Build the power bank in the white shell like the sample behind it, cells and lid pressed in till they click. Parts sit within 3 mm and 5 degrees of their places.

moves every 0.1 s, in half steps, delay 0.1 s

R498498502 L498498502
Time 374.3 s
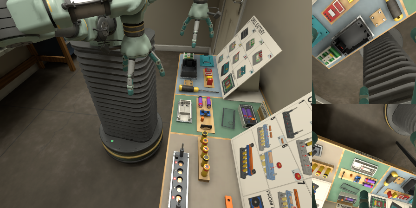C543 R481583376500600500528500596142t500418647i571541647m429541647e415529353 L544583454500600500472500404142t500582647i571459647m429459647e547534524

B501499496
B503495485
B507489470
R498498498 L498498498 B510483455
B513479443
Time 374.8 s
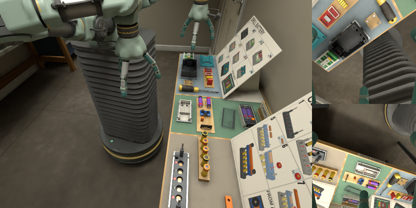C543 R476583371500600500533500594142t500418647i571541647m429541647e410529352 L542583446500600500467500406142t500582647i571459647m429459647e549534517

B514475433
B516472426
B516471422
B516472422
B515473426
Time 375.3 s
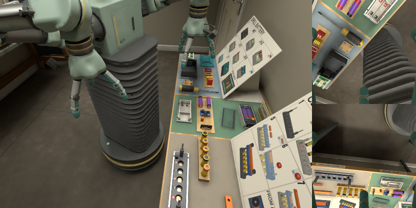C543 R447583349500600501556500583142t500418647i571541647m429541647e380529347 L530583405500600500445500417142t500582647i571459647m429459647e554533476

B514475433
B513479443
B510484455
B507489470
B503494485
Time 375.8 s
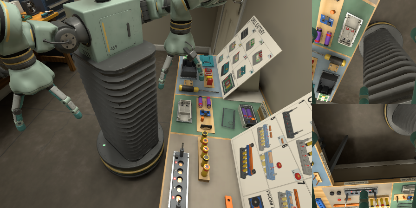C543 R420583337500600501572499570142t500418647i571541647m429541647e353529350 L513583376500600501429500430142t500582647i571459647m429459647e551533437

hold
hold
hold
hold
hold
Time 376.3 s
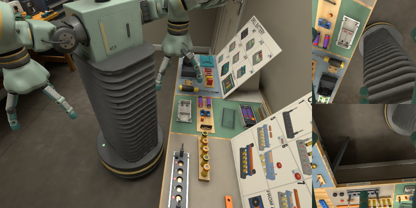C543 R418583338500600500572500569142t500418647i571541647m429541647e350528351 L512583375500600500428500431142t500582647i571459647m429459647e550533433

hold
hold
hold
L506502506500498500500t500497500i498501500m502501500
L512508507500494500500t500489500i490506500m510506500
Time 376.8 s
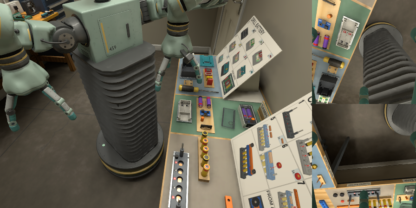C543 R418583337500600500573500569142t500418647i571541647m429541647e349529351 L512583374500600500428500431142t500582647i571459647m429459647e550534433

L522520509500490500500t500488500i490506500m510506500
L531528512500486500500t500490500i490506500m510506500
L541536516500484500500t500493500i491505500m509505500
L547540518500480500500t500494500i490505500m510505500
L553544519498480500500t500495500i490505500m510505500
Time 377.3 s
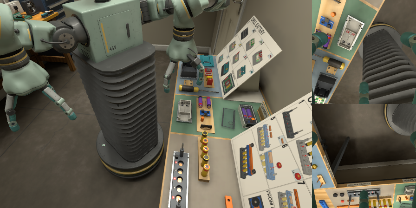C543 R418583337500600501573500569142t500418647i571541647m429541647e349529351 L517588376500600501433500425115t500567647i556467647m444467647e553537435

L553546519498478500500t500494500i491506500m509506500
L553546519500478500500t500493500i490506500m510506500
L553546519500478500500t500492500i490506500m510506500
L553546519500478500500t500492500i490506500m510506500
L553546519500478500500t500492500i490506500m510506500
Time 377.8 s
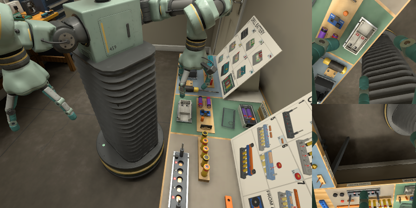C543 R418583337500600500573500569142t500418647i571541647m429541647e349529351 L527597379500600500445500416086t500556647i542476647m458476647e559543441

L553546519500478500500t500492500i490506500m510506500
L553546519500478500500t500492500i489506500m511506500
L551548517500478500500t500489500i489506500m511506500
L549550518500478498500t500488500i489506500m511506500
L545554516500480498500t500488500i489507500m511507500
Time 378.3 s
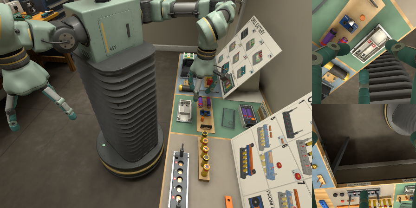C543 R418583337500600500573500569142t500418647i571541647m429541647e349529351 L537606382499600500457500410058t500545647i528484647m472484647e564550447

L543558516498482498500t500487500i490506500m510506500
L535562514498486500500t500487499i494503499m506503499
L529564513498488500500t500487499i496502499m504502499
Re504498498 L518560509t500496499i494503498m506503498e504550506
L510554505t500487494i480511489m520511489
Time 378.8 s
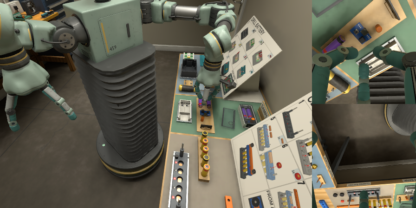C543 R418583337500600500573500569142t500418647i571541647m429541647e349529351 L545619384500600500469500405024t500523646i516491646m484491646e567558451

L504542504500498500500t500496500i500500501m500500501
L502530504t500499501i505497502m495497502
L500516504t500502503
hold
hold
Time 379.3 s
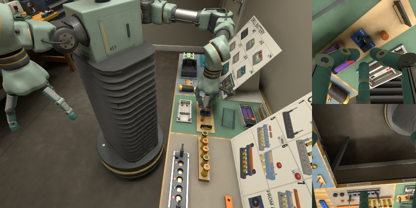C543 R418583337500600501573500569142t500418647i571541647m429541647e349529351 L546627384500600500470500404019t500519646i514491646m486491646e567565452

L500498502
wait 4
L498496504
hold
hold
L500496504
hold
hold
L500508504
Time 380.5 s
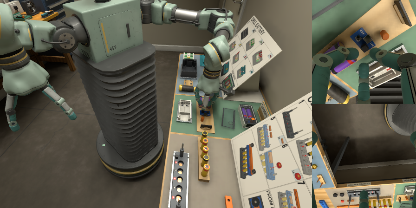C543 R418583337500600500573500569142t500418647i571541647m429541647e349529351 L546627385500600500470500404020t500518646i515491646m485491646e567565452

L500520504
L500530504
L500532502
L498528502
L498522502
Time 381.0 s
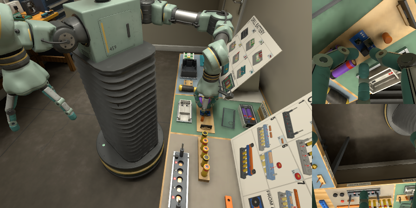C543 R418583337500600500573500569142t500418647i571541647m429541647e349529351 L546631385500600500470500404020t500518646i515491646m485491646e567567452

L500516502
L500510504
hold
hold
hold
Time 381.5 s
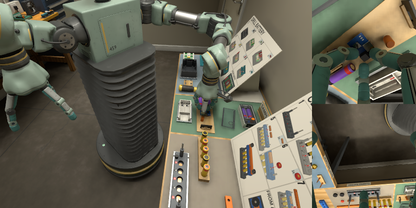C543 R418583337500600500573500569142t500418647i571541647m429541647e349529351 L546634385500600500470500404020t500518646i515491646m485491646e567570452

Lt500496500i496502500m504502500
hold
Lt500496500i496502500m504502500
Lt500496500i496503500m504503500
Lt500499500i499501500m501501500
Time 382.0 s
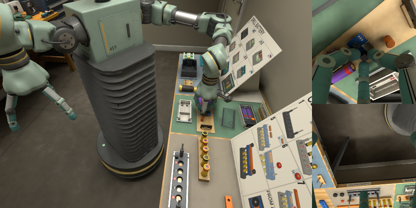C543 R418583337500600500573500569142t500418647i571541647m429541647e349529351 L546634385500600500470500404013t500514647i512493647m488493647e567570452

Lt500497498i495503497m505503497
Lt500494496i491505494m509505494
Lt500492495i489506493m511506493
Lt500492496i490506494m510506494
hold
hold
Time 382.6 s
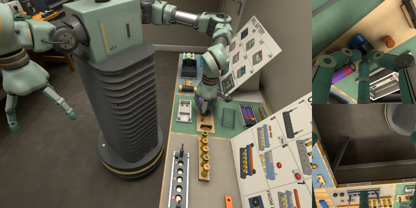C543 R418583337500600501573500569142t500418647i571541647m429541647e349529351 L546634385500600500470500404010t500514646i511494646m489494646e567570452

L500492502i491505495
L500486502
L500474502
L496462502
L480448499500500506500
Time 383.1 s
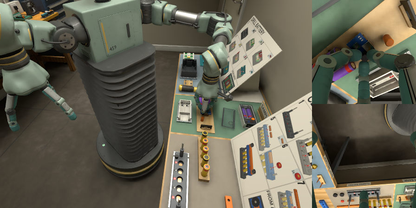C543 R418583337500600500573500569142t500418647i571541647m429541647e349529351 L546632385500600500470500404010t500514646i511494646m489494646e567569452

L458442496503502512500
L427452492505506520500
L405470489505508526500
L399490487505510528500
L409502489505508526500
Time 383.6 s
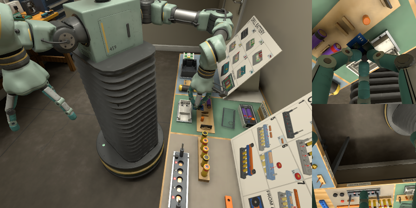C543 R418583337500600500573500569142t500418647i571541647m429541647e349529351 L535624383490599502468499405010t500514646i511494646m489494646e566565449

L436514493503506520500
L460522498
L482520501
hold
hold
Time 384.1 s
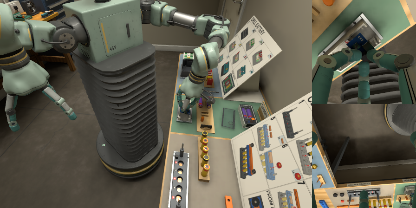C543 R418583337500600500573500569142t500418647i571541647m429541647e349529351 L524627382479598505465497406010t500514646i511494646m489494646e563570444

hold
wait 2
L500502502502500500500
L498506502
L498510502
L498512502
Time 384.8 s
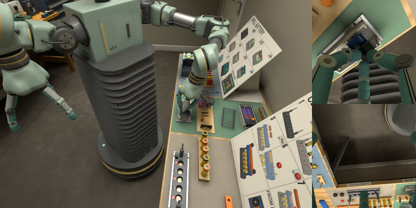C543 R418583337500600500573500569142t500418647i571541647m429541647e349529351 L524628381479598505465498406010t500514646i511494646m489494646e562571444

L500512500
L500512500
L502510500
L502508502
L502506502
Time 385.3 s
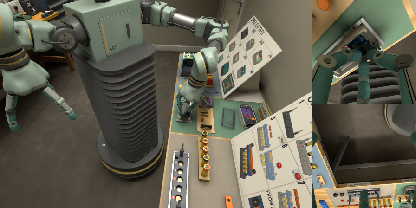C543 R418583337500600500573500569142t500418647i571541647m429541647e349529351 L524631381479598506465498406010t500514646i511494646m489494646e562572443

L500504504
L500504504
hold
hold
L500500502
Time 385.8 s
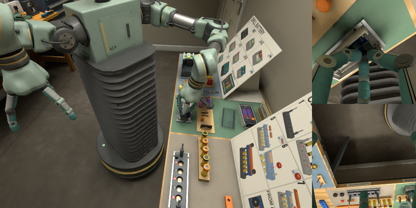C543 R418583337500600500573500569142t500418647i571541647m429541647e349529351 L524632381479598506465498406010t500514646i511494646m489494646e562573444

hold
hold
hold
Lt500494498i493505496m508505496
L498496502t500498499i497502499m503502499
Lt500501500i501500500m499500500
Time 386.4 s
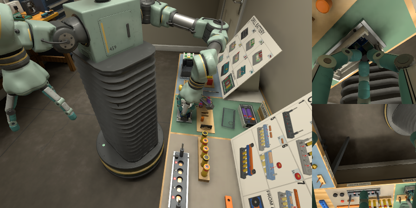C543 R418583337500600500573500569142t500418647i571541647m429541647e349529351 L524633381479598506465498406010t500514646i511494646m489494646e562573443

L498494502t500501500i501499500m499499500
L500492504
L500490504
L500486504500502500500t500502499i502499499m498499499
L502476504t500510500i509495500m492496500
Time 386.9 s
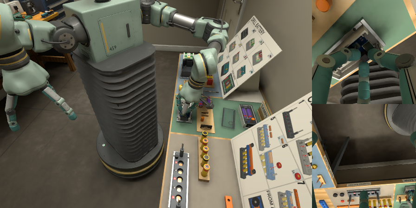C543 R418583337500600500573500569142t500418647i571541647m429541647e349529351 L524632381479598506465498406014t500516646i512493646m487492646e562573443

L508464508500504498500t500511500i510494500
L529460521498508496500t500506501i507496501m493496501e513476517
L552460535493516490500
L581470552491524486500
L599478563489530483500
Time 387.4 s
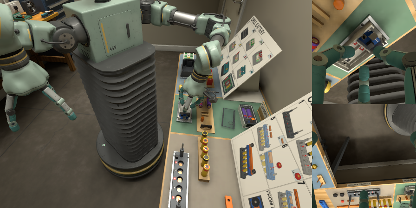C543 R418583337500600501573500569142t500418647i571541647m429541647e349529351 L529626384482598505460497409033t500525647i521488646m479488647e564569446

L610486570491534480500
L610492570491534480500
L597498563493532480500
L583508554495526484500
L556520537497518488500
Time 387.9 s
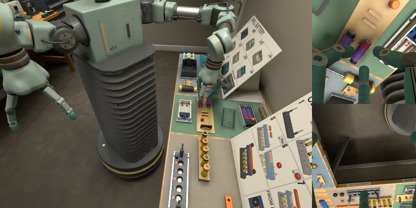C543 R418583337500600500573500569142t500418647i571541647m429541647e349529351 L550624396496600501440498420033t500524647i521487646m479488647e571562462

L531528522
L513526511
hold
L500504502
hold
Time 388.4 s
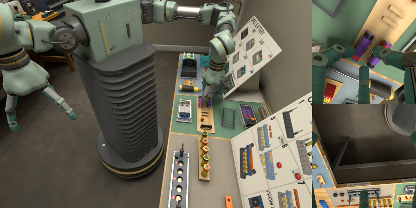C543 R418583337500600501573500569142t500418647i571541647m429541647e349529351 L555628400500600501436500424033t500524647i521487646m479488647e573563468

hold
L498508502
L498518502498500500500
L498528502
L498530502
L498526502
L500520502
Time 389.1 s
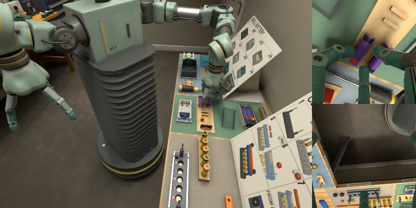C543 R418583337500600500573500569142t500418647i571541647m429541647e349529351 L555632400500600500436500423033t500524647i521487646m479488647e573565468

L500514502
L500510504
hold
hold
L500498502
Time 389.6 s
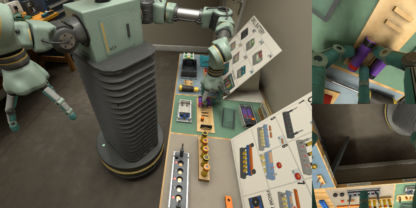C543 R418583337500600500573500569142t500418647i571541647m429541647e349529351 L555636400500600500436500423033t500524647i521487646m479488647e573567468

Lt500496500i497502500m504502500
Lt500495500i496503500
Lt500495500m505503500
Lt500495500i496502500m505503500
Lt500495500i499500500m505503500
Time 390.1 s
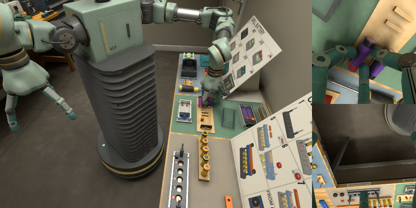C543 R418583337500600500573500569142t500418647i571541647m429541647e349529351 L555636400500600500436500423025t500520647i519490647m483490647e573567468

Lt500495500m505503500
Lt500494500m506503500
Lt500494499m506503499
Lt500493499i499501499m507503499
Lt500493499m507503499
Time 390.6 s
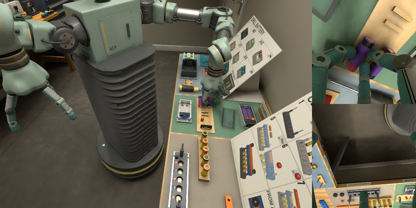C543 R418583337500600501573500569142t500418647i571541647m429541647e349529351 L555635400500600500436500423018t500514648i519488647m488494648e573567467

Lt500493499m507503499
Lt500492499m507503499
Lt500496498m505502498
Lt500492496i492505497m509504495
Lt500489493i487508494m514507491
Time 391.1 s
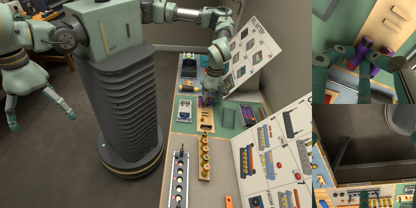C543 R418583337500600500573500569142t500418647i571541647m429541647e349529351 L554635400499600500436500424014t500511649i520488647m491496649e572567467

Lt500487493i484510492m516507490
L504500504500500498500m514506491
hold
hold
hold
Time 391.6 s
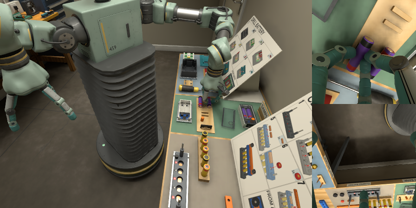C543 R418583337500600500573500569142t500418647i571541647m429541647e349529351 L554635399500600500435500424009t500509647i519488647m494499646e572567467

L502496504
L502488504
L502474504
L500458502500496500500
L492450500500474502500t500492496i489508495m509503495
L484448499500448504500
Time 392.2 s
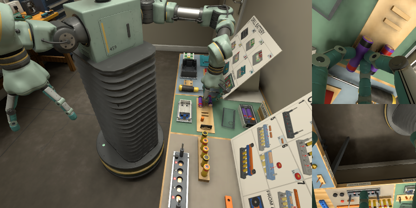C543 R419583337500600500573500569142t500418647i571541647m429541647e349529351 L555632400500600500436500423009t500509647i519488647m494499646e573565468

L476456495500418508500
L470466496501398510500e498518492
L468478494503386512500e495532488
L466486494505380512500t500491495i488509494m511504494e493540484
L466488492507378512500t500490495i486509493m512505493
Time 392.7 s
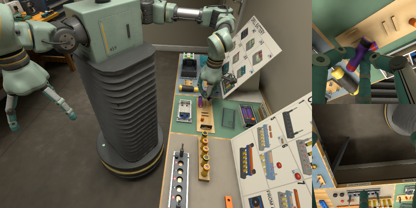C543 R418583337500600501573500569142t500418647i571541647m429541647e349529351 L550625398496600499482498402009t500509647i519488647m494499646e572566467

L464492494509378512500t500489494i485510492m513506492
L464496494511378511500
L464496494513378511500t500489494
L466496494515378511500
L466498494517380513500
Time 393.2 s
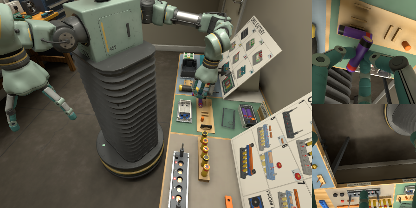C543 R418583337500600500573500569142t500418647i571541647m429541647e349529351 L543624396488599499567507426009t500508646i519488647m494499646e571573464

L466500494517380513500
L464500494519380513500
L464500494521380513500e481554479
L464502494523380513500
L466504494525382513500
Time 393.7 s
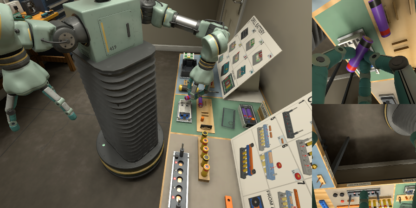C543 R418583337500600501573500569142t500418647i571541647m429541647e349529351 L535624395481598498598519499009t500508646i519488647m494499646e568582461

L468508494525386513500
L472510493525396511500
L474514495521412511500e484534491
L482522497514438507500
L488526501508462506500
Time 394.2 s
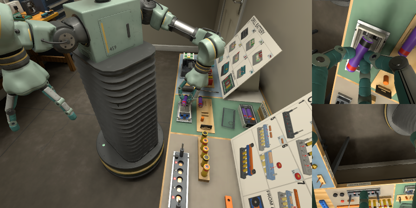C543 R418583337500600500573500569142t500418647i571541647m429541647e349529351 L529626393474597497572521567009t500508646i519488647m494499646e564591458

L494522502504482502500t500492496i489508495m509503495
hold
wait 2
L500498502
hold
L500500502
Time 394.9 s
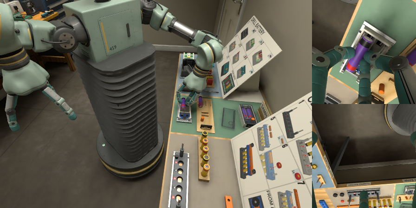C543 R418583337500600501573500569142t500418647i571541647m429541647e349529351 L528630393474596497563520575009t500508646i519487647m494498646e563595458

L502506500500504500500
L502512500500506500500
L502514500
L500512502
L500508502
L500504504
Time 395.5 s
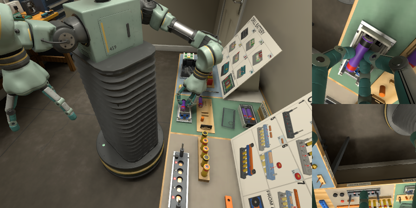C543 R418583337500600501573500569142t500418647i571541647m429541647e349529351 L528632392473596498565520573009t500508646i519487647m494498646e563595458

L500502506
L500500508502500500500
L500500506508500500500
L500500502512500497500
L500498498514500497500
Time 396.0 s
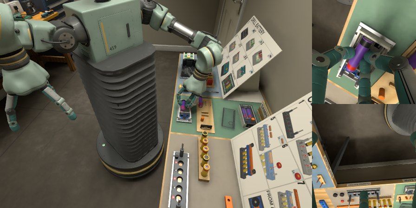C543 R418583337500600500573500569142t500418647i571541647m429541647e349529351 L528633393474596499565519574009t500508646i519487647m494498646e563596458

L500498498512500497500t500494497i492506496m507502496
hold
hold
hold
hold
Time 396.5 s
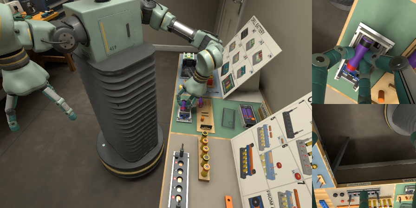C543 R418583337500600501573500569142t500418647i571541647m429541647e349529351 L528633392475597506565512575010t500508646i519487647m494498646e562593455

Lt500496498i492506497m505501498
Lt500504500i496504498m497497500
Lt500513500i500501499m488492501
Lt500515500i502500499m486490501
Lt500512500m487491501
Lm493495500
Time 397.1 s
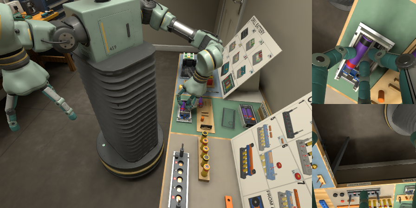C543 R418583337500600500573500569142t500418647i571541647m429541647e349529351 L528633392475597506565512575022t500519646i519488646m485492646e562593455

hold
Lm498499500
Li501500501
Lt500502501m498500501
hold
Li502500501
L498498502498500498500t500496500i496503500m504503500
L496496502498498496500t500495500
L492492502498498494500t500495500i495503500m504503500e504488496
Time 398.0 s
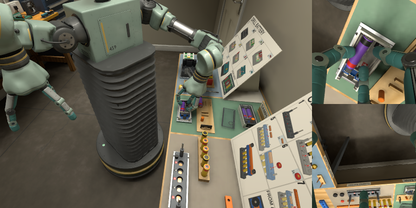C543 R418583337500600500573500569142t500418647i571541647m429541647e349529351 L528633392475597506565512575031t500524647i520488647m479487647e562593455

L490488503498496492500t500495500i495502500m505503500e504484494
L490486503497496490500t500495500i495503500e506478494
L490488503498496492500t500495500i495503500m505503500
L492490502498498492500t500495500i495503500m505503500
L492492502498498494500t500495500i495503500m505503500
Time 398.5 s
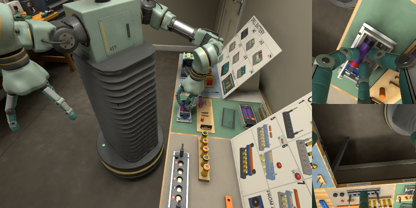C543 R418583337500600500573500569142t500418647i571541647m429541647e349529351 L527632392480598504564510576015t500515647i513492647m486492647e563590454

Lt500495500i495503500m505503500
L496494502t500495500i495503500m505503500
Lt500495500i495503500m505503500
Lt500495500i496502499m505503499
Lt500495498i493504496m507504496
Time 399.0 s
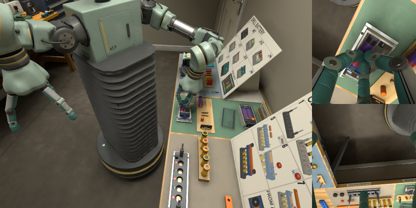C543 R418583337500600500573500569142t500418647i571541647m429541647e349529351 L526631392483598503564509576001t500508647i507496648m492496648e563590453

Lt500491495i487507492m512507492
L500500504t500492496i489507494m511506494
L500504504t500491495i488507493m511506493
L500508504500500498500t500491495i487508492m512507493
L500514504t500490495i486508491m513508492
L498518504t500489494i485509490m514508491
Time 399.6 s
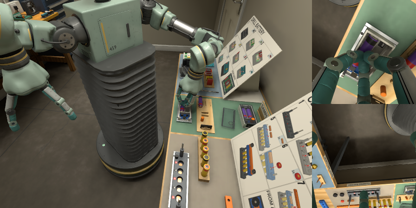C543 R418583337500600500573500569142t500418647i571541647m429541647e349529351 L526631392483598503564509577000t500507647i506496647m494496647e563590453

L498522504t500488493i484510489m516509490
R500498502 L498524504
L500528504
L500526504t500488494
L500526504
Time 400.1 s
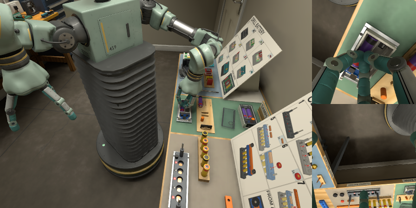C543 R418583337500600500573500569142t500418647i571541647m429541647e349529351 L526633392483599502564509576000t500507647i506497647m494497647e563591454

L500526504502500500500
hold
hold
L498510504
L500494506502502500500t500489494i484509490m515508491
L504472508500510498500t500496496i491505493m508504494
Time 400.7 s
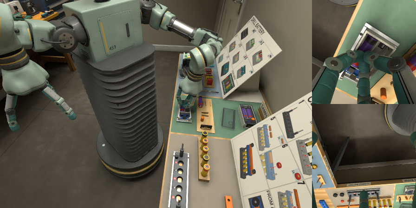C543 R418583337500600500573500569142t500418647i571541647m429541647e350529351 L526633392483598503564509577000t500506647i506497647m494497647e563591454

L513450511496524496500t500508499i505497498m495497498
L529442519492548492500t500517500i514492500m486492500
L543450528488570491500t500516501i515491501m485491501
L556468531487588489500i512493501
L560482533487594487500
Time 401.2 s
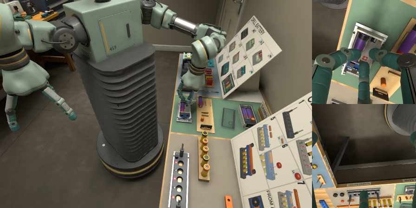C543 R418583337500600500573500569142t500418647i571541647m429541647e349529351 L530626394487599503578509562021t500521646i515491646m484491646e566583455

L562490533489596487500
L558496531491592486500
L551502527493582488500
L543508524495568488500
L529520517498546492500
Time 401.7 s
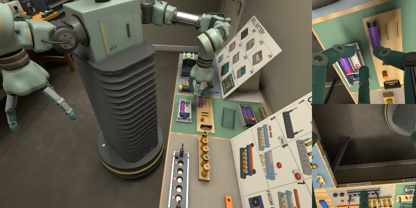C543 R418583337500600500573500569142t500418647i571541647m429541647e349529351 L542624400497600501600503503033t500524647i521488646m478488647e571573464

L515526511
L504524506
hold
hold
hold
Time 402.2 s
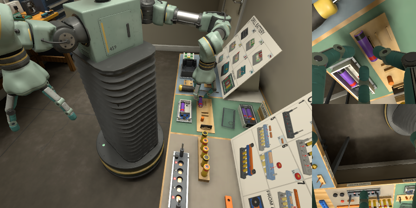C543 R418583337500600500573500569142t500418647i571541647m429541647e349529351 L545628402500600500599500483033t500524647i521488646m478488647e572573467

L500498502
hold
L500504502
L500514502
L500522502
L500528502498500500500
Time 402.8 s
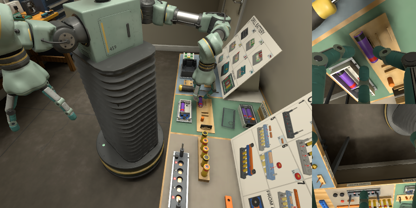C543 R418583337500600500573500569142t500418647i571541647m429541647e349529351 L545630401500600500599500483033t500524647i521488646m478488647e572574467

L500526502
L500524502
L500516502
L500512502
hold
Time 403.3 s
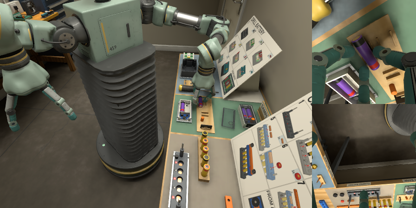C543 R418583337500600500573500569142t500418647i571541647m429541647e349529351 L546635401500600500599500483033t500524647i521488646m478488647e571577467

hold
hold
Lt500495500i497502500m504502500
Li496502500m505503500
Lt500495500i496502500m505503500
Lt500494500i496502500m505503500
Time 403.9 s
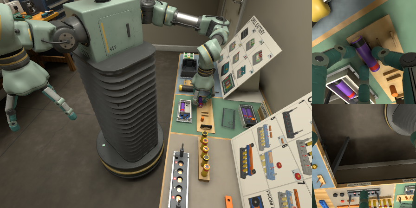C543 R418583337500600500573500569142t500418647i571541647m429541647e349529351 L546636401500600500599500483028t500521647i519489646m481489647e571578467

Lt500500499i496502500m506503499
Lt500500499i496503500m506504499
Li495503500m506504499
Li495503500m505504500
Li495504499m505504499
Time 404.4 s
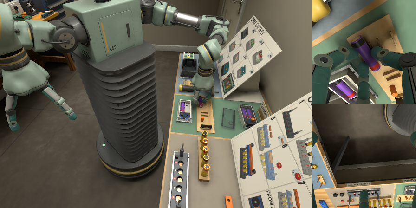C543 R418583337500600500573500569142t500418647i571541647m429541647e349529351 L545635401500600500599500483021t500521647i515491647m487491647e571578467

Li494504499m506504499
L500500504i494504499m507505498
Lm506505499
Lt500498499i494504499m506505499
Li494504499
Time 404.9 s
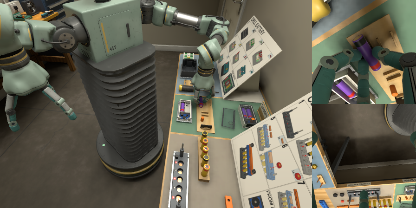C543 R418583337500600500573500569142t500418647i571541647m429541647e349529351 L545635401500600500599500483015t500523647i510493648m491493648e571578467

Lt500495498i496503497m505504496
Lt500491496i492506494m510507493
Lt500487495i488508491m514509490
Lt500486495i487509491m515510490
Lt500487495
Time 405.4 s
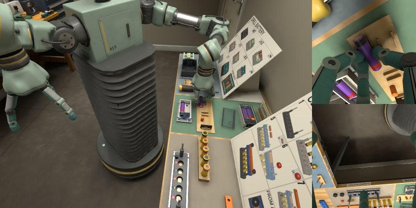C543 R418583337500600500573500569142t500418647i571541647m429541647e349529351 L546635401500600500599500483009t500522647i506495646m494495647e571578467

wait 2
L500494502
L500488502
L500474502
L496460502
L482442495496500494500
L463434486493500486500
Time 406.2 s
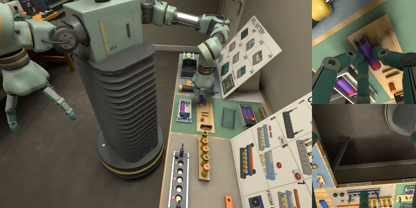C543 R418583337500600500573500569142t500418647i571541647m429541647e349529351 L545633401500600500599500483009t500522647i506495646m495495647e571576467

L434446471487500477500e483474437
L412466462482500469500
L406494461480498467500
L416512464482498471500e463486412
L443528477489498481500e471484433
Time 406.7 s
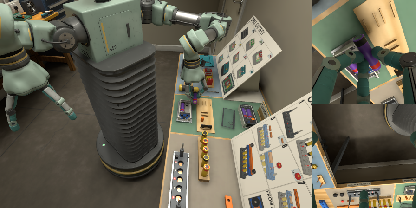C543 R418583337500600500573500569142t500418647i571541647m429541647e349529351 L534624396515598492597484484009t500522647i506495646m495495647e568571456

L469534488493500488500e484486463
L488526499e493494484
L496514502
hold
hold
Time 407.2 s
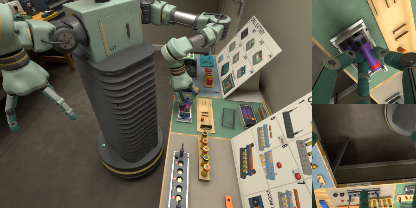C543 R418583337500600500573500569142t500418647i571541647m429541647e349529351 L527630392524596487595474486009t500522647i506495646m495495647e564569447

hold
hold
L500504502496500502500
L500508502494498502500
L500512502
L500512502
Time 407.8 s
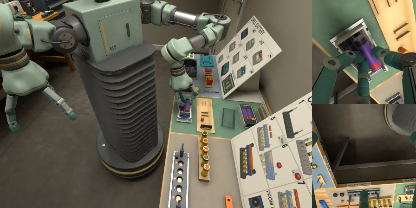C543 R418583337500600501573500569142t500418647i571541647m429541647e349529351 L527631392524596486596474486009t500522647i506495646m495495647e565570448

L500510502
L500508502
L500504504
L500502508
L500502506506500500500m513509491
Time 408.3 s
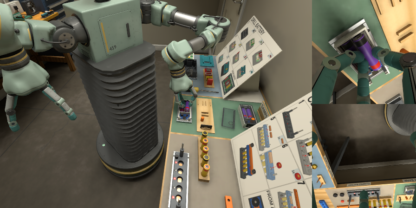C543 R418583337500600500573500569142t500418647i571541647m429541647e349529351 L527633392524596485596474487009t500522647i506495646m495495647e565572448

L500502504512500497500
L498502502516500497500
L498502502514500497500
L498502502
hold
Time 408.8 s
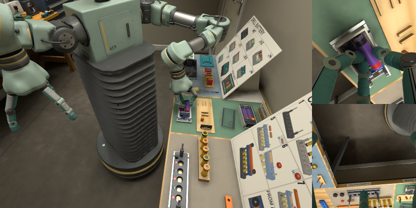C543 R418583337500600500573500569142t500418647i571541647m429541647e349529351 L527633392525596490595474486008t500522647i506496646m494496646e563570445

hold
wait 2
L498500506
L498500508500502500500
hold
L498502506504502500500
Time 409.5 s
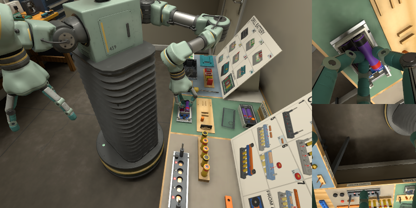C543 R418583337500600500573500569142t500418647i571541647m429541647e349529351 L527633392525596492595474485008t500523647i506496646m494496646e563570445

hold
hold
L498502504504500500500
hold
hold
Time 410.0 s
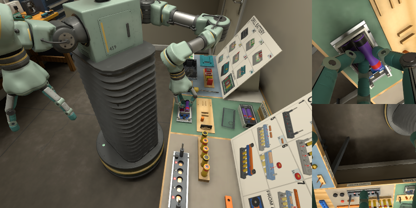C543 R418583337500600500573500569142t500418647i571541647m429541647e349529351 L527633392525596493595474484008t500523647i506496646m494496646e563569444

hold
hold
L500500506500500506500
L502496506501502512500
L502496506503502516500
L502498504503500516500
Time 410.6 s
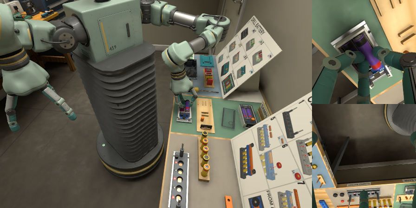C543 R418583337500600501573500569142t500418647i571541647m429541647e349529351 L527633392522597494596477483009t500523647i506496646m494496646e563570445

L502500502503500512500
L500502502503500510500
L500502502502500506500
hold
hold
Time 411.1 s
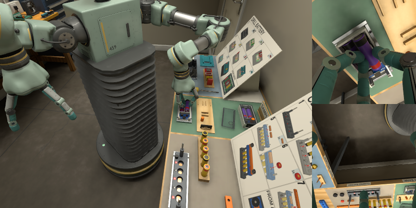C543 R418583337500600500573500569142t500418647i571541647m429541647e349529351 L527632392516599495597484483009t500523647i506496646m495496646e564571447

hold
Lt500488495i490507493m511507492
L500502502t500494497i500501497m500501497
L500500502t500500499i511494500m488495500
Lt500502500i515493501m484493501
L498498504i515493502m484493501
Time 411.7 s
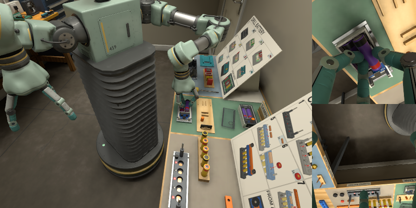C543 R418583337500600500573500569142t500418647i571541647m429541647e349529351 L527632392515599496597484483012t500523646i508494645m493494645e564571447

Lt500497500i499501501m502501501
L502498504t500495500i498501501m503501501
L504498502t500495500m504502500
L508498502502500498500t500495500i496502500m505503499
L508494502t500495500i496502500m505503500
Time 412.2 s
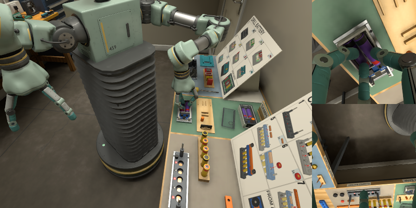C543 R418583337500600500573500569142t500418647i571541647m429541647e349529351 L527632392515599496597485483020t500519646i515491646m484491647e564571448

L508492502t500495500i496502500
L506490502500500498500t500495500i496503500m504502500
L504490502t500495500i496503500m505503500
L504490502500500498500t500495500i496503500m505503500
Lt500495500i495503500m505503500
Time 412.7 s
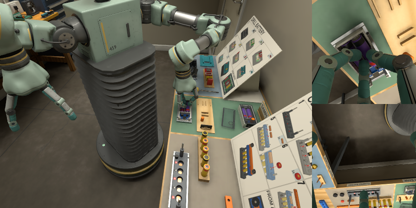C543 R418583337500600500573500569142t500418647i571541647m429541647e349529351 L528631392516599496597484483007t500512647i510494647m490494647e565570447

L502496502t500495500i495503500m505503500
Lt500495500
Lt500496498i494504496m507504496
Lt500495497i493504496m508504495
Lm507504496
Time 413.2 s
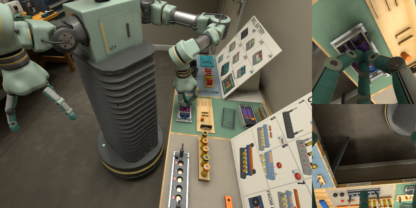C543 R418583337500600500573500569142t500418647i571541647m429541647e349529351 L529631392517599497597483483000t500508647i507496648m494496648e564569447

Lt500494498i493504497m507504496
hold
L500504504500498500500
L500510504i493504496
L500514504
L500516502500500498500t500496497i494504496m507504496
L500518502
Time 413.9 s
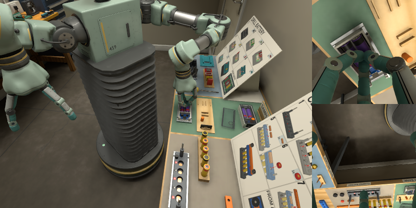C543 R418583337500600500573500569142t500418647i571541647m429541647e349529351 L529631392517599497597483483000t500507648i506496648m494496648e564570447

L502520502t500494497i492506495m509506495
L504520502t500492497i489507494m511507494
L504522502t500491496i488507493m512508493
Lt500490495i487508492m513508492
Lt500489495i486509491m514509491
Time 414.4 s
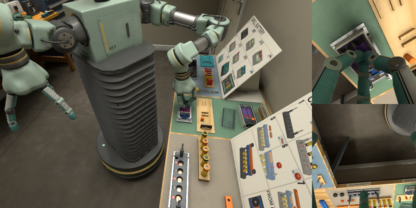C543 R418583338500600500573500569142t500418647i571541647m429541647e350529351 L528633392518598496597482483000t500507647i506496648m494496648e564571447

Lt500489494i485509490m515510490
Lt500488493i484510489m516510489
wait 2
L504504504
L506486502502502502500t500488494i484510490
L512464491504516504500t500493496i489507493m510507493
L517444479506534504500t500502499i499501497m500501497
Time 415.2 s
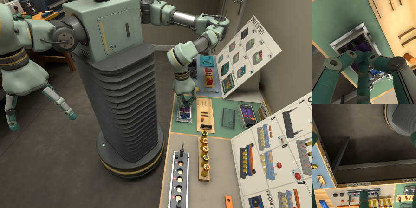C543 R418583337500600500573500569142t500418647i571541647m429541647e350529351 L528633392518598497597482483000t500506646i506496647m495496647e564571447

L524440463510562505500t500508500i506497499m493497499
L529454448514586507500i507496500m493496500
L537470440514602509500t500506501
L541482434514608509500
L543488434512610509500m499499500
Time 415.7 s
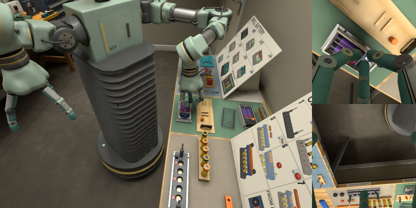C543 R418583337500600500573500569142t500418647i571541647m429541647e349529351 L533625384513599498582489444011t500514646i512493646m488493647e563561444

L543490432510612509500
L541492434509610512500
L541492436507608512500
L537498442505598510500
L532504452500584508500
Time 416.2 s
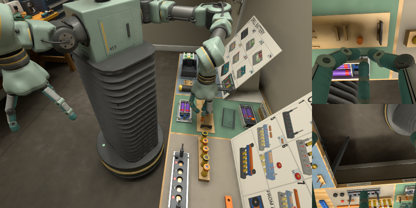C543 R418583337500600500573500569142t500418647i571541647m429541647e349529351 L541623371504600500523499403014t500515647i513493647m487493647e559555438

L522518467500558506500
L513528483498534504500
L504526496500516502500
hold
hold
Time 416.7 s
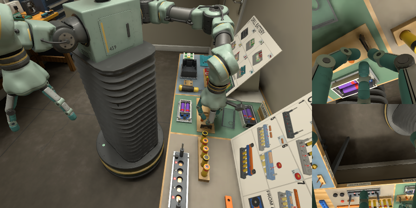C543 R418583337500600500573500569142t500418647i571541647m429541647e349529351 L545627364500600500484500401014t500515647i513493647m487492647e555557433

hold
hold
L500508502498500498500
L502518502
L502526502
L502526502
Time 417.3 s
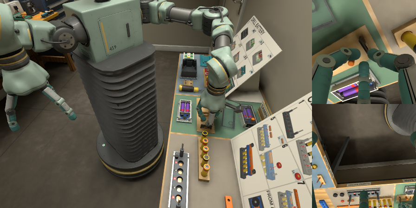C543 R418583337500600500573500569142t500418647i571541647m429541647e349529351 L545629363500600500483500402014t500515647i513493647m487492647e555558433

L500524502
L498520502
L498514502
L500508502
hold
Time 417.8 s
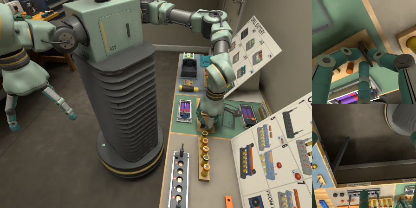C543 R418583337500600500573500569142t500418647i571541647m429541647e349529351 L545634363500600500483500401014t500515647i513493647m487492647e555561432

L500500504
hold
Lt500494500i495503500m504503500
hold
Lt500494500i495503500m505503500
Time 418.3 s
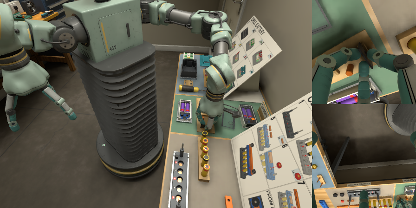C543 R418583337500600500573500569142t500418647i571541647m429541647e349529351 L545634363501600500483500401010t500512647i511493647m489493647e555562432

Lt500499499m505503499
Lt500500499i499501499m506503499
Lt500498499i498502499m504503499
Lt500490496i491506495m507505496
Lt500484493i484510490m512508491
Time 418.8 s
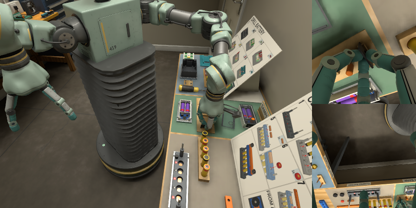C543 R418583337500600500573500569142t500418647i571541647m429541647e349529351 L545634363501600500483500402004t500512647i509495647m494495647e555562432

Lt500481489i480512485m518512485
Lt500482490m517512486
Lt500483490
Li482512487
hold
hold
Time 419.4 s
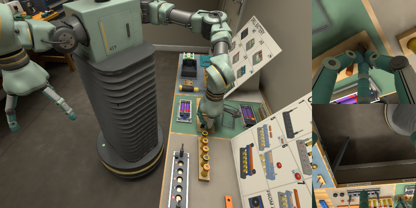C543 R418583337500600501573500569142t500418647i571541647m429541647e349529351 L545634363501600500483500402000t500509647i506496646m495496646e555562432

L500492504
L500486504
L500474504i483513487m516513488
L496462504
L481448513500500504500
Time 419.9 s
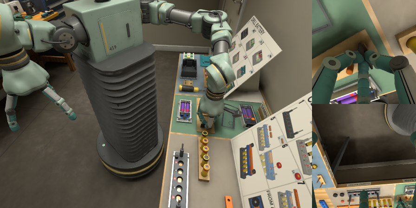C543 R418583337500600501573500569142t500418647i571541647m429541647e349529351 L545633363501600500483500402000t500509647i506496646m495496646e555561433

L461442524500500508500
L434452541501500514500
L415468554501500516500e522502529
L409488559503500518500
L417502552503500516500
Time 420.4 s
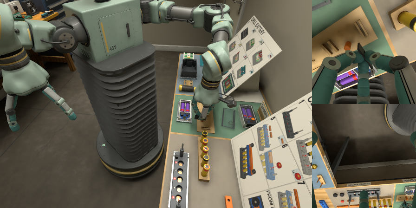C543 R418583337500600501573500569142t500418647i571541647m429541647e349529351 L537624368495600500483499402000t500509647i506496646m494496646e558556436

L440514537503500512500
L463520524500500508500i483514486m515513487
L483518513
hold
L498502504
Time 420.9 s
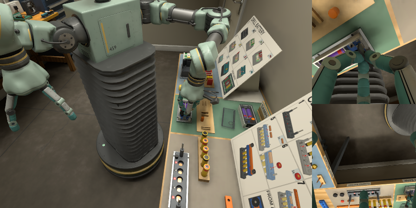C543 R418583337500600501573500569142t500418647i571541647m429541647e349529351 L525627375487599501483499401000t500509647i506496646m494496646e560561439

Lm514514488
hold
hold
L500500502
L502506502498500502500
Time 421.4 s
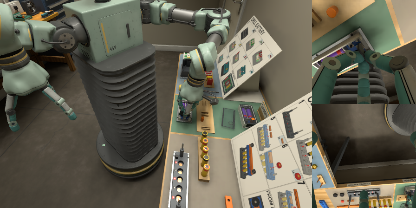C543 R418583337500600500573500569142t500418647i571541647m429541647e349529351 L525627375487599501483499401000t500509647i506496646m494496646e560561439

L504510502
L504510502
L502508502498502502500
L502506502i484515487m514514489
L502506502
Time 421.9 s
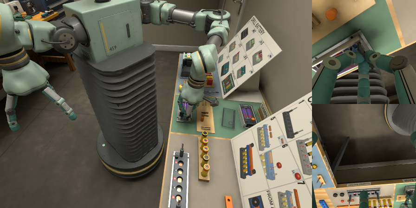C543 R418583337500600500573500569142t500418647i571541647m429541647e349529351 L525629375486599500483498402000t500509647i506496646m494496646e560563440

L502504504500500500500
L500506504500500496500
L496506504497500488500
L492506504495500480500
L492506504495500476500
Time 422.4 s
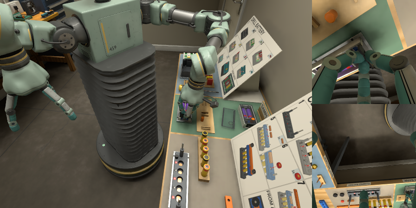C543 R418583337500600500573500569142t500418647i571541647m429541647e349529351 L526631375486599500482498402000t500510647i505496646m494497646e560563440

L492506502495500480500
L496508502497500486500
L498510502500500494500
L500510504
L500510504
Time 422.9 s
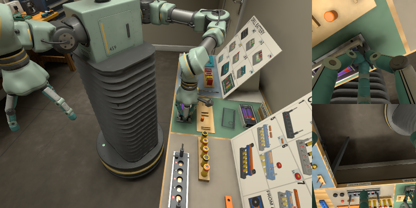C543 R418583337500600501573500569142t500418647i571541647m429541647e349529351 L525632375499600497482497402000t500510647i505496646m494497646e559562438

Li485515487m513513489
hold
hold
hold
Lt500491495i492508494m507507495
Lt500499500i499500500m501500500
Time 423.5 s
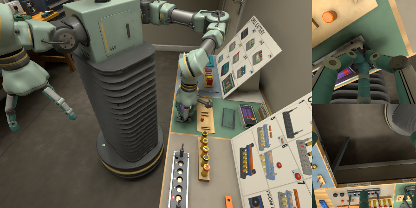C543 R418583337500600500573500569142t500418647i571541647m429541647e349529351 L525634375499600498482498402000t500510647i506497646m494497646e559563437

Lt500501500i501499500m499499500
Lt500502500i502499500m498499500
Lt500503499i503499499m497499499
hold
hold
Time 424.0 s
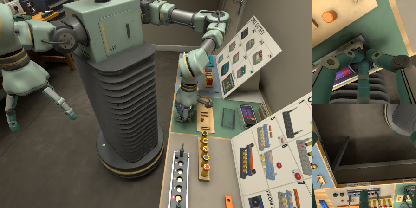C543 R418583337500600500573500569142t500418647i571541647m429541647e349529351 L525634375499600498482498402005t500513647i508495646m492495646e559563437

hold
L500496502t500499500i502499501m498499501
hold
L500492502
L500488502
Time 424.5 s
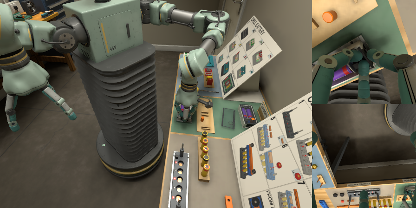C543 R418583337500600500573500569142t500418647i571541647m429541647e349529351 L525634375499600498482498402009t500514647i510494646m490494646e559563437

L500478502t500505500i505497500m496498500
L500466504
L512456503500490500500t500504500i504498500m496498500
L532448500500474500500t500501500
L556450497502456500500
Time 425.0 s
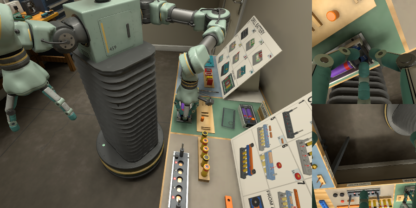C543 R418583337500600501573500569142t500418647i571541647m429541647e349529351 L525630375499600498483498402018t500518647i514491646m486492646e559560438

L578460494504438500500
L586476494504434500500
L582492496504436500500
L564508499502450500500
L538522500502468500500
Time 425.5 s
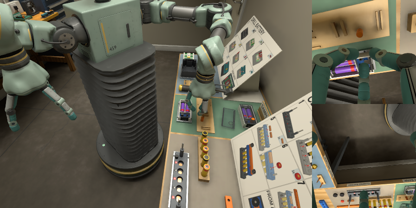C543 R418583337500600500573500569142t500418647i571541647m429541647e349529351 L539623374500600500519500402019t500518647i515491646m485491647e561557441

L518526501
hold
L500508502
hold
hold
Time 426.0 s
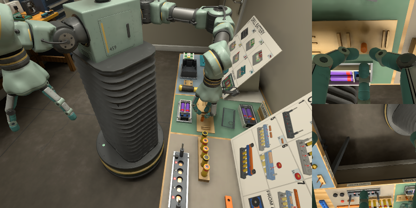C543 R418583337500600500573500569142t500418647i571541647m429541647e349529351 L544627373500600501533501406019t500518647i515491646m485491647e561559441

hold
L500508504498500500500
L498518504
L498526506
L500528504498500500500
L500524504
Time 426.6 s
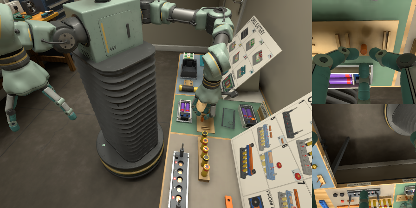C543 R418583337500600500573500569142t500418647i571541647m429541647e349529351 L544629373500600500533500406019t500518647i515491646m485491647e561561441

L500522504
L500514502
L500508502
L500504502
hold
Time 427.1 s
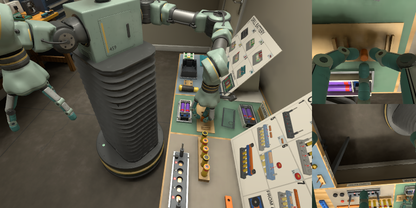C543 R418583337500600500573500569142t500418647i571541647m429541647e349529351 L544634374500600500533500406019t500518647i515491646m485491647e561564441

hold
Lt500495500i497502500m504502500
hold
Lt500495500i496502500m504502500
Lt500495500i496502500m504503500
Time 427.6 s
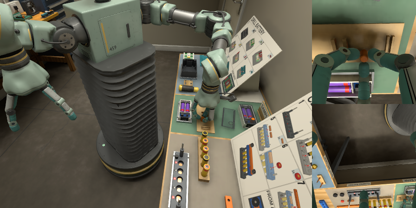C543 R418583337500600500573500569142t500418647i571541647m429541647e349529351 L544635374500600500533500406014t500515647i513492646m487492647e561564441

Lt500495500i496502500m504503500
Lt500498498i498502498m503502498
Lt500494496i493505495m508505494
Lt500490494i488508492m513507491
Li487507492m513507492
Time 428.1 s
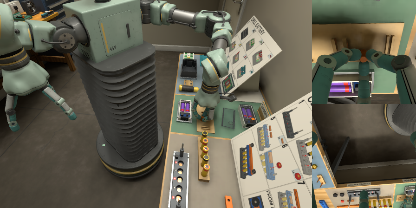C543 R418583337500600500573500569142t500418647i571541647m429541647e349529351 L543634374500600500533500406009t500512647i512494646m489494646e561564441

Lt500490495
hold
hold
L500492504
L500484504
L500470504
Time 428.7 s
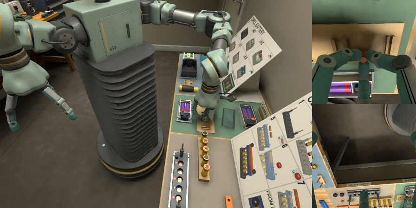C543 R418583337500600500573500569142t500418647i571541647m429541647e349529351 L543635374500600500533500406008t500511646i511494646m490494646e561564441

L496456504
L475444511
L449442521
L426458532500498500500
L418480536
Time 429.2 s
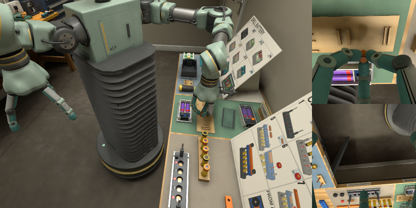C543 R418583337500600500573500569142t500418647i571541647m429541647e349529351 L541627375500600499533500406008t500511646i511494646m490494646e562559442

L431506530500498502500
L455520520
L479522511
hold
hold
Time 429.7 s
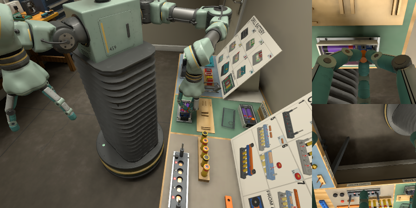C543 R418583337500600501573500569142t500418647i571541647m429541647e349529351 L529627379499600499534500406008t500511646i511494646m490494646e562560442

hold
hold
L500502502
L500508500498498502500i487506493m512507493
L500512500
L500514500
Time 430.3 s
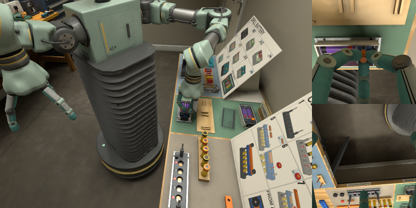C543 R418583337500600500573500569142t500418647i571541647m429541647e349529351 L528629379499600499534500406008t500511646i511494646m490494646e562561442

L500512502
L500510502
L500508502
L500506502
L500506504
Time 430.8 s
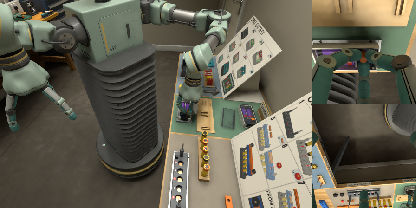C543 R418583337500600500573500569142t500418647i571541647m429541647e349529351 L528631379498600499535500406008t500511646i511494646m490494646e562563442

L500504504
L500504504
hold
L500504502
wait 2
L500500504t500493496i490504495m509505495
L500498504t500498499i497502499m503502499
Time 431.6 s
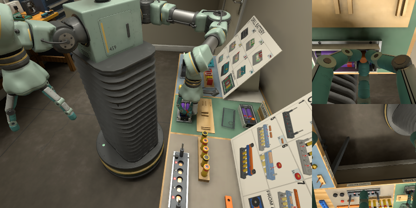C543 R418583337500600500573500569142t500418647i571541647m429541647e349529351 L528632379498600499535499406008t500511646i511494645m490494646e562564442

Lt500501500i501500500m499500500
L500496502t500502500i502499500m498499500
L500496502t500503500i503498500m497498500
L500494502t500503500
L500486502t500503500i503499500
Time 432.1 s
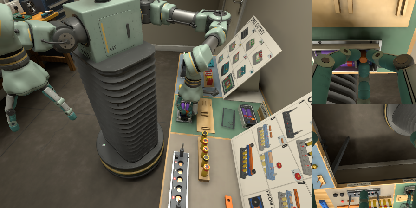C543 R418583337500600500573500569142t500418647i571541647m429541647e349529351 L528632379498600499535500406013t500513646i513492646m487492646e562564442

L500478504t500498501i498501501m503502500
L500474504
L500478506i497502501
Lt500497500i496503500m504502500
L498492504t500498499i498502499m502501499
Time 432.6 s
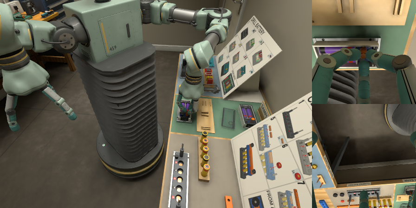C543 R418583337500600500573500569142t500418647i571541647m429541647e349529351 L528629379498600499535499406010t500512647i512493647m489494646e562562442

Lt500494497i492504496m507504496
Lt500496500i496502500m504502500
Lm502501501
Lt500498501i498501501
Lt500496500i496503500m504502500
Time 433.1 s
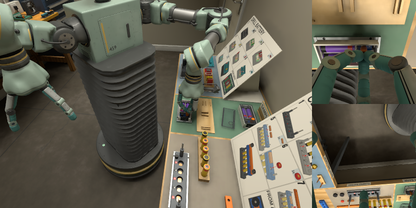C543 R418583337500600500573500569142t500418647i571541647m429541647e349529351 L528628379498600499535500406001t500508647i507495647m493495647e562561442

Lt500496498i496503497m504503498
L500502504t500495498i494503497m505503497
L500506504i494504497m506504497
L500512504t500495498
L500512502
L500514502
L500518502t500492496i490506494m510506494
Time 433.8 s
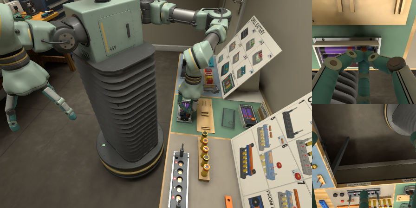C543 R418583337500600500573500569142t500418647i571541647m429541647e349529351 L528629379498600499535499406000t500507647i507496647m493496647e562562442

L500522504t500491495i489506493m511506493
L500522502t500490495i488507493m512507493
L500522504t500489494i487507492m513507492
Lt500489494i486508491m514508491
Lt500488493i485508490m515508490
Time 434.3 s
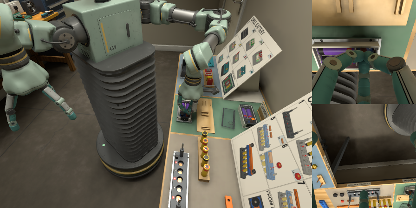C543 R418583337500600500573500569142t500418647i571541647m429541647e350529351 L528630379498600498535499406000t500506647i507497647m493496647e562563442

hold
hold
L500502504t500488494
L502484504
L504456504
L506432504i485509491
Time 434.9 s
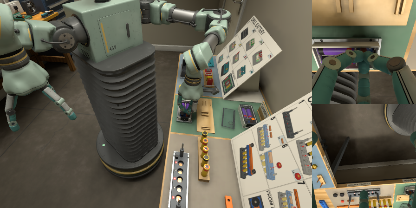C543 R418583337500600501573500569142t500418647i571541647m429541647e350529351 L528630379498600499535499406000t500506647i507496646m494496647e562563442

L512428503m514509491
L516444503
L516468503
hold
hold
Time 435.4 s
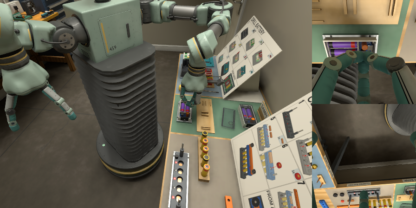C543 R418583337500600500573500569142t500418647i571541647m429541647e349529351 L530620379498600499535499406000t500506647i506496647m494496646e562555443

L502496502
Lt500494497i493505496m507505496
Lt500497498i495503498m504503498
Lt500501500i499501500m501501500
Lt500519505i515491505m485491505
Lt500547507i536479506m468481507
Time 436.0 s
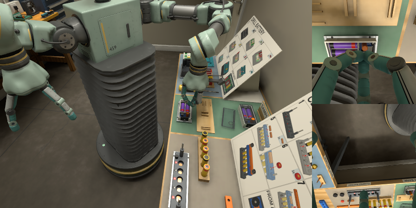C543 R418583337500600500573500569142t500418647i571541647m429541647e349529351 L531619379498600499535500406000t500507647i507496647m493496647e563555444

Lt500564501i553469502m444467501
Lt500555495i550471496m453473498
Lt500528494i534481493m469483495
Lt500513496i518490494m482490494
Lt500506498
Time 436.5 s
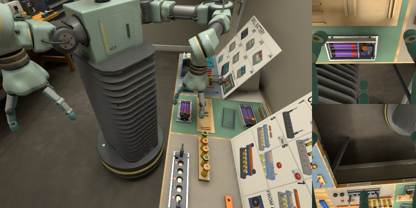C543 R418583337500600501573500569142t500418647i571541647m429541647e349529351 L531619379498600499535500406131t500576649i564463650m439464651e563555444

Lm494497497
hold
L504498504500506500500t500488499i493504499m506504499
L514498503500516500500i490506500m510506500
L528498505500532500500t500489499i491506499m510506499
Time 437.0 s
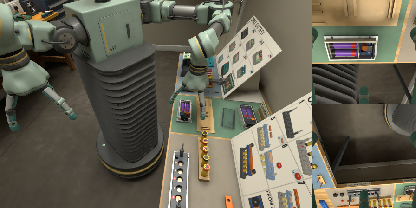C543 R418583337500600500573500569142t500418647i571541647m429541647e349529351 L531619379498600499534500406142t500579647i569460647m431460647e563555444

L544498506500550498500t500493500i491505500m509505500
L558498507498568498500t500494500i490506500m510505500
L573498508498584498500t500495500i490506500m510506500
L581498510498594498500t500495500i490506500m510506500
L585496510498600498500t500494500i490506500m510506500
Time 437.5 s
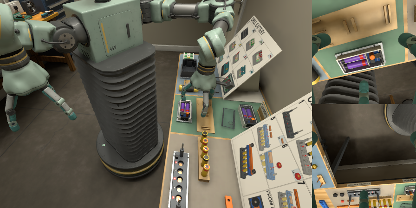C543 R418583337500600500573500569142t500418647i571541647m429541647e349529351 L540619380499600499501499400108t500564647i553470647m447469647e564553447

L587496510500600498500t500493500i490506500m510506500
L587498510500602498500t500492500i490505500m509505500
L587498510500602498500t500491500i496502500m504502500
L587500510498602498500t500491500i496502500m504502500
L585508510498600498500t500491500
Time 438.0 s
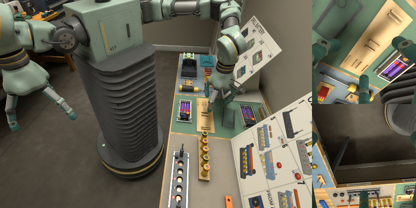C543 R418583337500600500573500569142t500418647i571541647m429541647e349529351 L557619381499600500437499422081t500554647i540477647m460477647e566549451

L583518510500598498500t500501500i496502500m504502500
L573534508500586498500t500497499i492505498m508505498
L556550507500568498500t500498500i499501500m501501500
L536558506500546498500t500492499i495503499m505503499
L518558505t500497500i504498500m496498500
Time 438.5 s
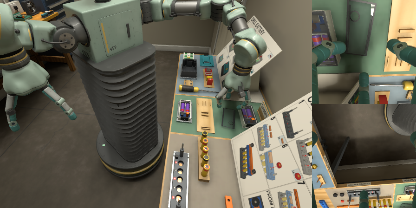C543 R418583337500600500573500569142t500418647i571541647m429541647e349529351 L572624382499600500404499473067t500546646i534481646m466480646e566551452

L508544504
hold
Lt500501500
hold
hold
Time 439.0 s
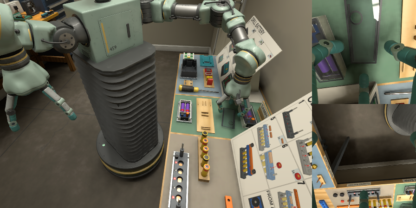C543 R418583337500600500573500569142t500418647i571541647m429541647e349529351 L575632382500600500401500484070t500543646i537479646m463479646e566556451

L500510502
L500520502
L500528502
L500526502
L500520502
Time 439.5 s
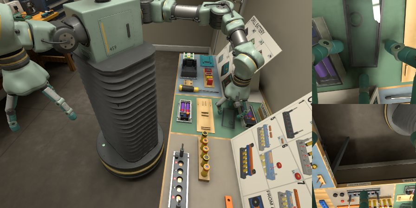C543 R418583337500600500573500569142t500418647i571541647m429541647e349529351 L575635382500600500401500484070t500544646i537479646m463479646e566557451

L500518504t500498498i499500499m501500499
L500514504t500496499i495502499m505503499
L500510504t500495500i494503499m506503499
L500508502t500495499i493503498m507504498
hold
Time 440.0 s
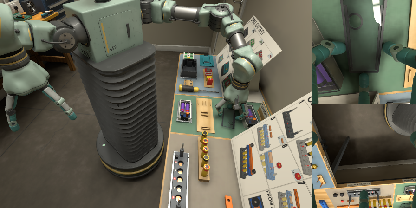C543 R418583337500600500573500569142t500418647i571541647m429541647e349529351 L575638382500600500401500484062t500540645i533481645m466480645e566560450

Li497502499
L502508504500500500500t500497499i498502499
hold
hold
L500506504m503501499
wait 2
L500498504
L500488504
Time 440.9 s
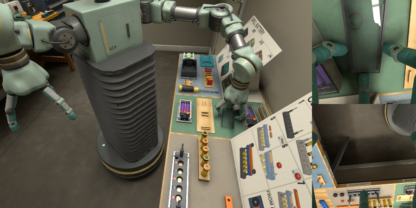C543 R418583337500600500573500569142t500418647i571541647m429541647e349529351 L575639382499600499401499484058t500539644i531482643m469482643e566560450

L500478504
L500468504t500497499i498502499
L500458504
L496450504
L484432507500498500500i497502499m502502499
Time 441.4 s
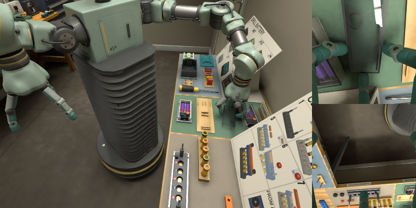C543 R418583337500600500573500569142t500418647i571541647m429541647e349529351 L575634382500600500401500484058t500539644i532482643m469482643e566558451

L466420510500496500500
L429424520500492500500e505458522
L395442529500490500500
L368464537500486500500
L356482539500486502500
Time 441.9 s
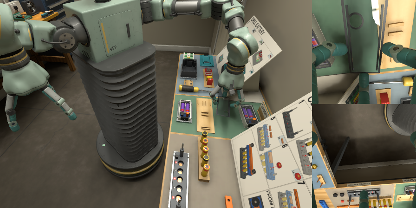C543 R418583337500600501573500569142t500418647i571541647m429541647e349529351 L564622385500600500402500480058t500539644i532482643m469482643e567549454

L354492540500484502500
L358498539500484502500
L372500535500486502500
L391504530500488502500
L423514522
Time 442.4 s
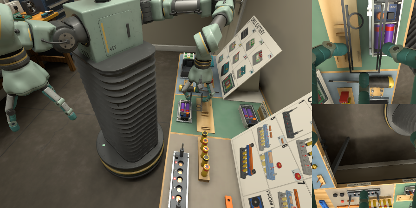C543 R418583337500600501573500569142t500418647i571541647m429541647e349529351 L536621392500600500405500470058t500539644i532482643m469482643e567548455

L453520514
L478518509500498500500
hold
hold
hold
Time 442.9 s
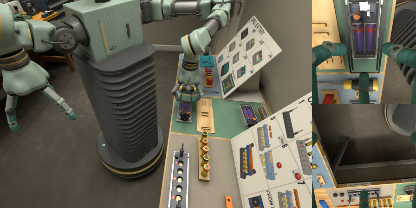C543 R418583337500600501573500569142t500418647i571541647m429541647e349529351 L528624394500600500406500467058t500539644i532482643m469482643e566550452

hold
L500506502496498500500t500497499
L500516500
L500526502494498500500
L500530502i497503498
L500530504
L500526502
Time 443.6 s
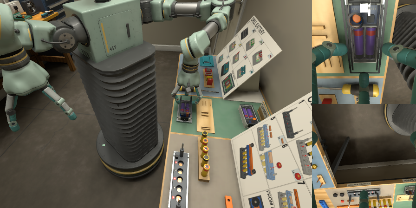C543 R418583337500600500573500569142t500418647i571541647m429541647e349529351 L528627394500600498406499466058t500538643i532482643m469482643e567553452

L498520502i497502499
L498516502
L500512504500500498500
L500508504
hold
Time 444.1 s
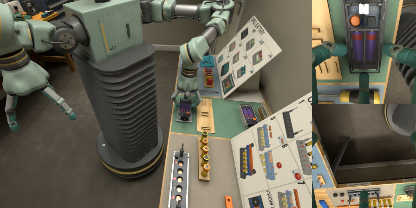C543 R418583337500600500573500569142t500418647i571541647m429541647e349529351 L528632394500600497406499466058t500539643i531482642m469482643e567556452

L500500502
L500500502
L498500502
hold
L500498502
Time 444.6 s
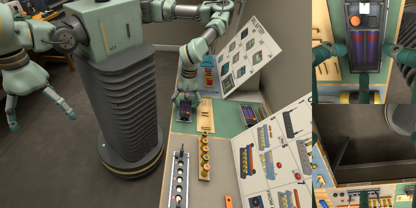C543 R418583337500600500573500569142t500418647i571541647m429541647e349529351 L528633394501600497406500466058t500538643i531482642m468482643e567557451

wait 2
Li498502499m502501499
Lt500499500i499501500m501500500
L500496502t500501501i501500501m499500501
L500494502
Li500500501m500500501
L500492502
L500490502t500499497i500500495m501500495
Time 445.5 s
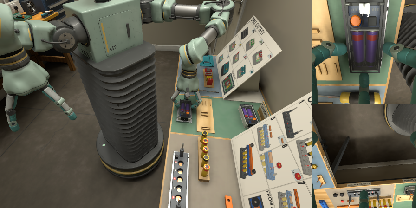C543 R418583337500600500573500569142t500418647i571541647m429541647e349529351 L528633394501600497406500466061t500540644i532482643m467481644e567556451

L498488498t500494493i493504489m507504489
L496486492502500502500t500490489m507504490
L495488482t500490492i492504494m508504494
L495492476504498502500t500494495i497502498m506503498
L495498474t500497498i496502499
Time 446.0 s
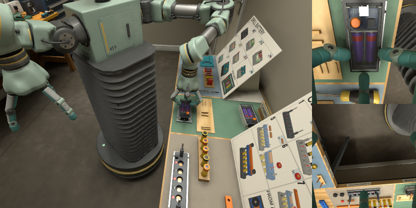C543 R418583337500600500573500569142t500418647i571541647m429541647e349529351 L528631392500600498406499466043t500530634i525486633m475485634e566555450

L495502476t500497499i497502500
Lt500506502i498501499m502502499
L498502494t500497500i499501500m501501500
hold
hold
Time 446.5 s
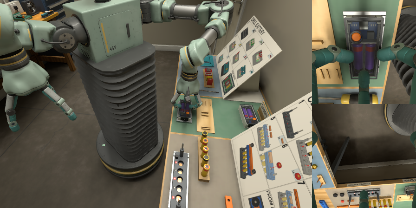C543 R418583337500600501573500569142t500418647i571541647m429541647e349529351 L527631388500600499406499465036t500530634i521488632m479488633e564556446

L500498502
hold
L500500502
L500504502502502498500
L500510504
L500512504
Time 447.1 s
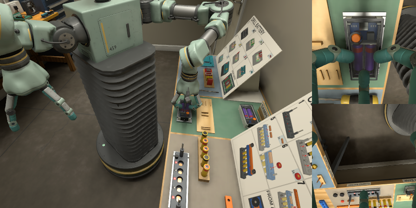C543 R418583337500600500573500569142t500418647i571541647m429541647e349529351 L527632388500600500406500466032t500524633i521488632m479488633e564556446

L500514504
L500514502
L500514502
L500514502
L500518504
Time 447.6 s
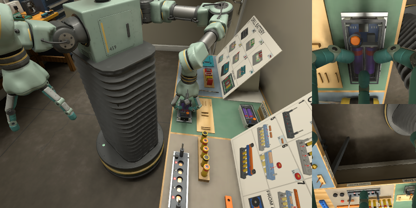C543 R418583337500600500573500569142t500418647i571541647m429541647e349529351 L527634388501600500406501466032t500524632i521488632m479488632e564557445

L500522504
L500524504m500500501
hold
Li500501502
Lt500500502
Lt500500503m500500503
hold
L500518504i500501503
L502504504t500501503m500501503
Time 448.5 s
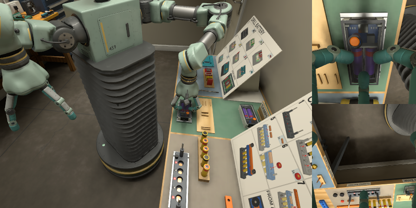C543 R418583337500600500573500569142t500418647i571541647m429541647e350529351 L527635388501600500406500466032t500523631i521487631m479488631e564558445

L502486504t500507503i505498503m494498503
L500452502t500515507i515493510m485492510
L500416502t500522511i522488515m478487515
L496378504t500516509i516491510m486491510
L495364510t500506505i504497503m496497503
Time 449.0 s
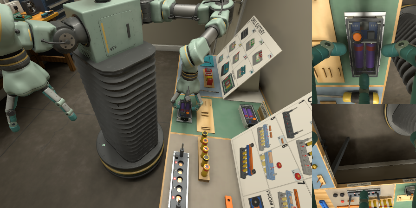C543 R419583337500600501573500569142t500418647i571541647m429541647e350529351 L527630387500600500406500466060t500537639i533482642m467481641e564554445

L491370520t500499502i497501499m503501499
L488392531m503502499
L486424539i498501499
L486454541
L490478531
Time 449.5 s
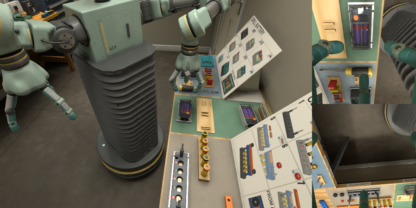C543 R418583337500600501573500569142t500418647i571541647m429541647e349529351 L525606392501600500406501466069t500542645i537479644m463479645e563539450

hold
L498496508
hold
hold
hold
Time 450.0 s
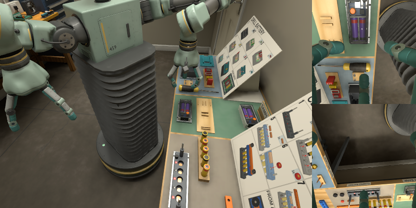C543 R418583337500600501573500569142t500418647i571541647m429541647e349529351 L524604395500600500406501466068t500542645i536479644m463479645e564537452

hold
hold
hold
hold
hold
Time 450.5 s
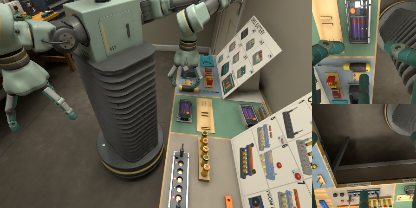C543 R418583337500600500573500569142t500418647i571541647m429541647e349529351 L524604395500600500406501466068t500542645i536479644m463479645e564537452

done
